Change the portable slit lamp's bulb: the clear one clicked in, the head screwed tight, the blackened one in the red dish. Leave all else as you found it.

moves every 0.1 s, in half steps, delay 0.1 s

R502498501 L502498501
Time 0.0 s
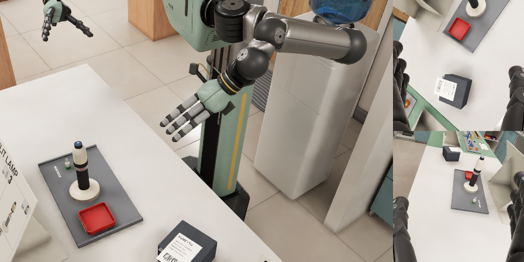C541 R406694593549524416421472446126t500425645i523574647m500574647r477574647e414699712 L505685475436576491538542582126t500576645i523426647m500426647r477426647e611650522

B500504504
B499514513
B498527524
B497540535
R512496490 B495549544
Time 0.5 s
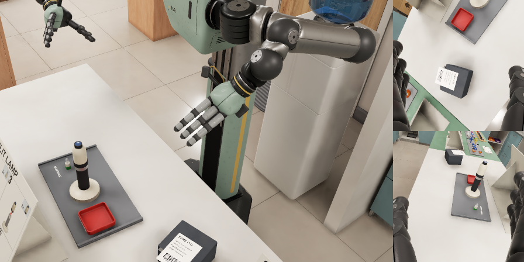C541 R412694581553523419424472442126t500425645i523574647m500574647r477574647e414699703 L516684468437577487534542584126t500576645i523426647m500426647r477426647e618649520

B494555550
B494557552
L501496507 B494555550
B495550546
B496542539
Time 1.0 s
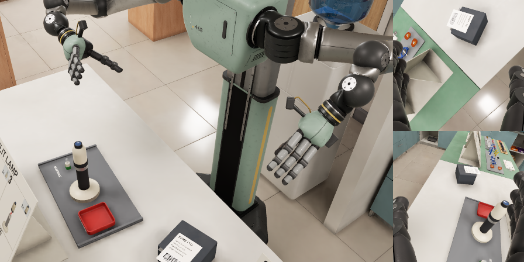C541 R443694535568524430436472428126t500425645i523574647m500574647r477574647e421699658 L567685444440576476518542589126t500576645i523426647m500426647r477426647e654650515

B497531529
B499518517
hold
hold
hold
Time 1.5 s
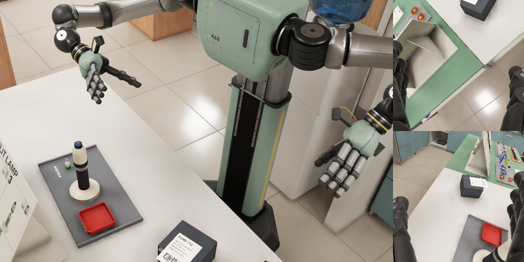C541 R457694520573524436442472424126t500425645i523574647m500574647r477574647e427699636 L587685438442576472511542590126t500576645i523426647m500426647r477426647e673650516

hold
hold
hold
hold
hold
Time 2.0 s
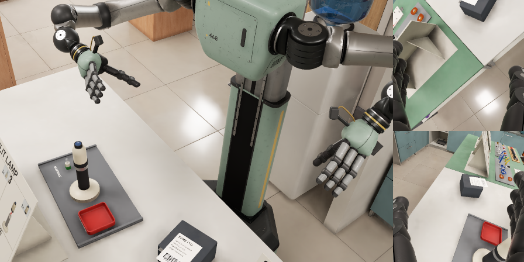C541 R456694520573524436442472424126t500425645i523574647m500574647r477574647e426699636 L587685438442576472511542590126t500576645i523426647m500426647r477426647e672650516

hold
Ri500501500r500501500
Ri500508497r500508497
Ri500514493r500514493
Ri500524485r500524485
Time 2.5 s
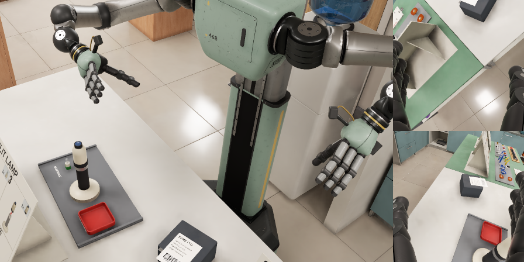C541 R456694520573524435442472424126t500425645i523578646m500574647r477578646e427699636 L586685438442576472511542590126t500576645i523426647m500426647r477426647e672650516

Ri500520487r500520487
Ri500515489r500515489
Ri500508494r500508494
hold
hold
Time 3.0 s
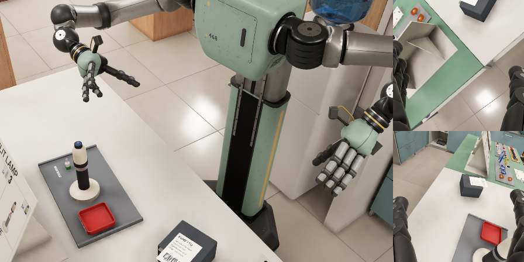C541 R456694520573524436442472424126t500424645i523601630m500574647r477601630e427699636 L586685438442576472511542590126t500576645i523426647m500426647r477426647e672650516

R497498499505500504500t500503500m500498500 L486502499490510499500t500497500i500503500m500503500r500503500
R494498494509500507500t500506500m500494500 L466504495480522498500t500494500i500506500m500506500r500506500
R492498491510502508500t500509500m500491500 L444508489470532497500t500491500i500509500m500509500r500509500
R491498489512502509500t500511500m500489500 L429512487461540498500t500489500i500510500m500510500r500510500
R490496487516502511500t500510500m500489500e480464470 L419512490457542498500t500490500i500511500m500511500r500511500
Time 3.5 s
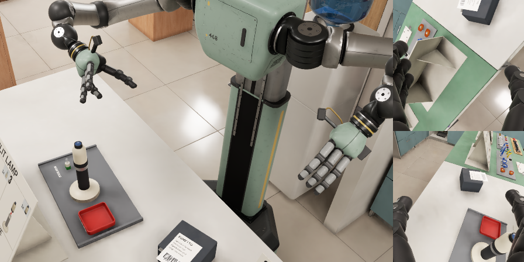C541 R455694518571532437442474423117t500431645i523602629m500566647r477602629e425697633 L577687436438573470528556578117t500569645i523433647m500434647r477434647e671650512

R488494484517502513500t500508500m500489500e476448472 L417512494455542499500t500492500i500511500m500511500r500511500
R487494482519502516500t500506499m500489499e477442465 L411512500453542500500t500494500i500511500m500511500r500511500
R486496480522502517500t500506499m500489499e480440459 L407512505454540502500t500494500i500511500m500511500r500511500
R485496479521504515500t500506500m500489500e482442455 L400512511453538503500t500494500i500511500m500511500r500511500
R483498480521504515500t500507500m500489500e486440457 L398514517451536504500t500493500i500511500m500511500r500511500
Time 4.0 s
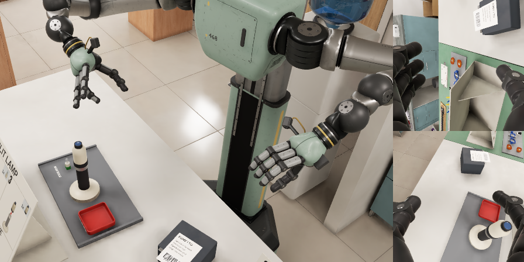C541 R451694513564552443444481419090t500442645i523602629m500550646r477602629e419683624 L552690435426560469551580532091t500558646i523450647m500450647r477450647e667653501

R486498480522504517500t500508500m500489500e488434453 L398514524451534504500t500492499i500511500m500511500r500511500
R486496480520504518500t500509500m500490500e492436451 L398514529452530506500t500491499i500505500m500505500r500505500
R486496480520504518500t500509500m500495500e499438452 L400514535455526506500t500490500i500505500m500505500r500505500
R486496480520504518500t500509500m500496500e500438446 L402514538455524506500t500490500i500502500m500502500r500502500
R485496479520506518500t500509500e506436448 L402516543455520506500t500499500
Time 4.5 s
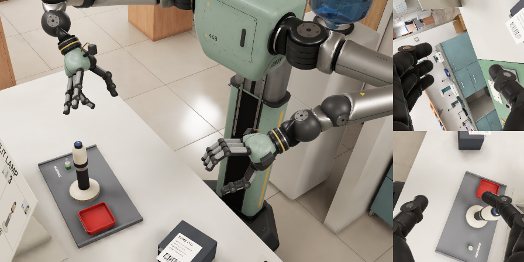C541 R446694507552572454444489418067t500452645i523602629m500537646r477602629e416667612 L523694441415543470550584479069t500548645i523460647m500460647r477460647e658657486

R486500480520506518500t500509500e510438447 L405518548456516505500t500491499i500507499m500507499r500507499
R488500479520504518500t500500499m500495500e515434444 L405518552456514505500t500499500i500501500m500501500r500501500
R488500479520504518500t500509499i500498502m500482497r500498502e520434444 L409520555458512504500t500496500
R486502480520506518500t500502500i500500499m500500501r500500499e525432445 L411524558459508501500t500498500
R486502480519506519500t500502500m500501500e530432445 L415526560461504500500
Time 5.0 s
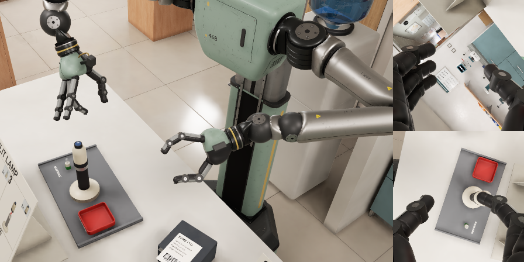C541 R441695501537587468441495419049t500461645i523602630m500527646r477602630e419649597 L497700454409527468542568440061t500542645i523463647m500463647r477463647e640666469

R486502480520506521500t500501500m500509501e537436441 L418532566461502498500t500498500
R489504481520506521500i500504496m500505500r500504496e542442438 L422534568464502494500
R489506481519506519500i500504496r500504496e548448436 L427538572466500490500
R489508481519506519500t500501500i500504496r500504496e552454436 L430542575469498488500
R489510481519506519500e555466436 L439548577472498484500
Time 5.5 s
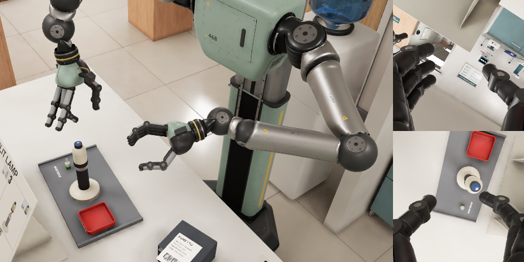C541 R437697495519597484437499422054t500462645i523599632m500534646r477599632e429632582 L475709471410521462543542420059t500540645i523463647m500463647r477463647e611685458

R488512484516506519500e555474436 L444552578473498479500
R489518486514504515500e552484443 L450560577476500475500e380562530
R491522485511504514500i500504496r500504496e548490448 L457566575479502473500e391546533
R492526486510504513500e544498453 L464572568482506471500e412534532
R494526490509502511500e541502456 L467580562486508469500
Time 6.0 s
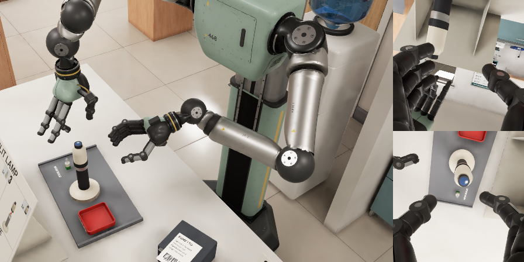C541 R433702490504600497434500425054t500463645i523598633m500535646r477598633e443625567 L461727491415532458548513413059t500540645i523463647m500463647r477463647e578705464

R496522493e524504474 L465580539490506476500
R499518498i500504496r500504496e509506488 L463578520493504485500
R501518502e501506495 L467562508
R502516503e500506496 L477540500501502497500
L490518499
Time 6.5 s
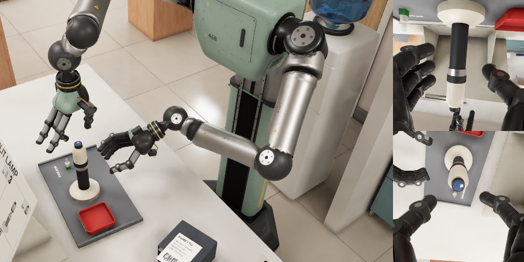C541 R432708488501600500433500426054t500463645i523598633m500535646r477598633e448625562 L451747498419542459545500411059t500540645i523463647m500463647r477463647e566712472

R502502503i500504496r500504496
hold
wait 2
Ri500504496r500504496
R502498503 L502498503
R505496504 L503496505
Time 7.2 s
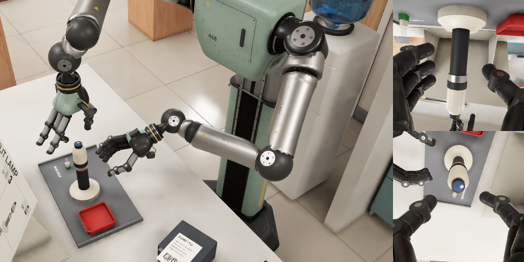C541 R432709488501600500433500426054t500463645i523598634m500535646r477598634e448625562 L450748497419543459545500411059t500540645i523463647m500463647r477463647e567713473

hold
R502498503 L502498503
Ri500504496r500504496
hold
R502508503501500502500 L493500497t500497500i500503500m500503500r500503500
R499522503 L479504489i500502500m500502500r500502500
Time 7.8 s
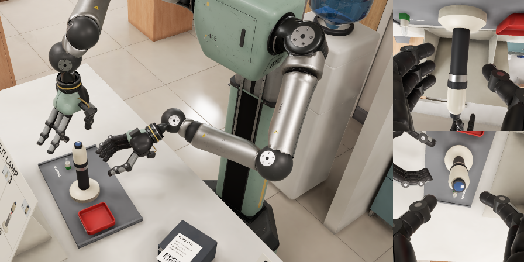C541 R432709489501600500433500426054t500463645i523597634m500535646r477597634e447625562 L450748498419543459545500411059t500540645i523463647m500463647r477463647e567713473

R498536501502500499500i500505495m500499500r500505495 L466510478t500488498i500506499m500506499r500506499
R497544502t500505499i500505496m500493499r500505496 L456512473499500498500t500498500i500502500m500502500r500502500
R499548503t500501500i500505495m500499500r500505495 L455508476t500496500i500504500m500504500r500504500
R502546503t500503500m500496500 L461502482502500499500t500496500i500503500m500503500r500503500
R502542503501500502500t500500501i500504496m500502501r500504496 L470500485t500499500i500501500m500501500r500501500
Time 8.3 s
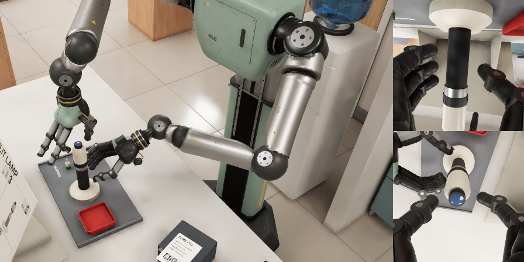C541 R431720488501600501433501426049t500465644i523599632m500531646r477599632e446631561 L439751491420543459545499411049t500534645i523467647m500467647r477467647e565715476

R502536503 L472498489t500497500i500502500m500502500r500502500
R502524503i500504496m500502500r500504496 L480498491t500491498i500505499m500505499r500505499
Lt500497500i500503500m500503500r500503500
Lt500496500i500505500m500505500r500505500
Lt500497501i500504500m500504500r500504500
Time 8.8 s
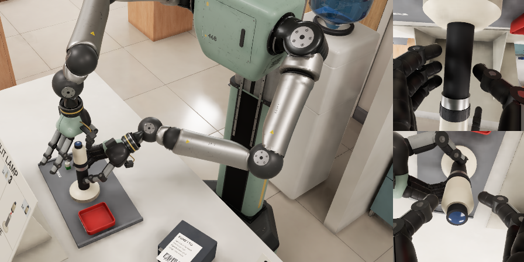C541 R431727489500600502433501426050t500465645i523599633m500533647r477599633e444636560 L434751488420544459545500411038t500528644i523471646m500471646r477471646e562716478

R503498501 Li500504500m500504500r500504500
Ri500504496r500504496 Lt500496500i500504500m500504500r500504500
Lt500496500i500504500m500504500r500504500
Lt500500501i500504500m500504500r500504500
Lt500501500i500504500m500499500r500504500
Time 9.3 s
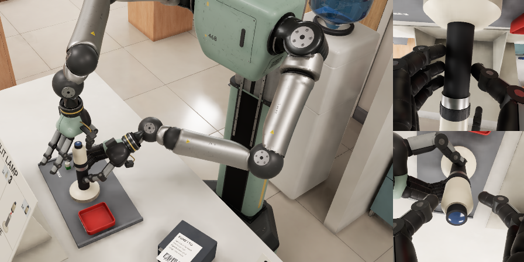C541 R432727488500600502433501426050t500465645i523598633m500533646r477598633e445636560 L434751488420544459545500411031t500525645i523478646m500476647r477478647e562716477

R502498503i500504496r500504496 Li500504500r500499500
Li500504500r500499500
Lt500493498i500502499m500504499r500503499
Rr500506494 Lt500482494i500507498m500510498r500509498
Ri500504496 Lt500479493i500509497m500511497r500511497
Li500510497
Rr500504496 Lm500510497r500511497
Lt500481493i500511497m500511497
Ri500504496
hold
Lt500480492i500511496m500512497r500512496
Rr500504496 Lt500479492
Li500512496
Ri500504497 L501500502t500478491
L501502502m500513496r500513496
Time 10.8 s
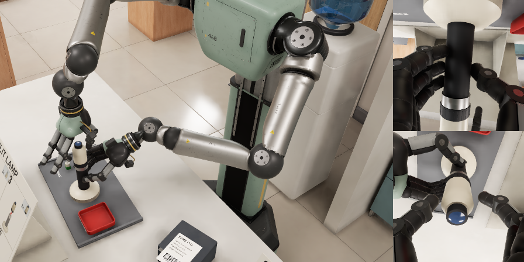C541 R432727488500600502433501426051t500465645i523597634m500533646r477598633e444636560 L434751488420544459545500411028t500523644i523480646m500477646r477479646e562716478

Rr500504496 Lt500477491i500512496
Ri500504496 Lt500476490i500513496m500514496r500514496
Lt500474489i500514495r500514495
Ri500504497 L501502502
Rr500506494
Rt500504500i500503497m500497500r500505496
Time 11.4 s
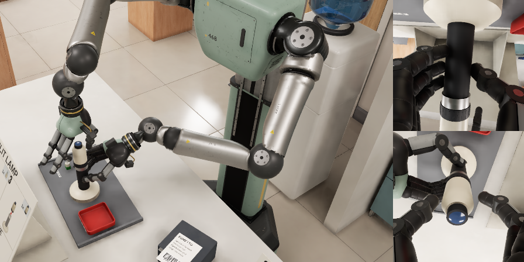C541 R432727488500600502433501426051t500465645i523600631m500533646r477598633e445636560 L434751488420543459545500411027t500523644i523480646m500477646r477479646e562716478

R502496503t500506500m500495500
hold
R501498502t500506499m500495500
Rt500506499m500495500
Rt500506500m500495500
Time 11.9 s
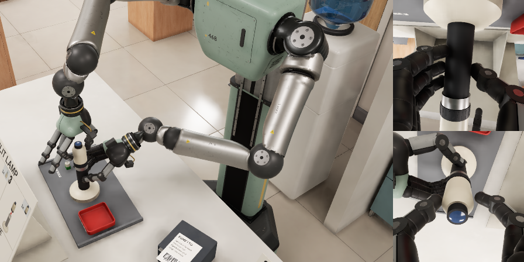C541 R432727488500600501433501426039t500471645i523602629m500528647r477602629e445636560 L434751488420543459545500411027t500523644i523480646m500477646r477479646e562716478

Rt500502500m500495500
Rt500499500m500495500
R501498502500496500500t500510497i500498502m500486496r500499501
R501498502500490500500t500521493i500495504m500472488r500496504
R502498503500480500500t500529488i500494505m500462480r500493506e509492495
R502498503499470498500i500494505r500493506
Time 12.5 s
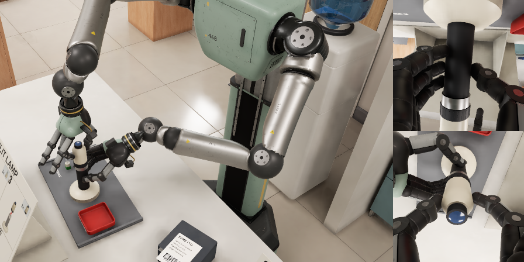C541 R432727488500600502436501423032t500473645i523601631m500523646r477602630e445636559 L434751488420543459545500411027t500523644i523480646m500477646r477479646e562716478

R502498503499460498500t500528488i500494505m500461480r500494505
R501496502500450500500i500493505r500493505
R501496502498438501500i500493505r500494504
R501496502497428499500i500493504r500495503
R502496503499412498500i500493504r500495503
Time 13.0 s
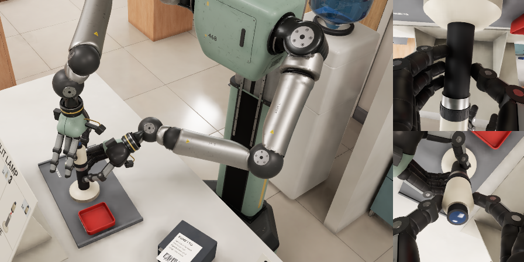C541 R432727488500600501472501404031t500474644i523591638m500523646r477591638e446632560 L434751488420544459545500411027t500523644i523480646m500477646r477479646e562716478

R504496502500398500500i500493504r500494503e513494490
R503496501500390500500i500493504r500494504e509500492
R501496502499388498500e504504495
R501496502499386498500i500495502r500495502e504504495
R501498502500386500500r500499500e506504494
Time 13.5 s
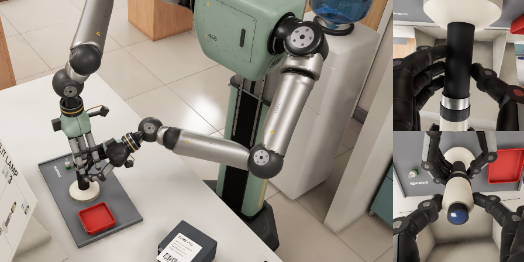C541 R432727488501600501562501422031t500475644i523582644m500523646r477584643e447630560 L434751488420543459545500411027t500523644i523480646m500477646r477479646e562716478

R501496502500388500500e506504494
R501496502500388500500i500499501r500498501e503508493 Lt500475489m500515495r500515495
R501498502499388498500e502504496
R501496502499388498500e504502495
R501496502498388501500e504502495
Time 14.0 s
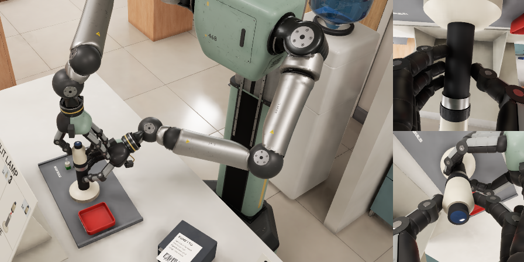C541 R432727488501600501598499518031t500475644i523579645m500523646r477581644e447630560 L434751488420544459545500411027t500523644i523480646m500477646r477479646e562716478

R501498502498388501500e504504495
R502496503499386498500e504502495
R501496502499386498500e503504493
R501498502500388500500e503506493
R502496503500388500500e505506492
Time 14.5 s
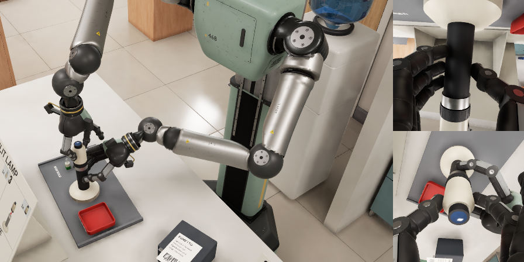C541 R432727488501600501531499595031t500475644i523578646m500523646r477579645e447629560 L434751488420544459545500411027t500523644i523480646m500477646r477479646e562716478

R503496501499388498500e504504495
R501496502499386498500e503502498
R502496503497386499500e502502496
R504496502497386499500e504502495
R501496502500406500500t500514496m500478492
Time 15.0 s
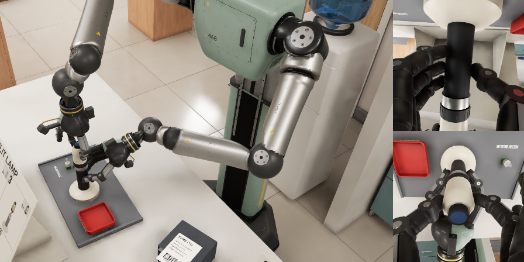C541 R432727489500600501431499572031t500475644i523578646m500523646r477579645e448629560 L434751488420543459545500411027t500523644i523480646m500477646r477479646e562716478

R501496502500436500500t500500499m500499500e505504492
R504498502499464498500t500499500m500501500
R502498503499486498500
R501498502500500500500t500499500
R501498502500510500500m500500499
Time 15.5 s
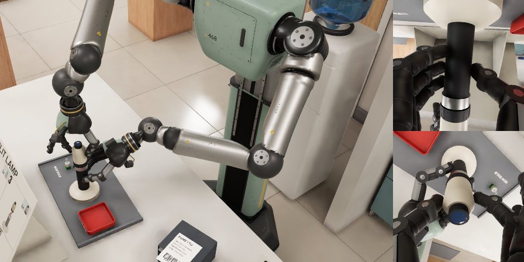C541 R432726489500600501404500526035t500473644i523578646m500526647r477579645e448629560 L434751488420543459545500411027t500523644i523480646m500477646r477479646e562716478

R502498503500526500500t500495500i500502499m500504500r500502499
R502500503500546500500t500493500i500513493m500507500r500512493e492524495
R501500502501568502500t500495500i500517489r500516490
R499500503501590502500i500517489m500503500r500517489
R500498504500604500500i500514490r500513491
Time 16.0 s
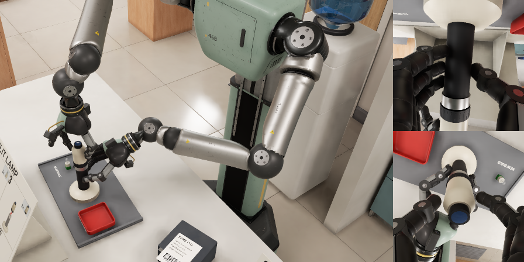C541 R432726488500600501418499558046t500468644i523587641m500531647r477588640e446632560 L434751488420543459545500411027t500523644i523480646m500477646r477479646e562717478

R500500504500610500500i500510493r500509493
R501498502501608502500e500518493
R501498502501608502500i500502498r500502498e505508492
R504498502501608502500i500502498r500502498e505504492
R502500503500608500500r500503497e505502492
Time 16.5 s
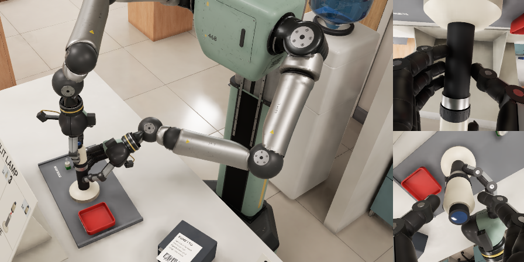C541 R432726488500600501506499600047t500467644i523600631m500532647r477600631e444637560 L434751488420543459545500411027t500523644i523480646m500477646r477479646e562716478

R502500503500608500500e504502495
R502498503501608502500e507504491
R501496502501608502500i500503497r500504497e507504491
R501498502500608500500e504502495
R502500503500608500500r500503497 Lt500476490
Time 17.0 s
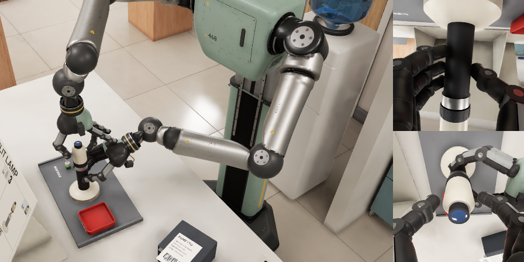C541 R432726488500600501589499546047t500467644i523601631m500532647r477600631e444636560 L434751488420543459545500411027t500523644i523480646m500477646r477479646e562716478

R502498503500608500500r500501499e503506493
R502500503500608500500e507500491
R501498502501608502500e508500493
R502498503501608502500e505506492
R502498503500608500500e503504493
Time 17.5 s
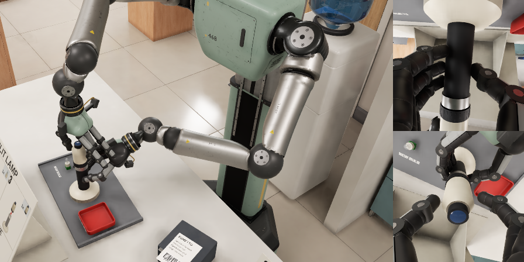C541 R432726488500600501585500447047t500467644i523601631m500532647r477603629e444636560 L434751488420543459545500411027t500523644i523480646m500477646r477479646e562716478

R500500504500608500500e504502495
R499498503500608500500e504502495
R501498502501608502500e504506495
R501498502501608502500e504504495
R504500502500592500500t500503501i500502498m500496500
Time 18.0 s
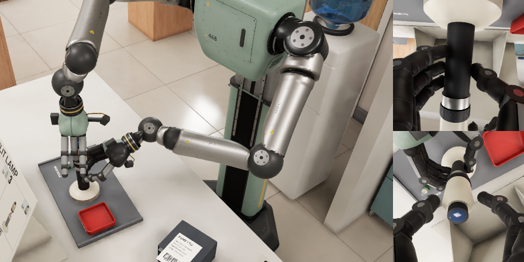C541 R431726488500600501499501400047t500467644i523600631m500532647r477603629e444636560 L434751488420543459545500411027t500523644i523480646m500477646r477479646e562716478

R504498502500564500500t500504501m500495500e503508493
R502500503500534500500m500495500
R501498502500514500500t500505500m500495500
Rt500506500m500495500
Rt500506500m500495500
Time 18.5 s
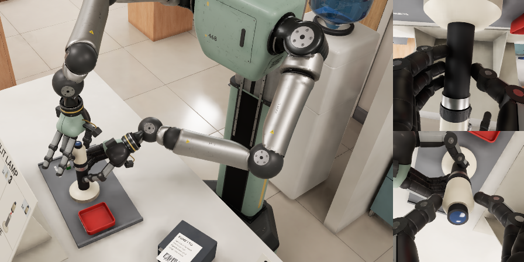C541 R432726488501600501448501414039t500471645i523600632m500527647r477603629e444637560 L434751488420543459545500411027t500523644i523480646m500477646r477479646e562716478

Rt500501500m500498500
Rt500510497i500501499m500485495r500497503
Rt500520492i500499501m500470487r500494505
R502500503500486500500t500528487i500495504m500460479r500494505
R502498503500464500500t500528488i500494505m500462480r500494505
R501496502498438501500i500493505m500461480r500494505
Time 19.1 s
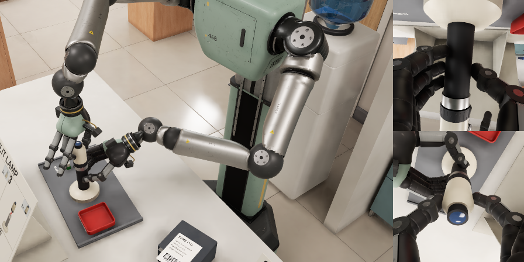C541 R432727488501600502456502410031t500475644i523597634m500523646r477598633e444637560 L434751488420543459545500411027t500523644i523480646m500477646r477479646e562716478

R501496502497412499500i500494504r500494505e513478494
R501496502499394498500r500493505
R501496502500390500500i500495503
R501496502500390500500i500494504e507500496
R501496502499390498500i500494504r500497502e501510495
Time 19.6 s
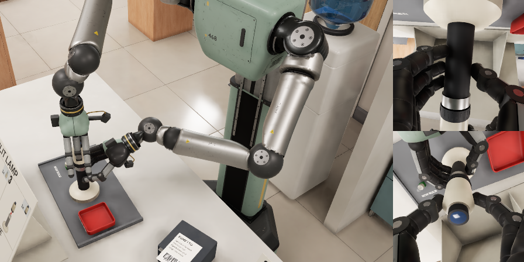C541 R432727488500600501533501405031t500475644i523589639m500523646r477590639e447631560 L434751488420543459545500411027t500523644i523480646m500477646r477479646e562716478

R501496502499388498500r500496502
R501496502498388501500i500499501e506500494
R501496502498390501500e501508495
R501496502499390498500i500502499r500497502e501508495
R501496502499388498500i500504498r500496502e503506493
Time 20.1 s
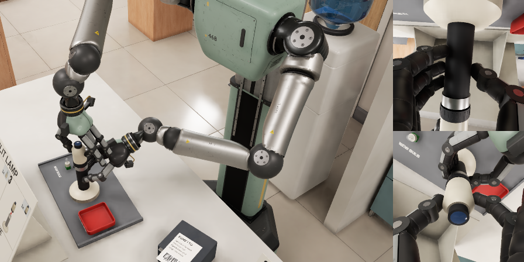C541 R432726489500600501598500481031t500475644i523585643m500523646r477585642e446632560 L434751488420543459545500411027t500523644i523480646m500477646r477479646e562716478

R503496501499388498500e505504492
R504496502500390500500e506502494
R504496502500390500500e506504494
R504496502499390498500r500498501e502506496
R501498502499388498500e502506496
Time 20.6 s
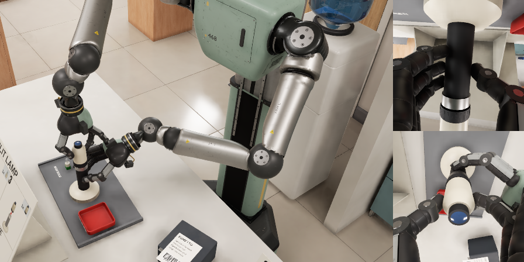C541 R432726488500600501556499583031t500475644i523587642m500523646r477581644e446632560 L434751488420543459545500411027t500523644i523480646m500477646r477479646e562716478

R502496503499390498500e505504492
R504496502500390500500e506502494
R503498501498390501500e504502495
R502496503499388498500e504504495
R502496503499388498500e503506493
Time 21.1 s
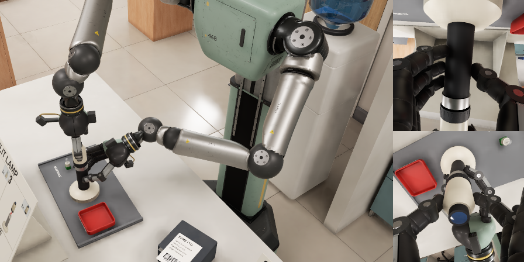C541 R432726488500600501466499594031t500475644i523587642m500524646r477579645e446631560 L434751488420543459545500411027t500523644i523480646m500477646r477479646e562716478

R501498502500390500500e504504495
R502496503500406500500t500514496i500501499m500478493
R502496503499436498500t500499500i500501500m500499500
R502498503499466498500m500501500
R502498503500486500500i500501499
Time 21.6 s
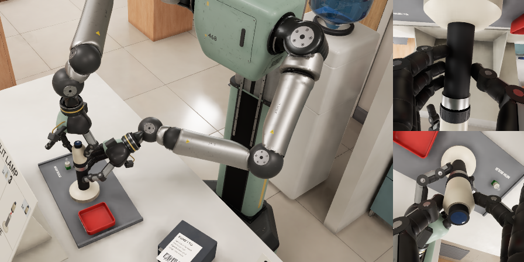C541 R432726488500600501405500532032t500474645i523585642m500524646r477579645e447630560 L434751488420543459545500411027t500523644i523480646m500477646r477479646e562716478

R501498502500500500500t500500499
R501498502500510500500t500499500i500499501m500500499
R501498502500524500500t500495500m500504500r500502499
R501498502500546500500t500493500i500509494m500506500r500512493
R502500503501570502500t500494500i500508494m500506500r500514492
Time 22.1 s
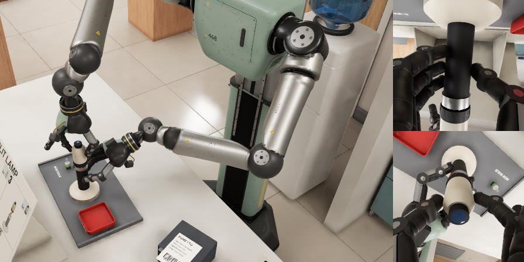C541 R432726488501600501406500535037t500472644i523586642m500527646r477580645e447630560 L434751488420543459545500411027t500523644i523480646m500477646r477479646e562716478

R502500503501592502500t500497500i500513490m500503500r500514492 Lt500477491m500516494r500516494
R499498503501604502500r500512491
R500500504500608500500i500508493
R502500503500608500500i500505496r500507494e496516498
R501498502501608502500r500508493e507506491
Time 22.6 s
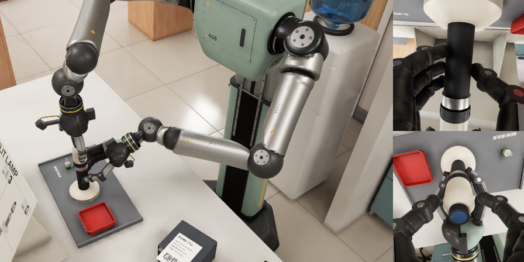C541 R432726488501600501466499594047t500467644i523599632m500532646r477596635e444636560 L434751488420544459545500411027t500523644i523480646m500478646r477479646e562716478

R503498501501608502500e507504491
R504498502501608502500r500504496e503508493
R502498503501608502500r500503497e504504495
R501500502500608500500e506502494
R501500502500608500500r500504496e506500494
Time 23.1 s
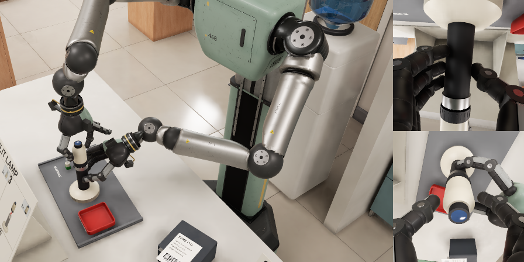C541 R432726488500600501563499578047t500467644i523602630m500532646r477600631e444636560 L434751488420544459545500411027t500523645i523481646m500478646r477479646e562716478

R502498503501608502500e504504495
R502496503501608502500e503506493
R502498503500608500500e503504493
R501500502500608500500e504502495
R502500503500608500500e505504492
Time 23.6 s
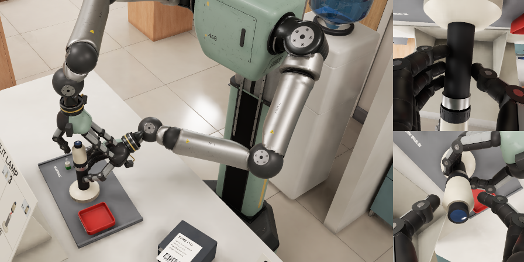C541 R432726488500600501599500486047t500467644i523602630m500532646r477600631e444636560 L434751488420544459545500411027t500523645i523481646m500478646r477479646e562716478

R501498502501608502500e504506495
R501498502501608502500e504506495
R502498503500608500500e503504493
R502498503500608500500e503506493
R502498503500608500500e502504496
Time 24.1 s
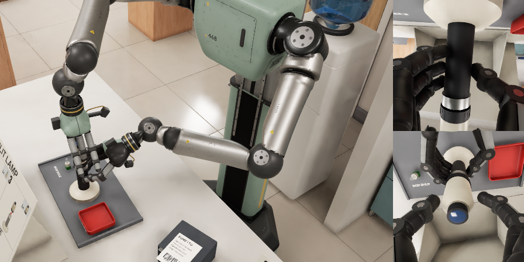C541 R432726488500600501538501408047t500467644i523602630m500532646r477600631e444636560 L434751488420544459545500411027t500523645i523481646m500478646r477479646e562716478

R502500503501610502500e506502494
R501498502501592502500t500503500m500497500r500502498
R501498502500564500500t500504500m500496500e503506493
R502500503500536500500m500495500
Rt500504500m500496500r500503497
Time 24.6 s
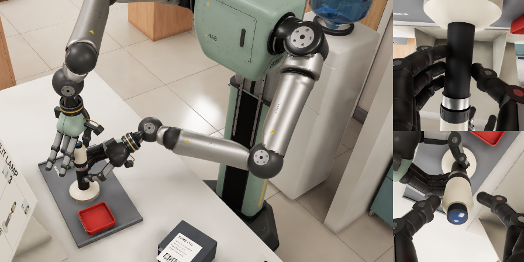C541 R432726488500600501454502411044t500468644i523602630m500530646r477600632e444637560 L434751488420544459545500411027t500523645i523481646m500478646r477479646e562716478

R502500503500502500500t500504500m500496500
R501498502t500504500m500496500
Rt500504500m500496500
Rt500499500m500496500
Rt500509498i500499501m500486496r500502498
R501498502500488500500t500519494i500496503m500472489r500499500
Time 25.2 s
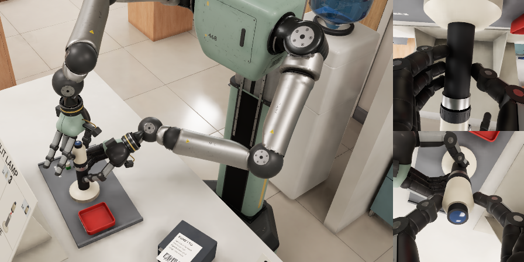C541 R432726488500600502449502414035t500473645i523602630m500525647r477599632e444637560 L434751488420544459545500411027t500523645i523481646m500478646r477479646e562716478

R502498503500464500500t500528489i500493506m500462480r500496503
R502498503499436498500i500493506m500463481r500495504e510486497
R502498503499410498500t500528488i500494505m500461480r500496503
R503498501497394499500t500527489i500493505r500497502
R501498502497390499500i500494504
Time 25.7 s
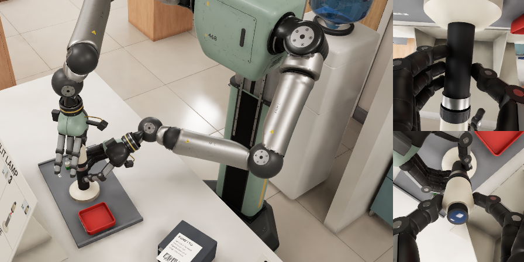C541 R432726489501600502491502400031t500475644i523595636m500523646r477592638e445634560 L434751488420544459545500411027t500523645i523481646m500478646r477479646e562716478

R501498502500392500500e509500492
R501498502500390500500i500496503r500501499e505508492
R501498502499390498500i500495503e502506496
R501498502499390498500e504504495
R501498502500390500500i500499500r500503498e504506495
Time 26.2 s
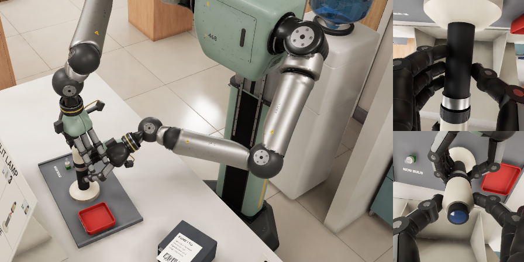C541 R432726488501600501582500443031t500475644i523588641m500523646r477586642e446631560 L434751488420544459545500411027t500523645i523481646m500478646r477479646e562716478

R501498502498390501500i500499500e502504496
R501498502499388498500i500498501e502504496
R501498502499388498500i500496502e501506495
R501498502499390498500e503506493
R502498503499388498500e502506496
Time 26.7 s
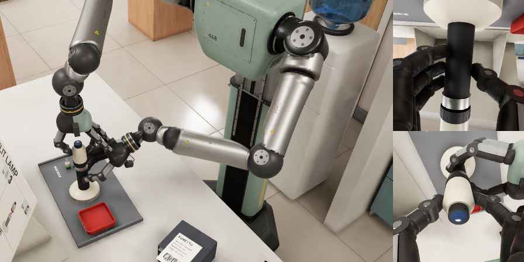C541 R432726488500600501590499543031t500475644i523584643m500523646r477586642e446631560 L434751488420544459545500411027t500523645i523481646m500478646r477479646e562716478

R501498502500388500500i500497501e508502493
R501498502500390500500e506502494
R501498502499390498500e503506493
R502498503499390498500i500498501e501508495
R501498502499390498500e502506496
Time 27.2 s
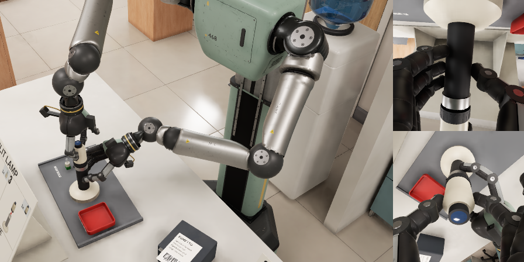C541 R432726488501600501507499600031t500475644i523579644m500523646r477586642e446631560 L434751488420544459545500411027t500523645i523481646m500478646r477479646e562716478

R501498502500390500500e506502494
R501498502498390501500e506500494
R501498502499390498500e503504498
R501498502499406498500t500514496m500478493r500501499
R501498502500436500500t500501500m500499500r500501500
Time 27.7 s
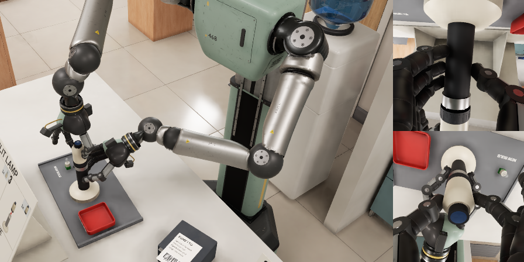C541 R432726488501600501412500548031t500475644i523578645m500523646r477586642e447630560 L434751488420543459545500411027t500523645i523481646m500478646r477479646e562716478

R504498502500464500500t500499500m500501500
hold
R501498502500500500500t500499500
R501498502500508500500i500502499m500500499
R501500502500526500500t500495500i500503498m500504500
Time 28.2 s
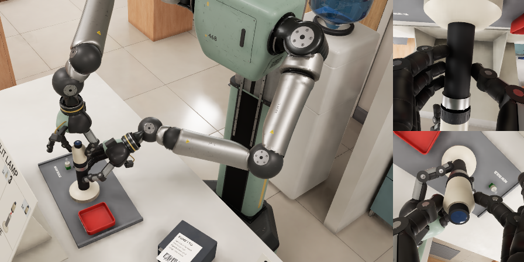C541 R432726488500600502404500527035t500473645i523578645m500526647r477586642e448629560 L434751488420544459545500411027t500523645i523481646m500478646r477479646e562716478

R501500502500546500500t500493500i500513493m500506500r500509494
R502498503500570500500i500514492m500506500r500511492
R502498503501592502500t500497500i500514492m500503500r500513490
R500500504501604502500i500513491r500509493
R502500503501608502500i500510492r500507494
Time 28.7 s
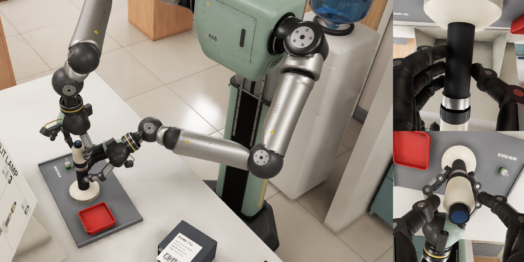C541 R432726488500600501431499572047t500467645i523591638m500532646r477595636e446633560 L434751488420544459545500411027t500523645i523481646m500478646r477479646e562716478

R501498502501608502500i500507494r500506494e499518494
R501498502500608500500r500503497e503506493
R502498503500606500500e504502495
R502500503501608502500i500503498e506502494
R501498502501608502500e505506492
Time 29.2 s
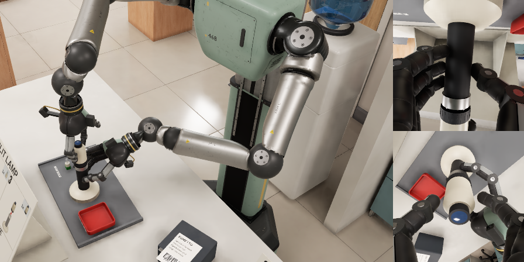C541 R432726488501600501526499596047t500467645i523599632m500532646r477602629e444636560 L434751488420543459545500411027t500523645i523481646m500478646r477479646e562716478

R501498502501608502500i500504496e504504495
R502500503500610500500i500502498e503504493
R502498503500608500500e503506493
R502498503501608502500e505506492
R501498502501608502500e506504494
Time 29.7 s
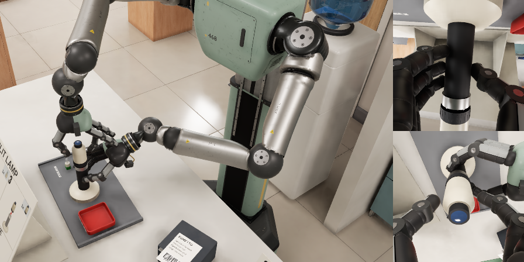C541 R432726488501600501596499527047t500467645i523602629m500532646r477602629e444636560 L434751488420544459545500411027t500523645i523481646m500478646r477479646e562716478

R503498501500606500500e504504495
R502498503500608500500e502504496
R502500503501608502500e504504495
R502500503501608502500e506502494
R501498502500608500500e504502495
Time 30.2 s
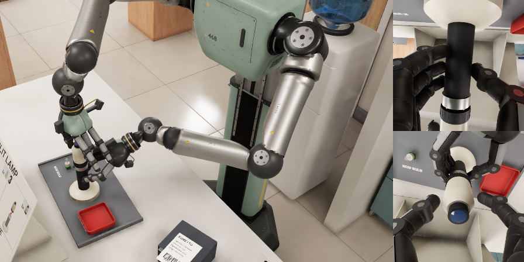C541 R432726488500600501572501431047t500467645i523602629m500532646r477602629e444636560 L434751488420544459545500411027t500523645i523481646m500478646r477479646e562716478

R501498502500608500500e503506493
R502498503500608500500e501508495
R502498503501608502500e504506495
R502498503501592502500t500503500m500497500e504504495
R501498502500562500500t500505500m500495500
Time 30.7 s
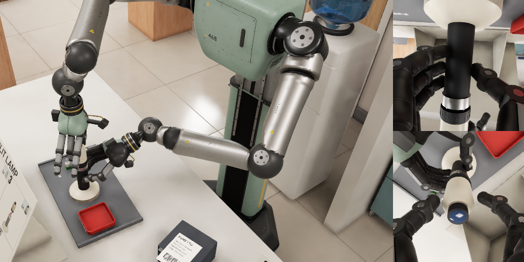C541 R432726489500600501477501403047t500467645i523602629m500532646r477602629e444636560 L434751488420544459545500411027t500523645i523481646m500478646r477479646e562716478

R501500502500534500500
R502500503500514500500t500505500m500495500
Rt500505500m500495500
Rt500505500
Rt500501500m500499500
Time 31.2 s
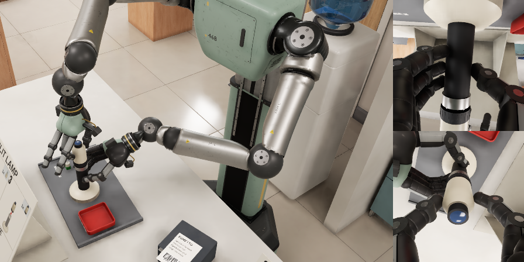C541 R432726488500600501448501414036t500473645i523602629m500526647r477602629e444637560 L434751488420544459545500411027t500523645i523481646m500478646r477479646e562716478

Rt500510497i500497502m500484495r500497502
Rt500520493i500494505m500469487r500494505
R501500502500488500500t500527489i500494505m500460480r500494505
R501498502500466500500i500494505m500462481r500494505
R501498502500436500500t500527489i500494505m500461481r500494505e512484497
R502498503497408499500i500493505m500462481r500493505
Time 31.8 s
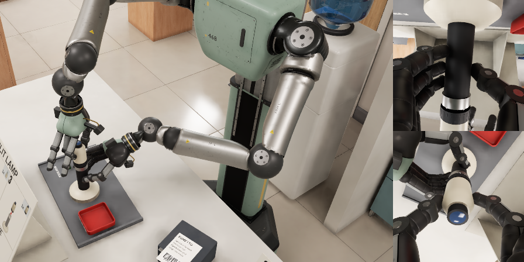C541 R432726488500600502465502406031t500474644i523596635m500523646r477596635e444637560 L434751488420544459545500411027t500523645i523481646m500478646r477479646e562716478

R502496503499392498500i500493504r500493504
R501498502500388500500i500493504r500493504
R501498502500386500500i500493504r500493504
R501496502499386498500i500493504r500493504
R501498502499386498500i500493504r500493504e507496496
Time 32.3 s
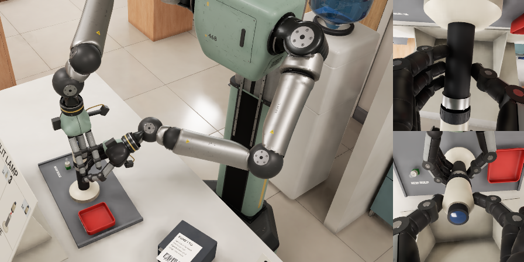C541 R432726489500600502563501422031t500475644i523586641m500523646r477586641e447630560 L434751488420543459545500411027t500523645i523481646m500478646r477479646e562716478

R501498502497388499500i500494503r500493503e501504497
R501498502499386498500e501506497
R501498502500386500500e505506492
R503498501500388500500e501510495
R503498501499388498500e501508497
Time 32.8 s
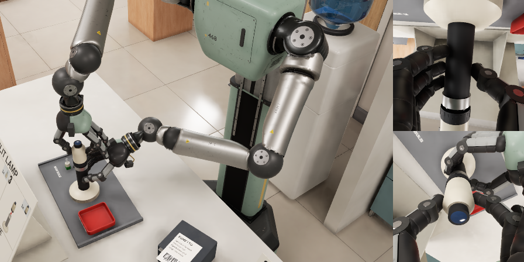C541 R432726489500600502598500518031t500475644i523579645m500523646r477578645e448629560 L434751488420544459545500411027t500523645i523481646m500478646r477480646e562716478

R501498502499386498500e502504496
R501498502499384498500e504502495
R503498501499386498500e504502495
R504498502500388500500e504504495
R502498503500386500500e504504495
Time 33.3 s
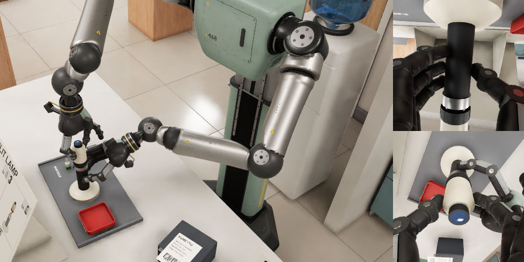C541 R432726488500600501531499595031t500475644i523579645m500524646r477578645e448629560 L434751488420544459545500411027t500523645i523481646m500478646r477480646e562716478

R502498503499386498500e504504495
R502496503499402498500e504502495
R502494503500434500500e503504493
R503494501500466500500
R501496502500488500500
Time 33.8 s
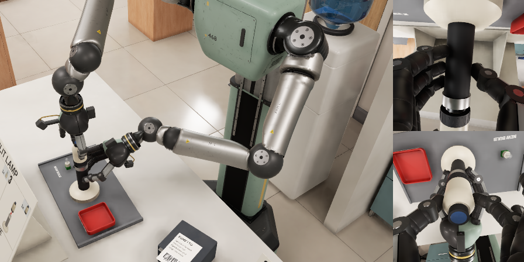C541 R432725488500600501450499586031t500475644i523579645m500524646r477578645e448628560 L434751488420544459545500411027t500523645i523481646m500478646r477480646e562716478

hold
R502498503
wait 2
R501486502e501508497
R500470500498500501500e499506498
R501456502
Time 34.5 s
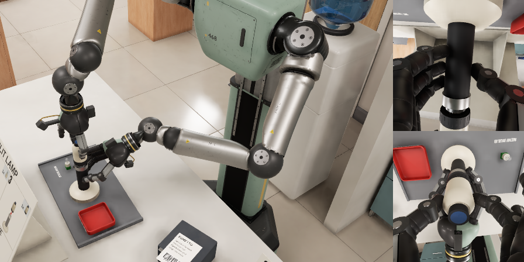C541 R432724488500600501448499585031t500475644i523579645m500524646r477578645e448628560 L434751488420544459545500411027t500523645i523481646m500478646r477480646e562716478

R498448504
R488450507
R474458511 Lt500477491r500516493
R447478520
R420494527
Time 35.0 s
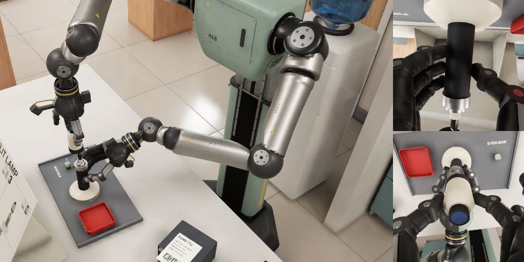C541 R429712489500600501448499585031t500475644i523579645m500523646r477578645e449624562 L434751488420543459545500411027t500523645i523481646m500478646r477480646e562716478

R419518528e484534493 L501502502
R428538524e479550492
R456566517e478558490
R484588508501500502500e479568489
R499600503e485572486
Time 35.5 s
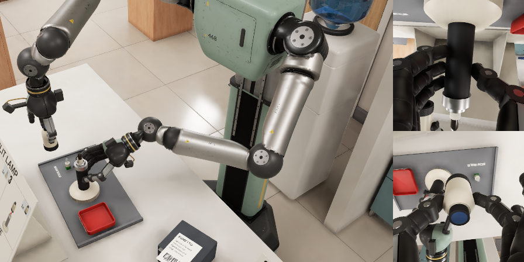C541 R410720495500600501448500585031t500475644i523579645m500523646r477578645e443632562 L434751488420544459545500411027t500523645i523481646m500478646r477480646e562716478

R504600502e487574489
R504598502e491574489
R501592502e498572485
R501578502e504566484
R502562503e505558485
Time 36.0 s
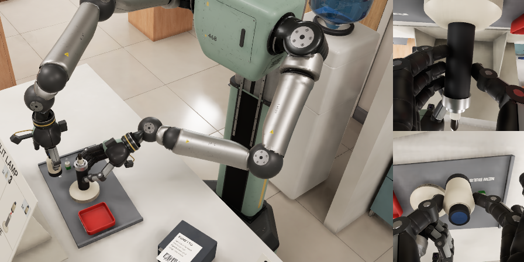C541 R409747495500600501447499585031t500475644i523579645m500523646r477578645e440651560 L434751488420544459545500411027t500523645i523481646m500478646r477480646e562716478

R504542502
R504526502t500520493i500499500m500470487
Rt500507498m500489497
Rt500499500i500501500m500500501
Ri500501500m500501500
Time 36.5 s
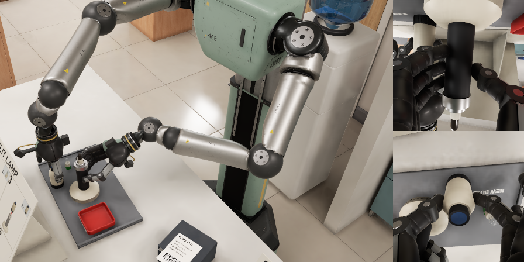C541 R409758495500600501447499585031t500475644i523578645m500524646r477578645e441659559 L434751488420544459545500411027t500523645i523481646m500478646r477480646e562716478

Rt500499500
Rm500500499
Rt500497500i500501499m500503500r500502499
Rt500493500i500509495m500507500r500509496
R502492503t500491500i500514492m500509500r500516491
R502476503t500494500i500514492m500506500
R501454502498498501500t500504500i500517488m500496500r500518488
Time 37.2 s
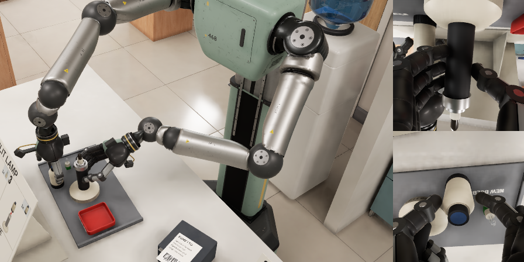C541 R409758495500600501447499585045t500468644i523586641m500531646r477585641e440659559 L434751488420544459545500411027t500523645i523481646m500478646r477480646e562716478

R504430502496496505500t500507500m500491500
R503414505490492511500m500493500
R504406507483484518500t500506499i500502498m500492498r500501499e454440572
R506404506475478524500t500500501i500501499m500500501r500501499e450448588
R515410502472476526500t500502501m500498501e461448586
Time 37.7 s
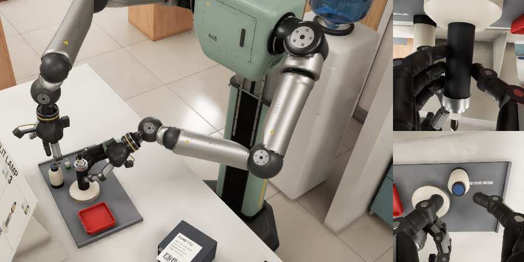C541 R409739495492599493441501581036t500472644i523602630m500525646r477601631e433645570 L434751488420544459545500411027t500523645i523481646m500478646r477480646e562716478

R534428498471476529500t500502500m500498500
R555452490471474529500t500514496i500497503m500480493r500499500
R572478487473474528500t500502500i500500499m500498500r500502498
R580498485473478525500t500505499i500499501m500494499r500502498
R575508485477482521500t500497502i500502498m500508504
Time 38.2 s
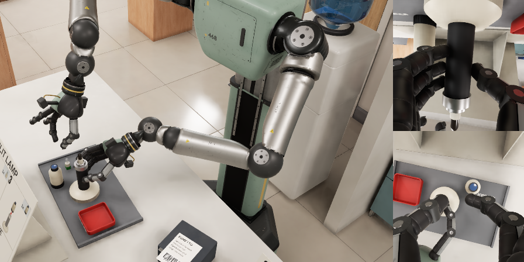C541 R420722493471588462423502564017t500479643i523601631m500514643r477598633e425635589 L434751488420544459545500411027t500523645i523481646m500478646r477480646e562716478

R558512488483486515500m500505502
R538508493491492508500r500504496
R518504499496496505500
R505500501498498501500
hold
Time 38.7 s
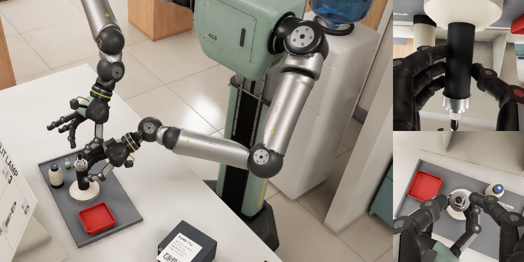C541 R433724490465578448416500555027t500477645i523603629m500521647r477599632e425637588 L434751488420544459545500411027t500523645i523481646m500478646r477480646e562716478

hold
hold
hold
R502500499
R501500497
R502498499
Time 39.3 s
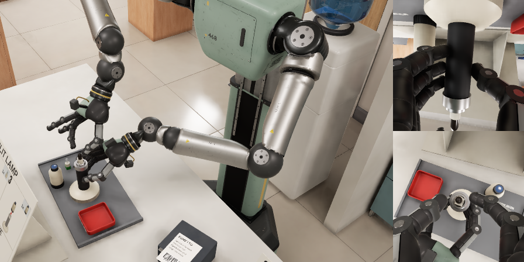C541 R432724490466578447416500555027t500477645i523603629m500521647r477599633e425637588 L434751488420544459545500411027t500523645i523481646m500478646r477480646e562716478

hold
hold
R501514502t500501500
R501528502m500499500
R503532501t500504499i500498502m500494498r500503497
R502530499t500501500i500500501m500499500r500504496
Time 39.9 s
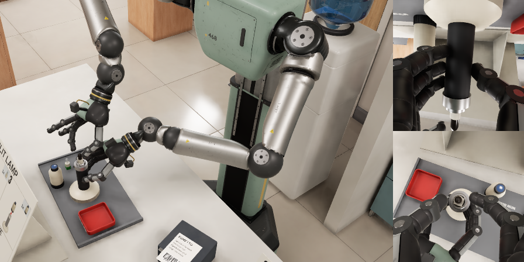C541 R432728490466578447416500555027t500477645i523603629m500521647r477599633e425639588 L434751488420544459545500411027t500523645i523481646m500478646r477480646e562716478

R503526501t500501500
R503524501r500504496
R501514502
Ri500501499
hold
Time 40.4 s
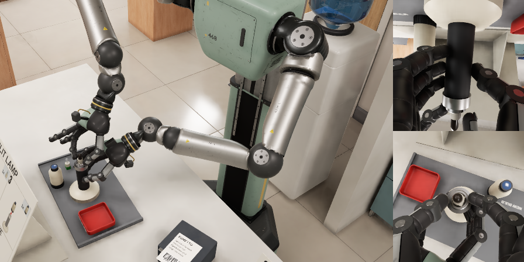C541 R432734490466578447416500555024t500478645i523601630m500520647r477598633e424643586 L434751488420544459545500411027t500523645i523481646m500478646r477480646e562716478

Rt500502500m500498500r500505496
Rt500505500m500495500
Rt500505500
Rt500505500m500495500
Rt500505500m500495500
Rt500505500m500495500
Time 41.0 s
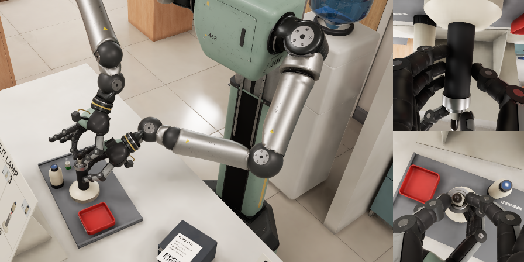C541 R432734490466578447416500555015t500483645i523601630m500515647r477601630e424643586 L434751488420544459545500411027t500523645i523481646m500478646r477480646e562716478

Rt500501500m500498500
Rt500508497i500500499m500488495r500499500
Rt500515493i500497502m500477488r500497503
Rt500521489i500494505m500468481r500494505
R503498501i500494505m500469482r500493505
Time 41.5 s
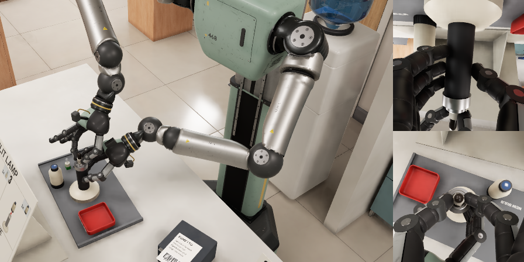C541 R432734490466578447416500555010t500486645i523597634m500514647r477598633e424643586 L434751488420544459545500411027t500523645i523481646m500478646r477480646e562716478

R503492501i500495504m500467482r500493505
R503486501t500518491i500496503m500467481r500493505
R503478501r500493504
R501474502i500497502r500493504
R497468495
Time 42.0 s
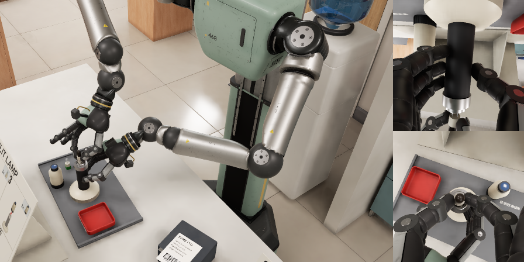C541 R432731490466578447416500555008t500487644i523590639m500513647r477588640e424642587 L434751488420544459545500411027t500523645i523481646m500478646r477480646e562716478

R494466487r500494503e509478495
R490474480e511484487
R486486476i500499500r500494503
R491494485
Ri500498501r500496502
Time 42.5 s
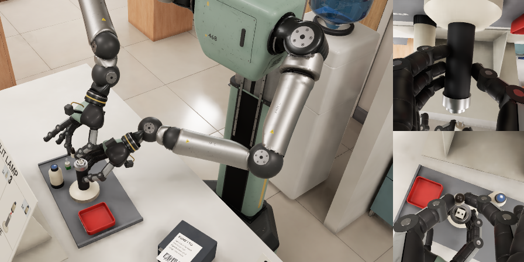C541 R429725485466578448416500555008t500487644i523588641m500513647r477580644e426638586 L434751488420544459545500411027t500523645i523481646m500478646r477480646e562716478

Ri500496502
R501498502i500495503
R502498499503498501500
R511496487508492498500t500518492i500496502
R521492473516484495500
R526490466522478494500
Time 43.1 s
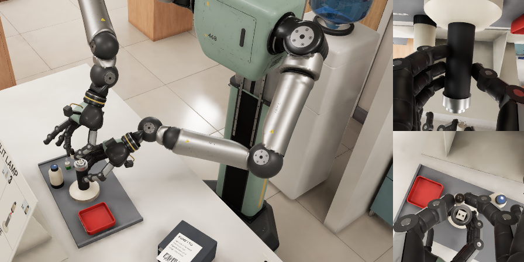C541 R430725484468580449415499552008t500487644i523582643m500513647r477578645e427638584 L434751488420544459545500411027t500523645i523481646m500478646r477480646e562716478

R527492460525474494500
R531492458526472493500i500498500
R531492458525472492500
R531496458525474492500
R529504459526474493500i500499501
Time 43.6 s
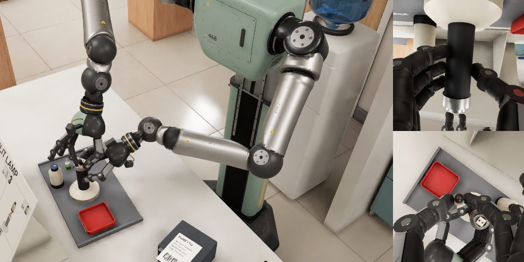C541 R438724473484591463405496530008t500486644i523579645m500512647r477578645e436635570 L434751488420544459545500411027t500523645i523481646m500478646r477480646e562716478

R529520459526474493500
R528538462524476493500
R521566473516484495500
R509590488506492499500
R502600499502496499500
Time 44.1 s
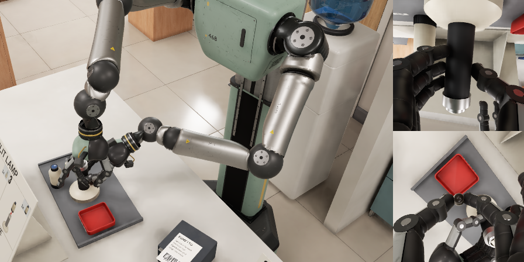C541 R445733463497598482400498508008t500486644i523578645m500512646r477578645e454643549 L434751488420544459545500411027t500523645i523481646m500478646r477480646e562716478

R499594503
R502572503
R502548503
R502524503
R499506503
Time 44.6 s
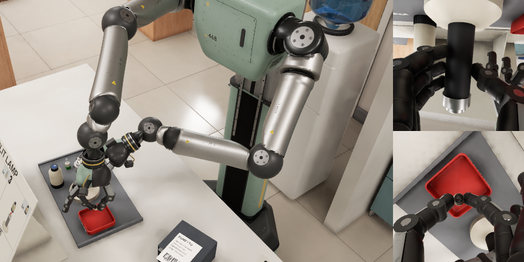C541 R446755462498599483400499506008t500486644i523578645m500512646r477578645e457657545 L434751488420544459545500411027t500523645i523481646m500478646r477480646e562716478

hold
hold
R502498503
hold
R500504504t500516493m500471484
R501514506t500515494m500474486
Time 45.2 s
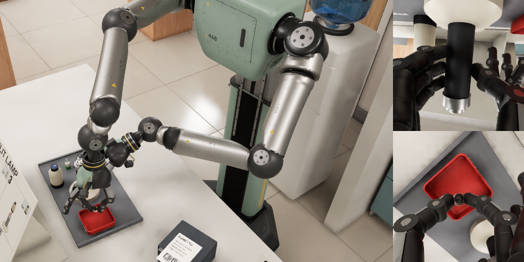C541 R446756462498599483400499506008t500486644i523578645m500512646r477578645e457657545 L434751488420544459545500411027t500523645i523481646m500478646r477480646e562716478

R501522509t500514495m500475487
R501526509t500513495m500476488 Lt500476491i500512496r500515495
R501526509t500513495m500477489
R502524508m500478489
R502518503t500512495
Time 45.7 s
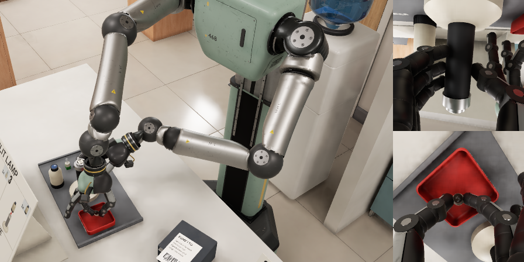C541 R446763464498599483400499506009t500486645i523578645m500512646r477578645e457661546 L434751488420544459545500411027t500523645i523481646m500478646r477480646e562716478

R502512499m500479490
R501506497t500506498m500489496
R502500499t500500501m500499500
Rt500499500m500501500
hold
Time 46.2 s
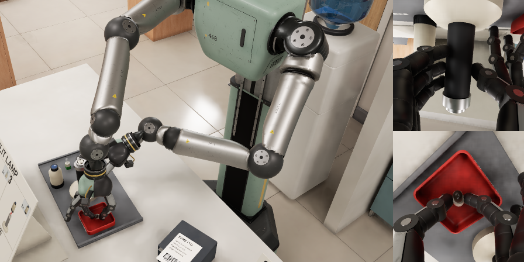C541 R446765463498599483400499506011t500484646i523578645m500513647r477578645e458664545 L434751488420544459545500411027t500523645i523481646m500478646r477480646e562716478

R500498504t500499499m500500499
Rm500501499
Rt500495500i500502499m500505500r500502499
Rt500494500i500513493m500506500r500513493
Rt500496500i500517490m500504500r500516491
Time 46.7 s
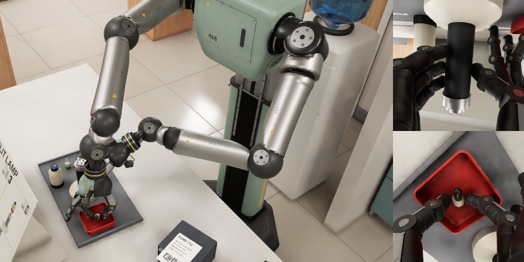C541 R446765463498599483400499506017t500482645i523578645m500517646r477578645e458663545 L434751488420544459545500411027t500523645i523481646m500478646r477480646e562716478

R500498504i500517489r500516490
Ri500512491r500513491
R500498504i500510492r500510492
Rr500507494
Rr500504496
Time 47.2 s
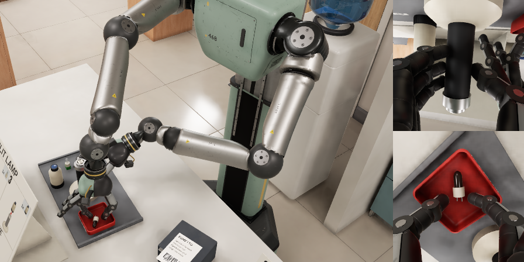C541 R446765463498599483400499506023t500479645i523599632m500519646r477599632e458663545 L434751488420544459545500411027t500523645i523481646m500478646r477480646e562716478

hold
Ri500501499
hold
R502492503
R502474503
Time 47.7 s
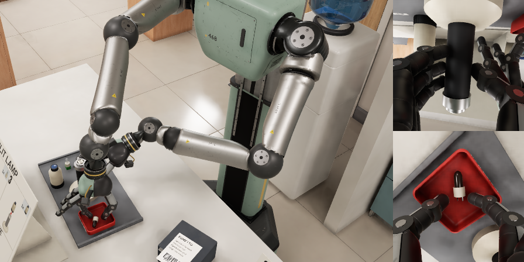C541 R446765463498599483400499506023t500479645i523602629m500519646r477602629e458663545 L434751488420544459545500411027t500523645i523481646m500478646r477480646e562716478

R499452503
R502426503
R502406503
R500396504
R500396507
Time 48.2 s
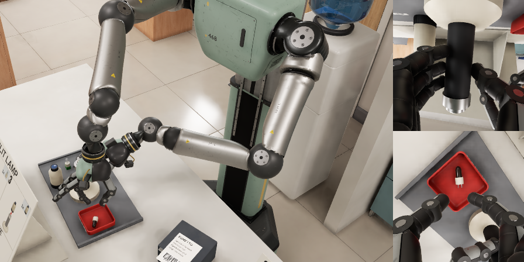C541 R446747463497598483400498506023t500479645i523602629m500519646r477602629e455652547 L434751488420544459545500411027t500523645i523481646m500478646r477480646e562716478

R493396516498504501500
R484408531494508501500t500498500m500503500
R467430557486514504500t500495500m500505500
R454456579481520504500
R450480591478524506500t500497500
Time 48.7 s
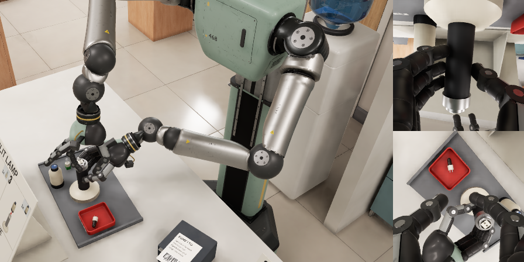C541 R440724472493597476401496514028t500477645i523602629m500522646r477602629e445634560 L434751488420543459545500411027t500523645i523481646m500478646r477480646e562716478

R448496592476526507500
R451500593477526504500
R450500591477524504500
R448502592476524507500
R450512591476526507500
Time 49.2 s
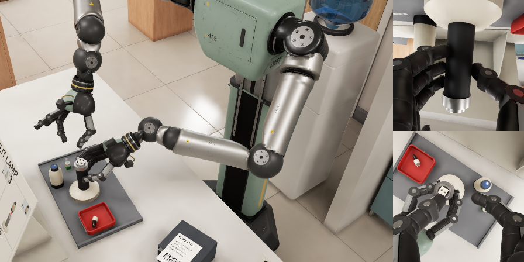C541 R425722497479588458408497538032t500475645i523602629m500524646r477602629e425633593 L434751488420544459545500411027t500523645i523481646m500478646r477480646e562716478

R456532582480524505500
R464556568483518503500
R476580542489512502500
R489598521495506503500
R498598504
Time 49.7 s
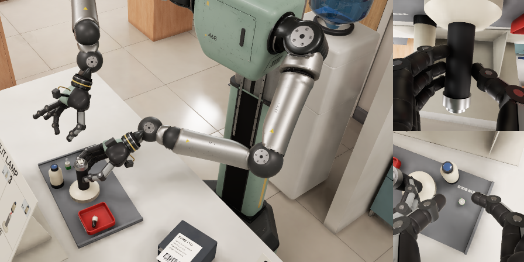C541 R415737514468580449416501554032t500475645i523602629m500524646r477602629e417645616 L434751488420544459545499411027t500524645i523481646m500478646r477480646e562716478

R503588501
R503564501e498532480
R503540501
R503518501
hold
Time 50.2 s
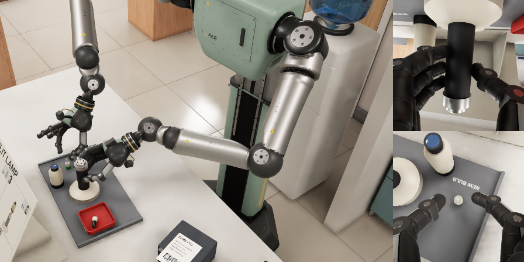C541 R415755515467579449416500554032t500475645i523602629m500524646r477602629e416656613 L434751488420544459545500411027t500524645i523481646m500478646r477480646e562716478

hold
hold
hold
R503498498
R504498495
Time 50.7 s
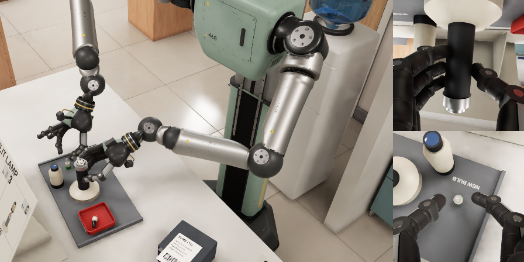C541 R415755515467579449416501554032t500475645i523602629m500524646r477602629e416656613 L434751488420544459545500411027t500524645i523481646m500478646r477480646e562716478

hold
hold
hold
R503508501t500503500m500498500
R503516501t500505500m500495500
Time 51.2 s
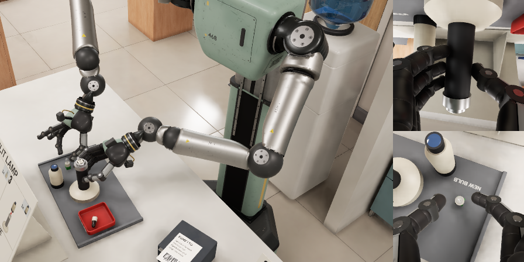C541 R415756514467579449416501554032t500475645i523602629m500524646r477602629e416656612 L434751488420544459545500411027t500524645i523481646m500478646r477480646e562716478

R501520502
R501520502t500502499m500498499
R503518501t500507498i500497502m500491497r500498502
R502516499t500502500i500501500m500499500r500501500
Rt500505499i500498502m500493499r500498502
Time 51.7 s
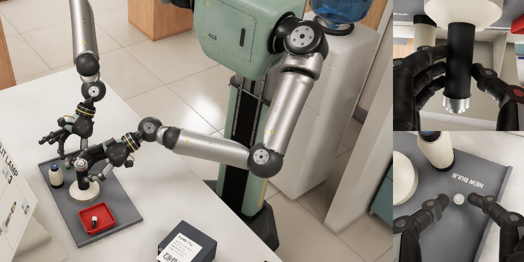C541 R415761514468579449416501554019t500481644i523601630m500517645r477602630e416659611 L434751488420544459545500411027t500524645i523481646m500478646r477480646e562716478

R503500501t500498501i500502499m500503502r500501499
R503498501
Rt500501501m500500501
Rt500504500m500496500
Rt500505500m500495500
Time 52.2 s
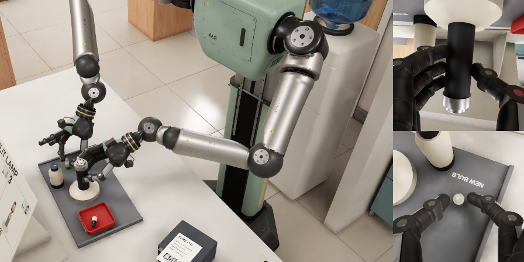C541 R415762514468579449416501554018t500481645i523603629m500517646r477602629e416660611 L434751488420544459545500411027t500524645i523481646m500478646r477480646e562716478

Rt500505500m500495500
Rt500505500m500496500
Rt500505500m500495500
Rt500501500m500499500
Rt500505498i500498501m500491496r500498502
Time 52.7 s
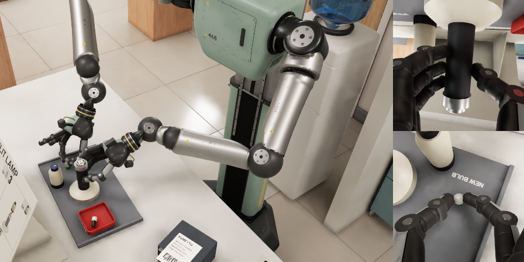C541 R415762514468579449416501554008t500487645i523603629m500512647r477603629e416660611 L434751488420544459545500411027t500524645i523481646m500478646r477480646e562716478

Rt500510495i500495504m500483492r500495504
Rt500513493i500494505m500479489r500494505
R503492501i500494505m500481490r500494505
R503482501t500513494i500494505m500480490r500494505
R502464499i500494505r500494505
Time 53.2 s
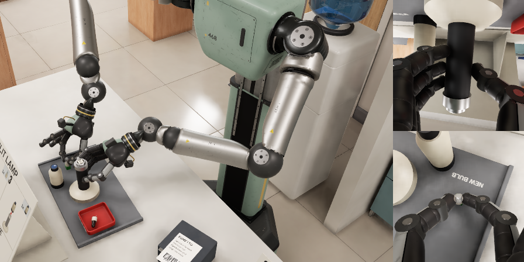C541 R415761514467579449416501554005t500488644i523596634m500511646r477597634e416660611 L434751488420544459545500411027t500524645i523481646m500478646r477480646e562716478

R502442499i500493505m500480491r500493505
R503422501i500493504r500493504
R503404501i500496503r500493504e504446514
R503396498i500496503r500493504
R508394493i500495503r500493504
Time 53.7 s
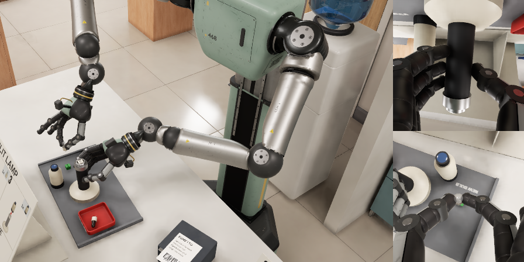C541 R415742514467579448416501554005t500488644i523589640m500511646r477587640e416651615 L434751488420544459545500411027t500524645i523481646m500478646r477480646e562716478

R519406477i500499500r500493504
R537426452
R553454429i500500499r500496502
R561480419i500496502e525474394
R559498423500502500500t500508497i500494503m500486494
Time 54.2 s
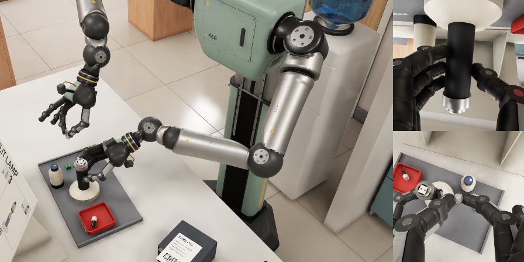C541 R423722502468579449416501554005t500488644i523586641m500511646r477579645e419639607 L434751488420544459545500411027t500524645i523481646m500478646r477480646e562716478

R550508435500502500500t500505499i500493503m500491497r500498500
R534516459i500495502r500499500
R518524480
R507520496t500506498
R503510501
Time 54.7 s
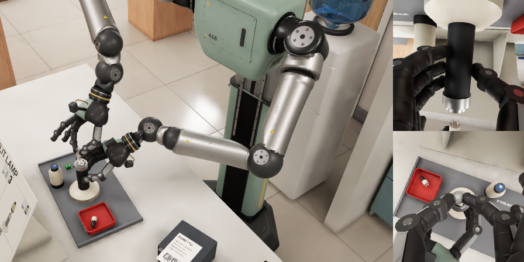C541 R433727490467580449416500555006t500487645i523578645m500511647r477577645e425639588 L434751488420544459545500411027t500524645i523481646m500478646r477480646e562716478

hold
hold
hold
hold
hold
R501498502
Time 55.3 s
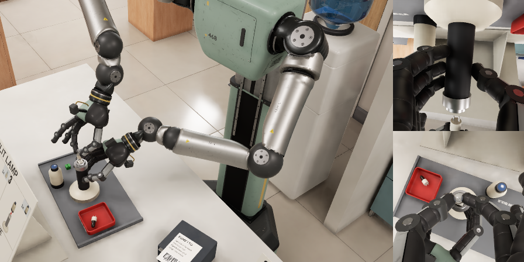C541 R433727490467579449416501555006t500487645i523578645m500511647r477577645e425639587 L434751488420544459545500411027t500524645i523481646m500478646r477480646e562716478

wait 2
R501502502501500502500
R502506503504498502500
R504508502
R503508501501498502500
R501508502
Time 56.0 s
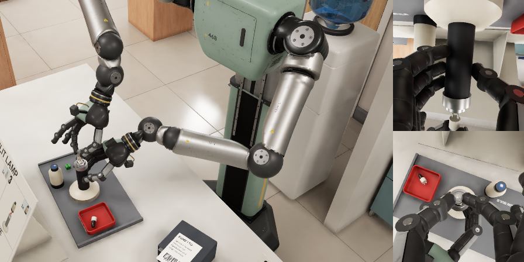C541 R433729490467580450416499554006t500487645i523578645m500511647r477577645e425640586 L434751488420544459545500411027t500524645i523481646m500478646r477480646e562716478

R501506502
R501506502
R503506501
R503506501
R503506501
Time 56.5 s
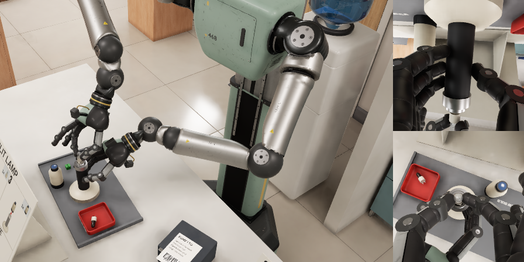C541 R433731490467580450416498553006t500487645i523578645m500511647r477577645e425641586 L434751488420544459545500411027t500524645i523481646m500478646r477480646e562716478

hold
hold
R501502502
R501504502
R501508502t500507497m500489495r500501500
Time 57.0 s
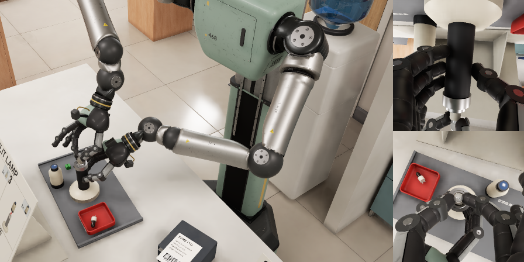C541 R433732490467580450416498553006t500487645i523578645m500511647r477577645e425642586 L434751488420544459545500411027t500524645i523481646m500478646r477480646e562716478

R501510502t500508496m500487494
R501512502t500509496m500485493
R501514502t500510496m500483493
R501516502t500511495m500482492r500499500
R501518502t500513495m500480491
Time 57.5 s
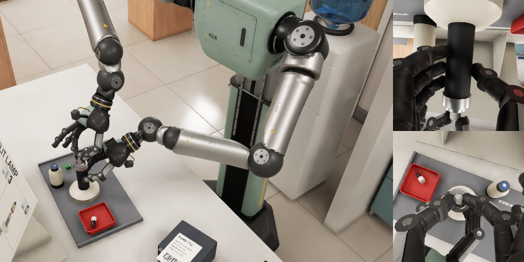C541 R433732490466579449416499554005t500488644i523578645m500511646r477579645e425642586 L434751488420544459545499411027t500524645i523481646m500478646r477480646e562716478

hold
hold
R501512502
R502510503
R501506502
R501502502
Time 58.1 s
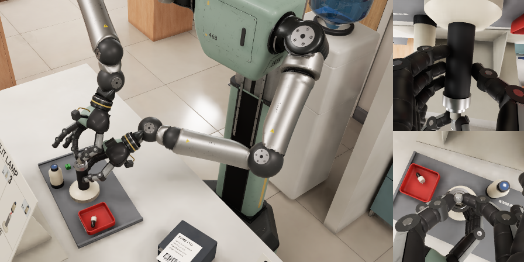C541 R433732490466579449416498554005t500488644i523578645m500511646r477577645e425642586 L434751488420544459545500411027t500524645i523481646m500478646r477480646e562716478

R501498502
R501496502
hold
hold
Rt500507497m500490496
Rt500500499m500499500
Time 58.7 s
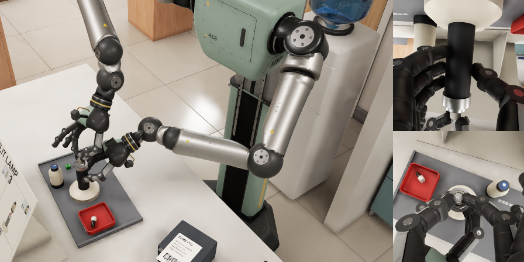C541 R433732490467580450416498553005t500488645i523578645m500511646r477577645e425642586 L434751488420544459545500411027t500524645i523481646m500478646r477480646e562716478

Rt500499500m500501500
hold
Rt500499500m500501500
hold
Rt500496500m500504500
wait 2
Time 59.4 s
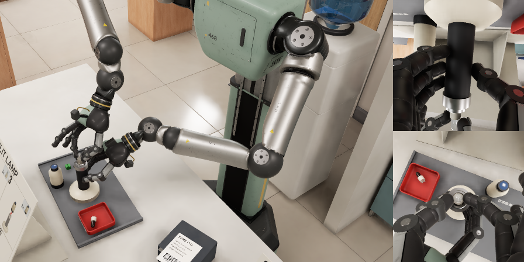C541 R433732490467580450416498553012t500484645i523578645m500514647r477577645e425642586 L434751488420544459545500411027t500524645i523481646m500478646r477480646e562716478

Ri500511494r500512494
Ri500517491r500514492 Lt500475490m500514495
Ri500515491r500517490
R503488501t500497500i500513491m500503500r500515490
R503470501t500493500i500509493m500507500r500512491
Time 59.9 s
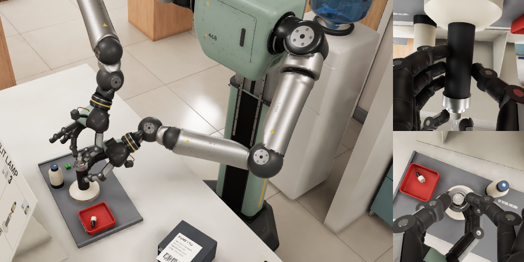C541 R433732490467580450416498554017t500482645i523593637m500516647r477592637e425642586 L434751488420544459545500411027t500524645i523481646m500478646r477480646e562716478

R495456503503504498500t500490500i500508494m500510500
R479452508511508491500t500488500i500505496m500512500r500503497
R459460509517516482500t500488500m500512500r500502498
R438482514524524474500t500490500m500509500r500502498
R429498514528528469500
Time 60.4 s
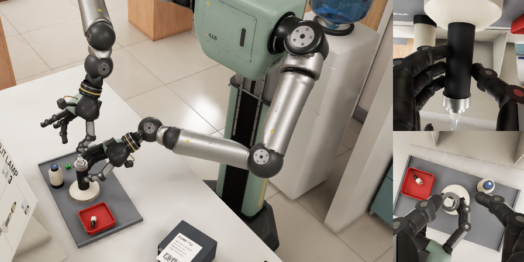C541 R426722492470587461421501561044t500469645i523602630m500530647r477598633e426636587 L434751488420544459545500411027t500524645i523481646m500478646r477480646e562716478

R430510516530528468500
R442530512529528471500r500502498
R457556510529528471500
R473576505525524476500
R487586501519518481500
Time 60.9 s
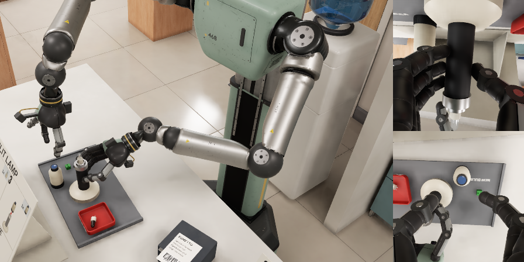C541 R410734495494600494442501581052t500464645i523602629m500534647r477595635e433645570 L434751488420544459545500411027t500524645i523481646m500478646r477480646e562716478

R498576501512512488500
R501556502506508494500r500505496
R502530503
R502512503
R499500503500500500500r500504496
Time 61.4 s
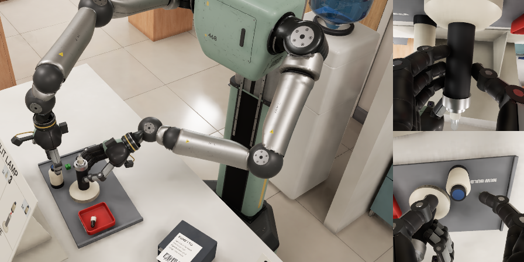C541 R410747495500600500447500585052t500464645i523602629m500534647r477598633e438654562 L434751488420544459545500411027t500524645i523481646m500478646r477480646e562716478

Rr500503497
Rr500503497
Rr500503498
hold
R504498502r500504496
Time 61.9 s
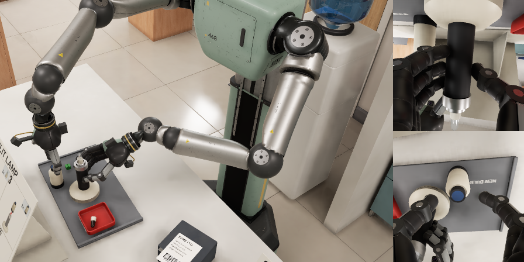C541 R409747495501600500447500585052t500464645i523602629m500534647r477600631e438655561 L434751488420544459545500411027t500524645i523481646m500478646r477480646e562716478

R505498504r500502498
hold
hold
hold
R502512503t500502500m500498500
R503526501t500506499i500499501m500492499r500498502
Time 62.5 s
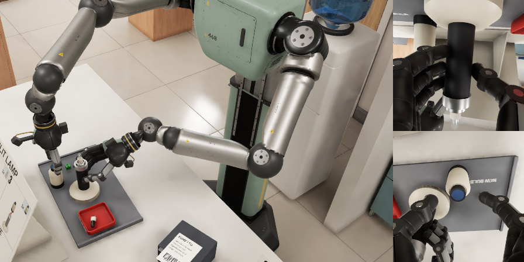C541 R410747495501600500447500585052t500464645i523602629m500534647r477602629e438655561 L434751488420544459545500411027t500524645i523481646m500478646r477480646e562716478

R503536501t500502500i500500499m500498500r500501500
R504536502
R502532503
R502526503t500502500m500498500
R504514502t500505500m500495500
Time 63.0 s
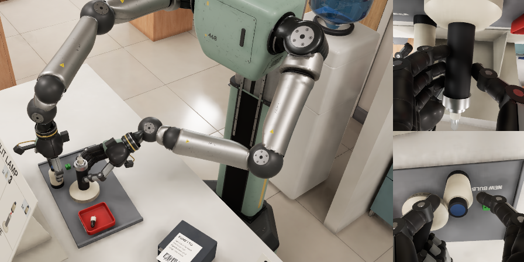C541 R410756495501600500447500585046t500467645i523599632m500531647r477602630e439660560 L434751488420544459545500411027t500524645i523481646m500478646r477480646e562716478

R502504503
Rt500505500m500495500r500501499
Rt500505500m500495500
Rt500505500m500495500
Rt500501500m500499500
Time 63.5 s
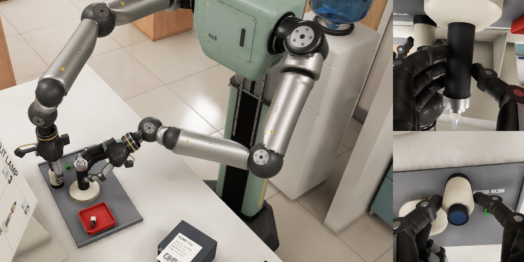C541 R410758495501600500447500585036t500472645i523598633m500525647r477602630e440661560 L434751488420544459545500411027t500524645i523481646m500478646r477480646e562716478

Rt500510497i500503498m500484495r500499500
Rt500520492i500499500m500470487r500497503
Rt500528488i500496503m500460479r500494505
R502496503i500494505m500462480r500494505
R502484503t500527489i500494505m500461480r500493505
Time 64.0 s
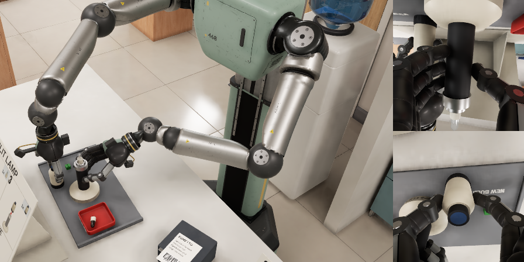C541 R410758495501600500447500585031t500475644i523597634m500523646r477597634e440662560 L434751488420544459545500411027t500524645i523481646m500478646r477480646e562716478

R504466502i500493505r500494504
R504444502r500496503
R504424502r500495503
R504410502i500496502r500495503
R502402503500496500500i500495503r500497502
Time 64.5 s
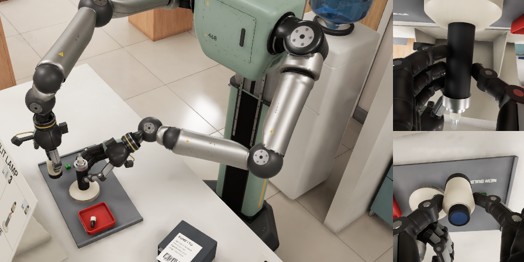C541 R410745495500600500447500585031t500475644i523589640m500523646r477589640e438654562 L434751488420544459545500411027t500524645i523481646m500478646r477480646e562716478

R504398502500492500500i500495503r500497502e517434497
R504400502502488499500i500495503r500497501e526432493
R510400501502478499500r500499500e533432492
R520408498500466500500i500498501r500499500
R538434493500452500500r500497501
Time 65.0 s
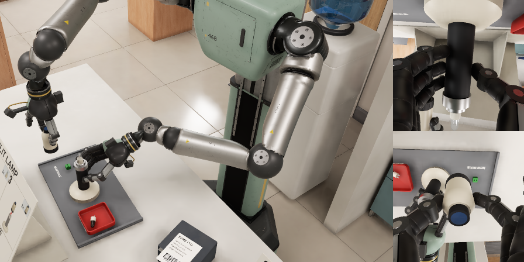C541 R410718495500600500436500577031t500475644i523582644m500523646r477584642e441635563 L434751488420544459545500411027t500524645i523481646m500478646r477480646e562716478

R556466488500440500500
R564488482500434500500r500495502
R564496482500434500500i500499500r500496502
R559502486500438500500
R553506487500446500500
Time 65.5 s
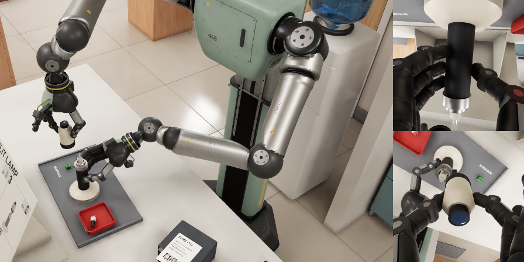C541 R425711491500600500404500529031t500475644i523581644m500523646r477579644e447625563 L434751488420544459545500411027t500524645i523481646m500478646r477480646e562716478

R535514493500460500500i500498501
R518522499499476498500
R507518500499490498500
hold
hold
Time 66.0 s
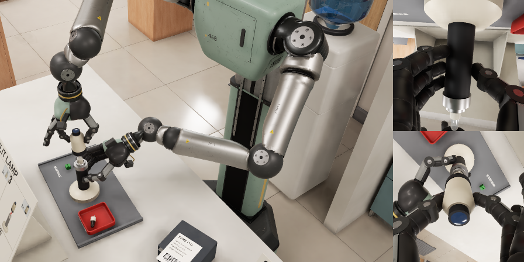C541 R432715489500600501400500502031t500475644i523579645m500523646r477578645e449624562 L434751488420544459545500411027t500524645i523481646m500478646r477480646e562716478

hold
R499508503500500500500
R498518501
R498526501
R501530502
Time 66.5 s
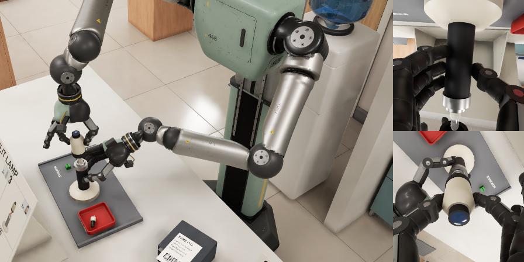C541 R431718489500600501400500502031t500475644i523579645m500523646r477578645e448625561 L434751488420544459545500411027t500524645i523481646m500478646r477480646e562716478

R502532503
R502526503
R501518502
R501510502
R501506502
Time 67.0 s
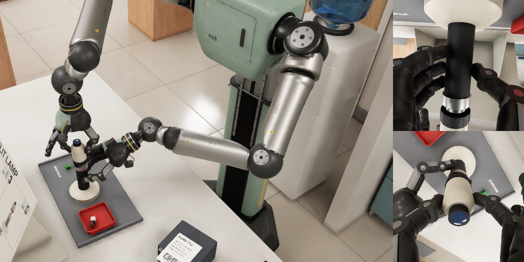C541 R431725489501600501400500502031t500475644i523579645m500523646r477578645e447629560 L434751488420544459545500411027t500524645i523481646m500478646r477480646e562716478

R502504503
R502502503500510500500
R499500503500522500500
R499500503500540500500
R499500503500558500500
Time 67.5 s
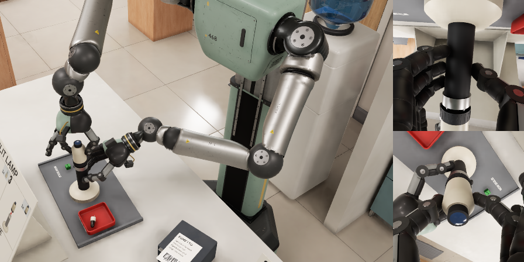C541 R432726489500600501401500514031t500475644i523579645m500523646r477578645e446631560 L434751488420544459545500411027t500524645i523481646m500478646r477480646e562716478

R499500503500580500500
R499500503500598500500
R499500503500606500500 Li500511497
R499500503500604500500e497520495
R501500502500604500500e503508493
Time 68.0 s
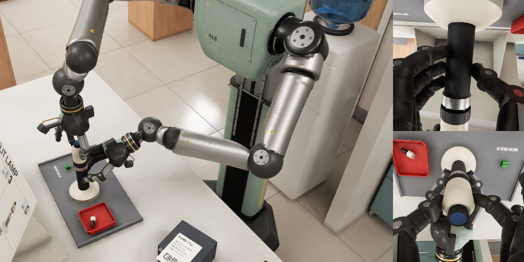C541 R432726488500600500444500583031t500475644i523579645m500523646r477578645e443636561 L434751488420544459545500411027t500524645i523481646m500478646r477480646e562716478

R501500502500606500500e505504492
R499500503500604500500e505504492
R499500503500604500500e502506496
R499500503500604500500e502506496
R499500503500606500500e502504496
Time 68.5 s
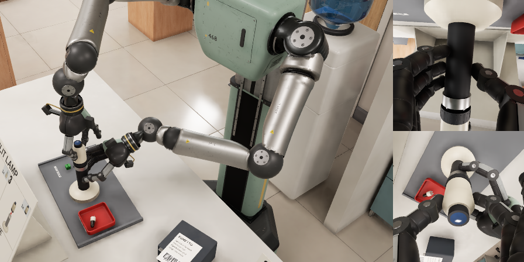C541 R432726489500600501540500592031t500475644i523579645m500523646r477578645e443636560 L434751488420544459545500411027t500523645i523481646m500478646r477480646e562716478

R499500503500604500500e504502495
R499500503500604500500e503506493
R499500503500604500500e503506493
R499500503500604500500e504500495
R499500503500606500500e504502495
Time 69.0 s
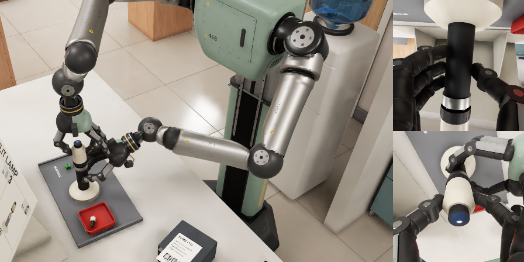C541 R432726488500600500599499517031t500475644i523579645m500523646r477578645e443637560 L434751488420544459545500411027t500523645i523481646m500478646r477480646e562716478

R499500503500606500500e501508495
R499500503500606500500e503506493
R499500503501604502500e506502494
R502500503501604502500e503506493
R499500503500604500500e503506493
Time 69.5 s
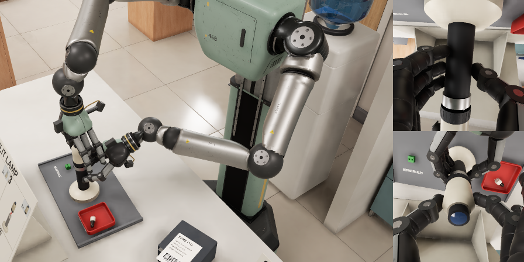C541 R432726488500600500567500426031t500475644i523579645m500523646r477578645e443636561 L434751488420544459545500411027t500523645i523481646m500478646r477480646e562716478

R499500503500604500500e504504495
R502500503500600500500t500520493i500499500m500469486e503506493
R499500503500574500500t500507498i500499500m500489497e505504492
R499500503500548500500t500499500i500501500m500500501e507500491
R501500502500524500500i500501500m500501500
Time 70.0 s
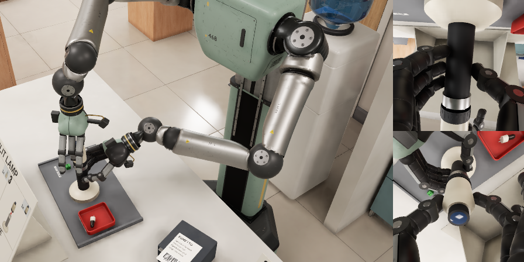C541 R431726489500600500490500401032t500475644i523578645m500524646r477578645e443637561 L434751488420544459545500411027t500524645i523481646m500478646r477480646e562716478

R501500502500506500500t500499500
R502500503500494500500
R502500503500484500500t500498500m500502500
R501500502500464500500t500494500i500507496m500506500r500508496
R501498502500442500500t500493500i500513493m500507500r500514492
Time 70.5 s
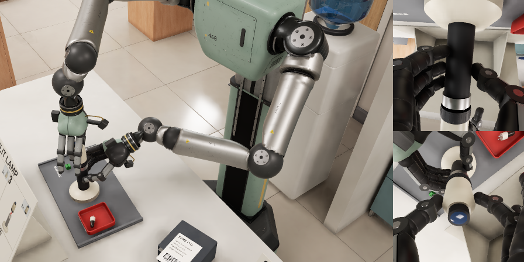C541 R431727489500600501497501400038t500472644i523580645m500527646r477579645e444636560 L434751488420544459545500411027t500524645i523481646m500478646r477480646e562716478

R504496502500416500500t500495500i500514492m500505500r500517490
R502498503500396500500i500513492m500502500r500513491
R504498502500390500500r500512491
R503498501498386501500r500508493
R501498502497388499500i500504497r500506495
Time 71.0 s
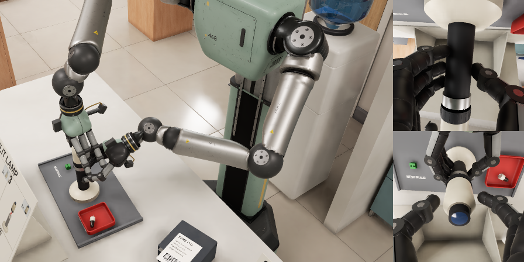C541 R431727489500600501573501431048t500467644i523595636m500532646r477598633e446632560 L434751488420544459545500411027t500524645i523481646m500478646r477480646e562716478

R499498503499388498500e509496495
R502498503500388500500i500504497r500502499e506504494
R503498501498386501500i500504496e503506493
R501498502498386501500i500504496e503504493
R501500502500388500500e503506493
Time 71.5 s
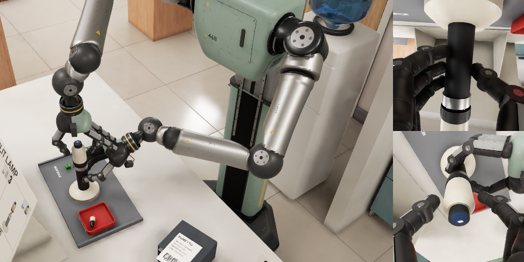C541 R431726488500600500595500532048t500467644i523598633m500532646r477603629e447629560 L434751488420544459545500411027t500523645i523481646m500478646r477480646e562716478

R501498502500388500500e503506493
R501498502498386501500e502504496
R502498503498386501500e502504496
R502498503500388500500e501508495
R501498502500388500500e501508495
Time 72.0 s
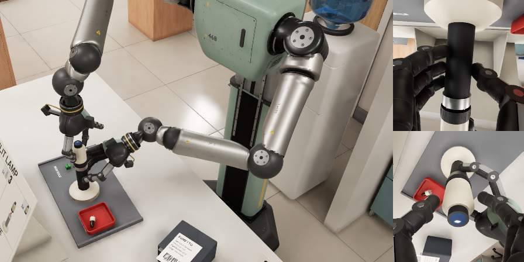C541 R431726489500600501517499599048t500467644i523597634m500532646r477603629e447629560 L434751488420544459545500411027t500524645i523481646m500478646r477480646e562716478

R501500502500386500500e503506493
R503498501500388500500e504504495
R503498501498386501500e502504496
R502498503497386499500e502502496
R502498503499392498500t500501500i500505495m500498500
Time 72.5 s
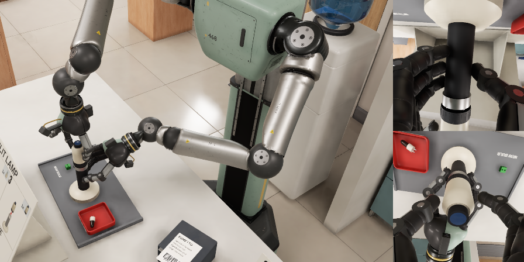C541 R431726489500600500421500561048t500467644i523597634m500532646r477603629e447629560 L434751488420544459545500411027t500524645i523481646m500478646r477480646e562716478

R501498502500420500500t500504500m500495500
R503498501500450500500
R502498503500476500500t500504500m500495500
Rt500504500m500495500
Rt500504500m500495500
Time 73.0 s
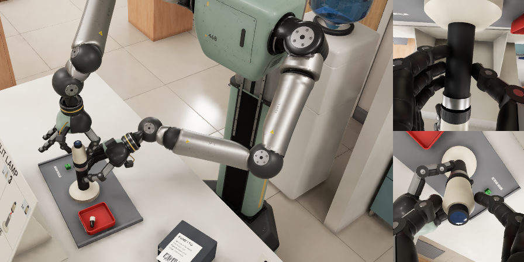C541 R432726489500600501401500511039t500470644i523598633m500527646r477603629e449626560 L434751488420544459545500411027t500524645i523481646m500478646r477480646e562716478

Rt500504500m500495500
Rt500501500m500501500
Rt500509498i500503497m500485495r500499501
R501498502500504500500t500519494i500501499m500470488r500496504
R501498502500524500500t500527489i500497502m500460479r500493506
R501498502500548500500i500496503m500462480r500492506e486528497
R503498501500574500500t500527489i500496503m500461480r500493505
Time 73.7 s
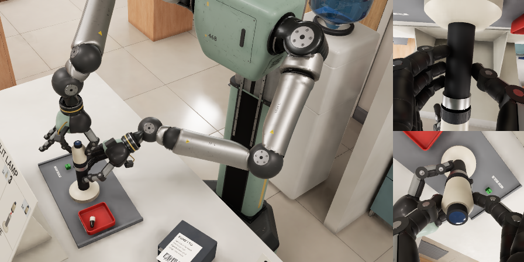C541 R431726489500600501402500519031t500474645i523595635m500522646r477600632e449626560 L434751488420544459545500411027t500524645i523481646m500478646r477480646e562716478

R501498502500596500500i500498502r500494505
R501498502501604502500i500499501r500493504
R501498502501604502500r500493504
R501498502500604500500r500493504
R499498503500606500500r500493504
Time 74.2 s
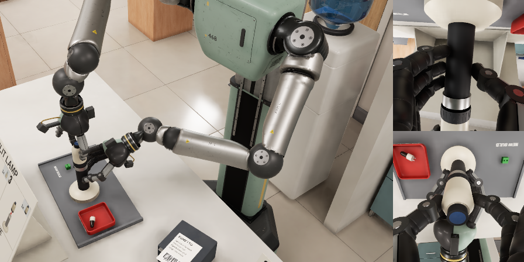C541 R432726489500600501451499587031t500474644i523590640m500522646r477588640e445634560 L434751488420544459545500411027t500523645i523481646m500478646r477480646e562716478

R499498503500606500500r500493504e502512492 Lt500474489m500513496
R499498503500606500500e505502492
R499498503501606502500e507502491
R499498503501606502500r500497501e507504491
R499498503500606500500e505504492
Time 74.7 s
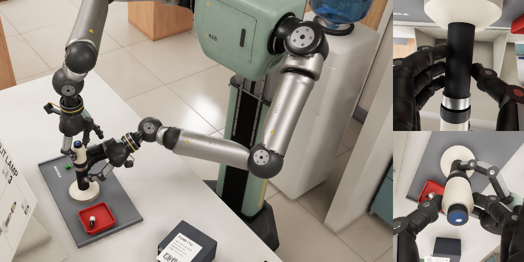C541 R432726489500600500547500588031t500474644i523589640m500522646r477580644e443637561 L434751488420544459545500411027t500523645i523481646m500478646r477480646e562716478

R499498503500604500500e505504492
R499498503500604500500e504502495
R499498503500606500500e505504492
R500498504500606500500e503506493
R500498504500604500500e505502492
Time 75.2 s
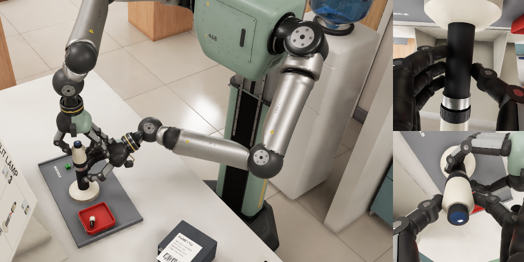C541 R432727488500600500600500507031t500475644i523589640m500523646r477578645e443637561 L434751488420544459545500411027t500523645i523481646m500478646r477479646e562716478

R500498504502606499500e508500493
R500498504502606499500e507504491
R500498504500606500500e503504493
R500498504501604502500e504502495
R500498504501604502500e504504495
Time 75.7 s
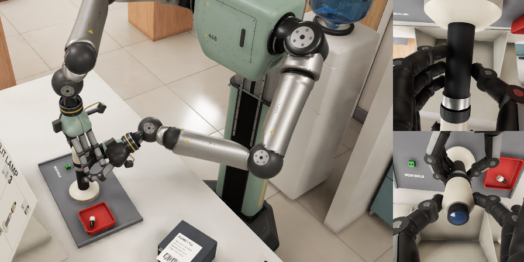C541 R431727488501600500560500420031t500475644i523589640m500523646r477578645e443637561 L434751488420544459545500411027t500523645i523481646m500478646r477479646e562716478

R502498503500600500500t500520493m500469487e504502495
R502498503500576500500t500507498m500489497
R502498503500546500500t500499500m500500501
R502500503500524500500m500501500
R502500503500506500500t500499500
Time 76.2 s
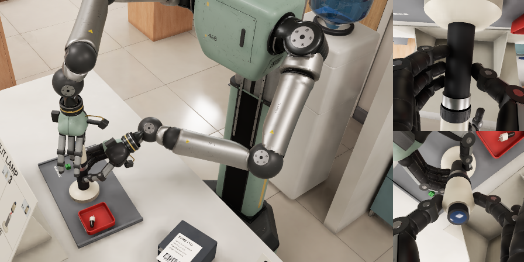C541 R431727489500600500487500401033t500474644i523589640m500524647r477578645e443637561 L434751488420544459545500411027t500523645i523481646m500478646r477480646e562716478

R501500502500494500500m500500499
R501498502500484500500t500497500m500501499
R504498502500464500500t500493500i500505497m500506499r500508496
R504498502500442500500t500492500i500506496m500507500r500514492
R503498501500416500500t500495500m500505500r500514492e515482493
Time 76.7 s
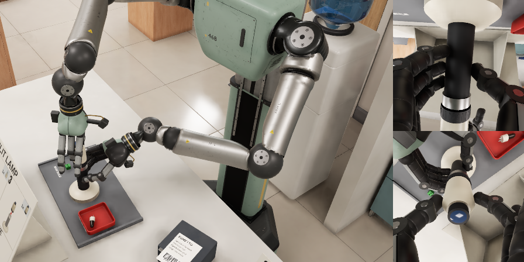C541 R431727489500600500497500400039t500471644i523589640m500527646r477579644e443637561 L434751488420544459545500411027t500523645i523481646m500478646r477480646e562716478

R501498502500396500500t500499500i500506495r500513491
R501498502500390500500r500511493
R501498502498388501500i500504496r500509494
R502498503498388501500i500505496r500507495
R502498503500388500500i500505496e510494494
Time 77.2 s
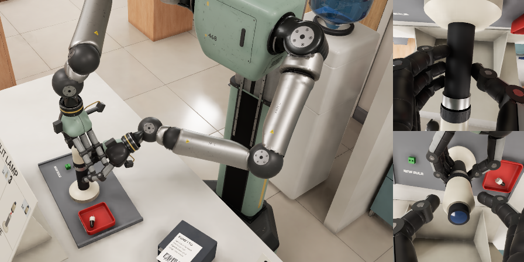C541 R431727488500600501580500440047t500467644i523594637m500532646r477599632e446631560 L434751488420544459545500411027t500523645i523481646m500478646r477480646e562716478

R501500502500386500500i500505496r500502498e506502494
R500500500499388498500e504504495
R501498502500386500500i500504497e502506496
R501498502498388501500i500504497r500502498e501508495
R503498501498386501500i500504497r500503497e501506495
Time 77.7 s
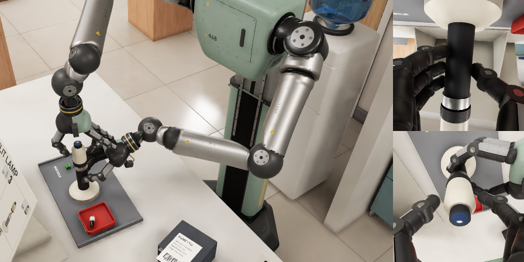C541 R431727489500600501591499541047t500467644i523597634m500532646r477600631e447629560 L434751488420544459545500411027t500523645i523481646m500478646r477480646e562716478

R502498503500386500500i500504496e503506493
R502498503500386500500i500503497e505504492
R501500502500388500500e504504495
R501498502498386501500e501506495
R503498501500386500500e502506496
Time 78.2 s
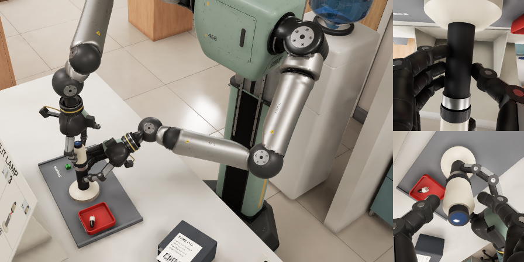C541 R431727489500600501495499600047t500467644i523602629m500532646r477600631e447629560 L434751488420544459545500411027t500523645i523481646m500478646r477480646e562716478

R501498502500388500500e504504495
R501498502499386498500e504504495
R502498503499386498500e504502495
R503498501498392501500t500501500m500499500r500502498
R503500501498420501500t500504500m500496500
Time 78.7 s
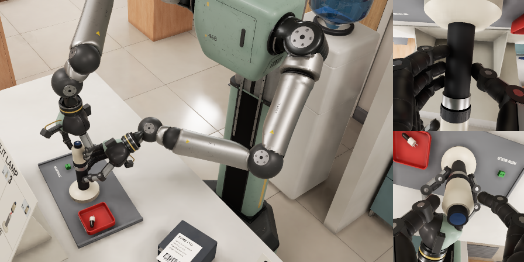C541 R431727488501600501415500552047t500467644i523602629m500532646r477600631e448629560 L434751488420544459545500411027t500523645i523481646m500478646r477480646e562716478

R502498503500452500500
R500498504500476500500t500504500m500496500
Rt500504500m500496500r500503497
R501500502t500504500m500496500
Rt500504500m500496500
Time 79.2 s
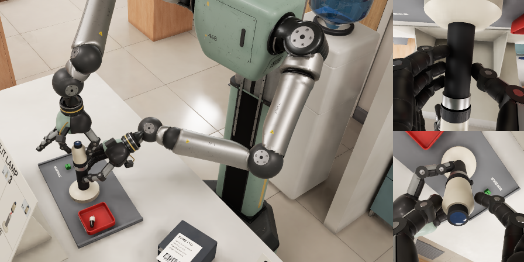C541 R431727489500600501401500511039t500471644i523602629m500528646r477599632e449626560 L434751488420544459545500411027t500523645i523481646m500478646r477480646e562716478

Rt500499500m500496500
Rt500500501m500499500
Rt500510497i500497503m500485495r500502498
Rt500521493i500494505m500471488r500499501
R501498502500514500500t500528489m500462481r500496503
R501498502500536500500t500526489i500494505r500494504e491522496
R501498502500562500500t500527489i500494505m500462481r500494505e482538497
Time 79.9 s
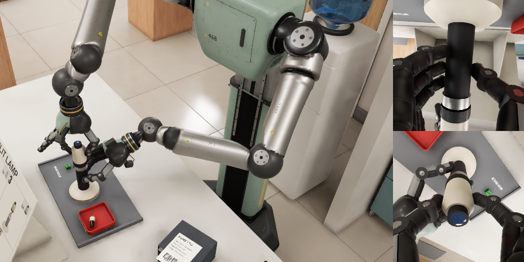C541 R431727488500600501401500516031t500474644i523598633m500523646r477597634e449626560 L434751488420544459545500411027t500523645i523481646m500478646r477480646e562716478

R501498502500586500500i500493505r500493504e479546496
R501498502500600500500r500493504
R501498502500604500500i500495503r500493504
R501498502500606500500i500494504r500493504
R501498502502604499500i500493504r500493504e504514491
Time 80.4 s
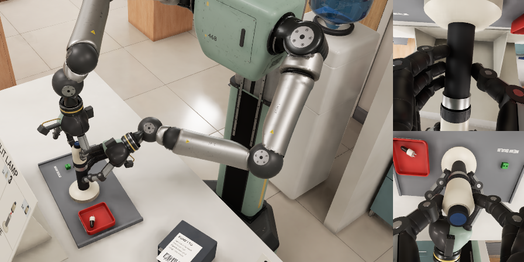C541 R431727488500600500443500582031t500475644i523590639m500523646r477587641e444635561 L434751488420544459545500411027t500523645i523481646m500478646r477480646e562716478

R501498502502604499500
R501498502501606502500e507504491
R501498502501606502500i500497501r500497501e508498493
R501498502500604500500e506500494
R501498502500604500500i500497501e502504496
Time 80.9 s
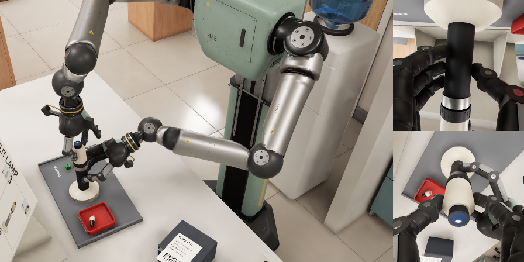C541 R431727488500600501538499592031t500475644i523582643m500523646r477580644e444637560 L434751488420544459545500411027t500523645i523481646m500478646r477480646e562716478

R501498502500606500500i500496501r500499500e503506493
R501498502500606500500e504502495
R501498502500604500500e506502494
R501498502500604500500e504502495
R501498502500606500500e505502492
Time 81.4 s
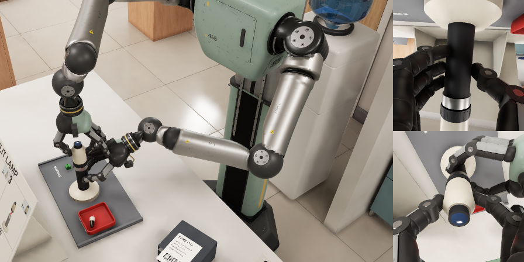C541 R431727488500600500598500518031t500475644i523577645m500524646r477577645e443637560 L434751488420544459545500411027t500523645i523481646m500478646r477480646e562716478

R501498502500606500500e505504492 Li500512496
R501498502500606500500e505504492
R501498502500604500500e503506493
R501498502500604500500e505504492
R499498503500604500500e503506493
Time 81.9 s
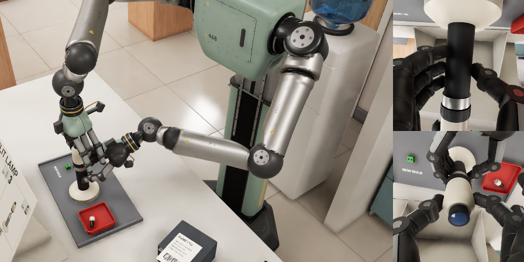C541 R431727488500600500568500426031t500475644i523577645m500523646r477577645e443637560 L434751488420544459545500411027t500523645i523481646m500478646r477480646e562716478

R499498503500606500500e503506493
R499498503500590500500t500513496m500479493
R501498502500560500500t500501500m500499500e507502491
R499498503500534500500t500499500m500501500
R499498503500514500500
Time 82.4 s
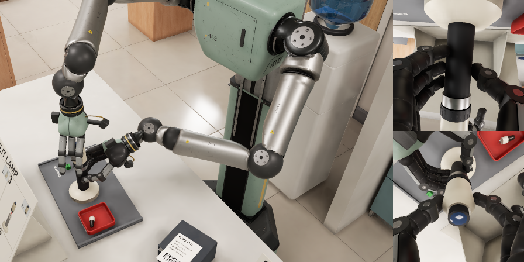C541 R431727488500600500490500401032t500474644i523577645m500524646r477577645e443637560 L434751488420544459545500411027t500523645i523481646m500478646r477480646e562716478

R501500502500500500500t500500499
R502500503500490500500t500499500i500502499m500501500r500502499
R502498503500476500500t500496500i500505498m500505500r500505498
R502498503500454500500t500494500i500512494m500507500r500513493
R504498502500428500500i500518490r500514492
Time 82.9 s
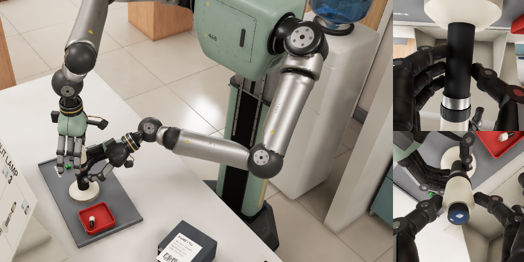C541 R431727488500600500492500400037t500472645i523578644m500527646r477579644e443637561 L434751488420544459545500411027t500523645i523481646m500478646r477480646e562716478

R503498501500404500500i500514492m500503500r500514492e517478494
R501498502498392501500i500511492r500511492
R502498503498388501500i500509493r500510493
R502498503500388500500r500506495
R501498502500388500500i500505496e511496491
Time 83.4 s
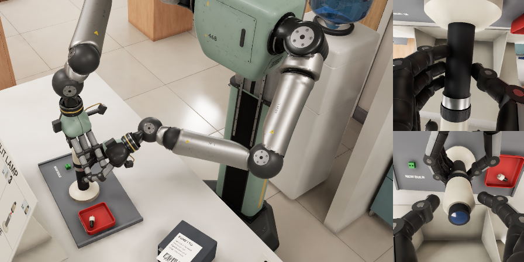C541 R431727488500600500573500431048t500467644i523597633m500532646r477597634e446631560 L434751488420544459545500411027t500523645i523481646m500478646r477480646e562716478

R501498502500388500500e504504495
R502500503498386501500i500501499r500502498e501506495
R502498503498386501500e501506495
R501498502500388500500e502506496
R501498502500388500500r500502498e503506493
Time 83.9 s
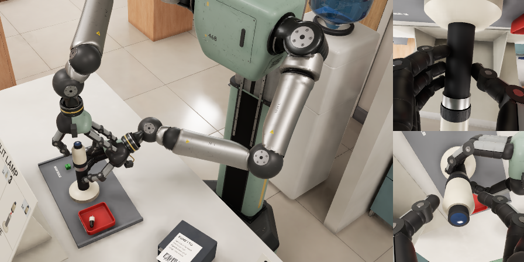C541 R431727489500600500595500532048t500467644i523602629m500532646r477601631e447629560 L434751488420544459545500411027t500523645i523481646m500478646r477480646e562716478

R501500502500386500500r500503497e501510495
R501498502500386500500e502508496
R502498503500386500500e502506496
R502498503498386501500e502502496
R502500503499386498500e502502496
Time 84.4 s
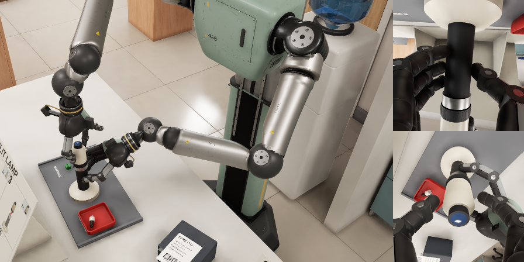C541 R431727489500600501517499599048t500467644i523602629m500532646r477600631e447630560 L434751488420544459545500411027t500523645i523481646m500478646r477480646e562716478

R501498502500386500500e504504495
R501498502498386501500e504502495
R504498502500388500500e502506496
R501498502500386500500
R501500502499406498500t500503500m500497500r500502498
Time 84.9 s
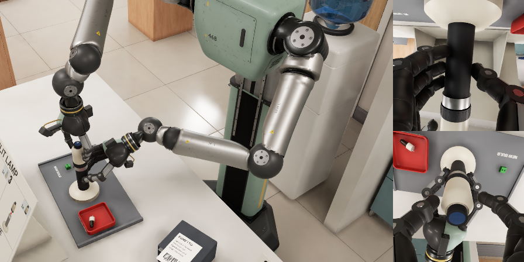C541 R431727489500600501415500552048t500467644i523602629m500532646r477600631e448628560 L434751488420544459545500411027t500523645i523481646m500478646r477480646e562716478

R504498502499436498500t500504500m500496500
R502498503498464501500m500496500
Rt500504500m500496500
R501498502500498500500t500504500m500496500r500503497
R501498502t500504500m500496500
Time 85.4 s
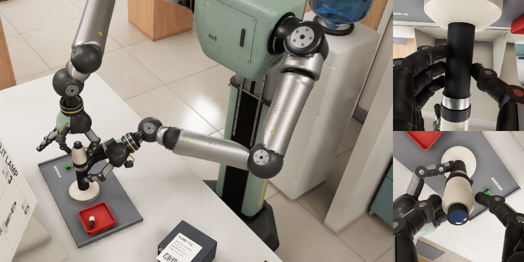C541 R431727489500600500401500512041t500470645i523602629m500528646r477599632e449626560 L434751488420544459545500411027t500523645i523481646m500478646r477480646e562716478

Rt500504500m500496500
Rt500501500m500496500
Rt500504499m500494498
R501500502500514500500t500514496i500495504m500479493r500501499
R501500502500536500500t500524491i500494505m500465484r500498502e489526497
R501498502500562500500t500527489i500494505m500462481r500495504e480540498
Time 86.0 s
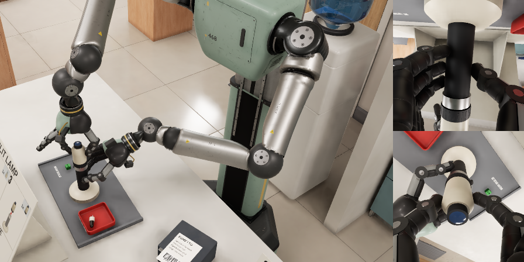C541 R431727489500600501401500516033t500473644i523602630m500524646r477599633e449626560 L434751488420544459545500411027t500523645i523481646m500478646r477480646e562716478

R501498502500590500500t500527489i500494505m500462481r500494505e479546496
R501498502500604500500t500527489i500494505r500494504
R501498502500610500500i500493505r500495504
R501498502501610502500i500493504
R499498503503610501500i500493504e503514493
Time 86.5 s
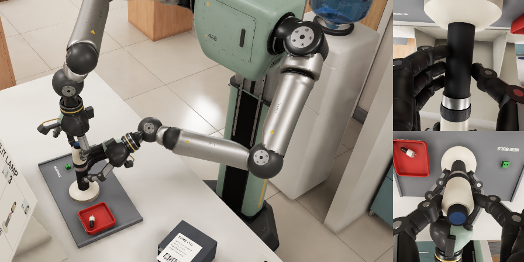C541 R431727489500600500445500584031t500474644i523593637m500523646r477589640e443636561 L434751488420544459545500411027t500523645i523481646m500478646r477480646e562716478

R499498503502610499500i500493504e505506492
R499498503500610500500i500493504e504502495
R499498503500610500500i500493504r500499500e504502495
R499498503501610502500e506504494
R499498503501608502500i500496502r500498501e507502491
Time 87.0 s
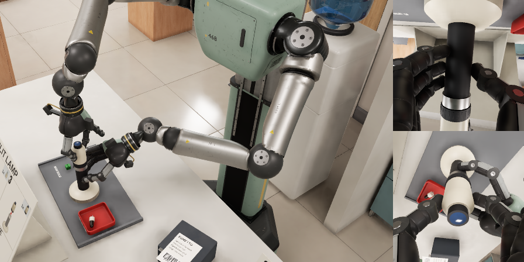C541 R432727489501600500545499589031t500475644i523582643m500523646r477589640e443637561 L434751488420544459545500411027t500523645i523481646m500478646r477479646e562716478

R499498503500608500500r500495503e506498494
R499498503500610500500e504502495
R500498504500610500500e501508495
R500498504500610500500e503506493
R500498504502612499500e507504491
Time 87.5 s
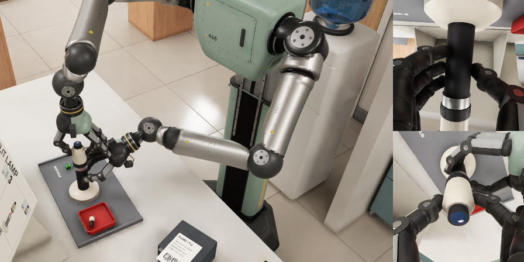C541 R431727488500600500600500506031t500475644i523579645m500523646r477584643e443637561 L434751488420544459545500411027t500523645i523481646m500478646r477479646e562716478

R500498504502610499500e505506492
R500498504501610502500e504502495
R500498504501600502500e506500494
R502498503500586500500e504502495
R502498503500572500500e504502495
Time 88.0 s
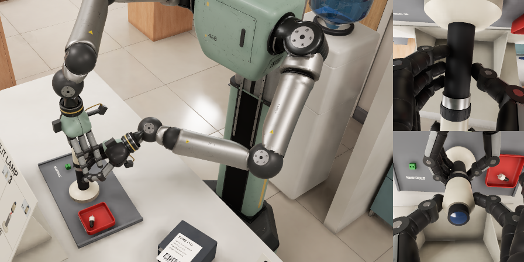C541 R431727489500600501557500418031t500475644i523579645m500523646r477583643e443637560 L434751488420544459545500411027t500523645i523481646m500478646r477479646e562716478

R502498503500560500500e506500494
R502498503500550500500
R502498503500540500500
R501498502500536500500
R501498502500532500500e508498493
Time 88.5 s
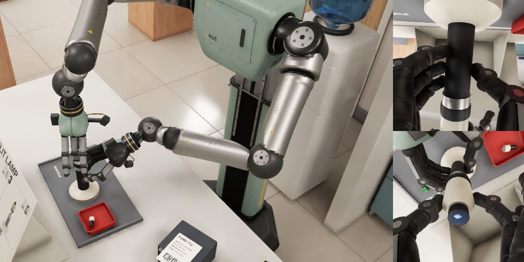C541 R431727489500600500506500400031t500475644i523579645m500523646r477583643e443638561 L434751488420544459545500411027t500523645i523481646m500478646r477480646e562716478

R502498503500528500500
R502498503501524502500
R501498502500522500500
R501498502500522500500
R501498502500518500500
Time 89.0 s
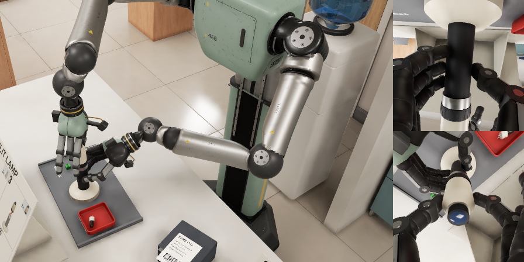C541 R431727489500600500482500402031t500475644i523579645m500523646r477583643e443638561 L434751489420544460545500411027t500523645i523481646m500478646r477480646e562716478

hold
hold
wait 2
R499498503
hold
hold
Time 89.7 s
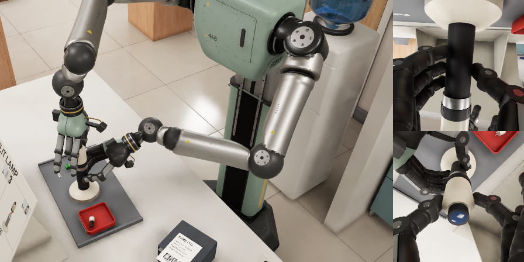C541 R431727489500600500476500403031t500475644i523579645m500523646r477583643e442638561 L434751489419544460544500410027t500523645i523482645m500478645r477480646e562716477

R499498503500492500500t500514496m500479493
R499498503500480500500t500499500m500499500
R499498503501486502500m500501500
Lt500480493i500508498m500509498r500512496
R501500502500500500500t500500499 Lt500493498i500503499m500503499r500504499
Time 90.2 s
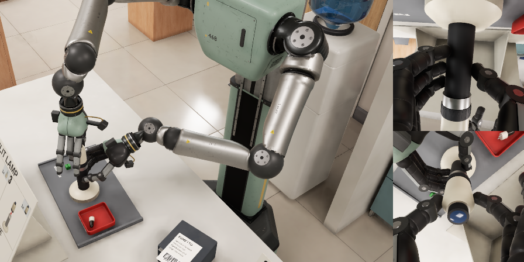C541 R431727489500600500486500401035t500473644i523579645m500526646r477583643e443638560 L434751489419544460544500410027t500524645i523482645m500478645r477480646e562716477

Rt500499500m500500499 Lt500501500i500499500m500499500r500499500
Rt500495500i500502499m500504500r500501499
Rt500490500i500512493m500510500r500510494 Lt500501500i500499500m500499500r500499500
Rt500489500i500518489m500511500r500512492 Li500499500m500499500
Rt500493500i500519488m500508500r500512492 Lt500503500i500497500m500497500r500497500
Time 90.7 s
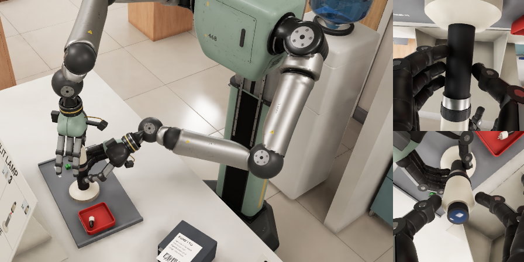C541 R431727489500600500486500401046t500468644i523584642m500531646r477588640e443638561 L434751489420544460545500411031t500526645i523480646m500476646r477477646e562716478

Ri500514490m500503500r500506495 Lt500507499i500490500m500492500r500493500
Rr500506495 Lt500510500i500484501m500488501r500488500
Ri500503497r500505496 Lt500511500i500483501m500487501r500488501
Ri500503497r500505496 Li500490501m500492501r500491500
Lm500497500
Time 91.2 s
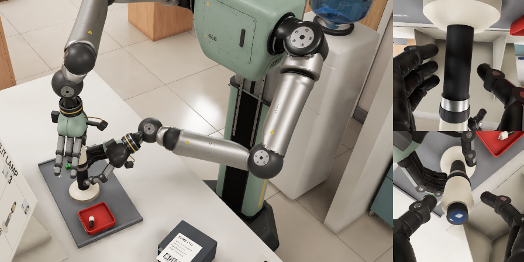C541 R431727488500600500486500401055t500463644i523599633m500536646r477596635e443638561 L434752488420544459545500411055t500536645i523463647m500463647r477465647e562716478

Ri500503498r500504497
Rr500504497
R502496503t500498500i500504496m500502500r500504497
R502482503i500502498r500504496
R502466503e513478494
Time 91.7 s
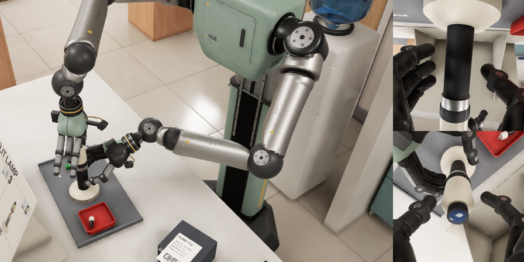C541 R431727489500600500486500401056t500462644i523602630m500536646r477600632e443638561 L434752488420544459545500411057t500538645i523463647m500463647r477463646e562716478

R504454507t500498501e518460499
R508444509e515458505 L505498504t500502500i500499500m500499500r500499500
R512440521e505462516 L521498511
R517442532e499456529 L536498518
R525446546e494450541 L553496522
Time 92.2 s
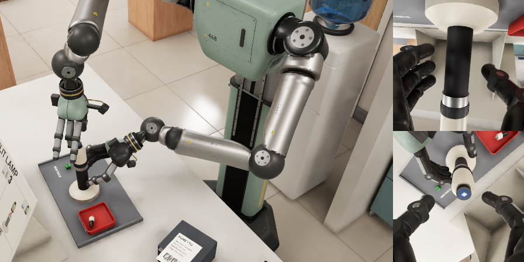C541 R433713491500600500486500401060t500460645i523602629m500537646r477602629e445627564 L437752490420544459545500411059t500539645i523462647m500463647r477462646e563716477

R528452553e489458544 L565492522
R525464546e489472537 L577488519
R518478529e499480522 L583484513
R508490514e503488505 L568486508
L547490504
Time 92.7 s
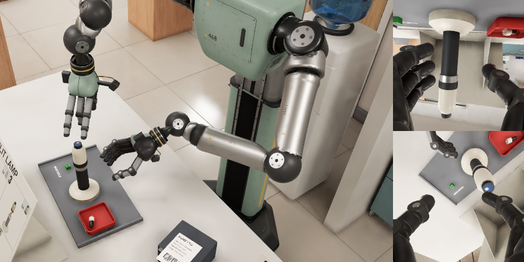C541 R438704502500600500486500401060t500460645i523602629m500537646r477602629e442616576 L456749494420544460545500411059t500540645i523462647m500462647r477462646e573713471

L523494503
L508498502
R502498503
hold
hold
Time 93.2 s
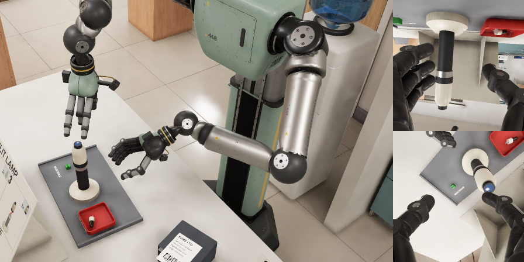C541 R438704502500600500486500401060t500460645i523602629m500537646r477602629e442616576 L460748494420544459545500411059t500540645i523462647m500462647r477462646e576712470

hold
hold
hold
hold
hold
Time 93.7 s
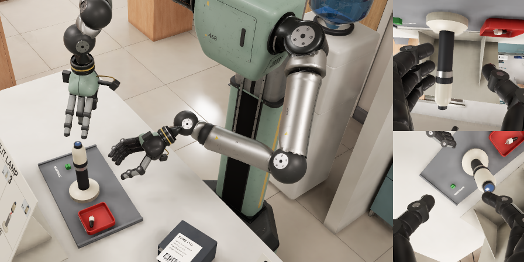C541 R438703502500600500486500401060t500460645i523602629m500537646r477602629e442616576 L460748494420544459545500411059t500540645i523462647m500462647r477462646e575712470

hold
hold
hold
hold
hold
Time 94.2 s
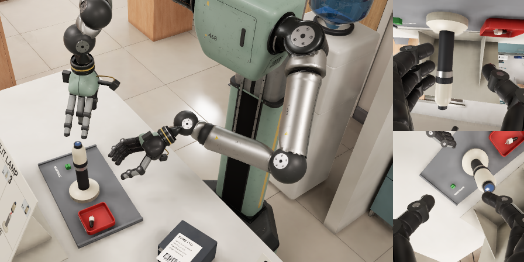C541 R438703502500600500486500401060t500460645i523602629m500537646r477602629e442616576 L460748494420544459545500411059t500540645i523462647m500462647r477462646e575712470

done
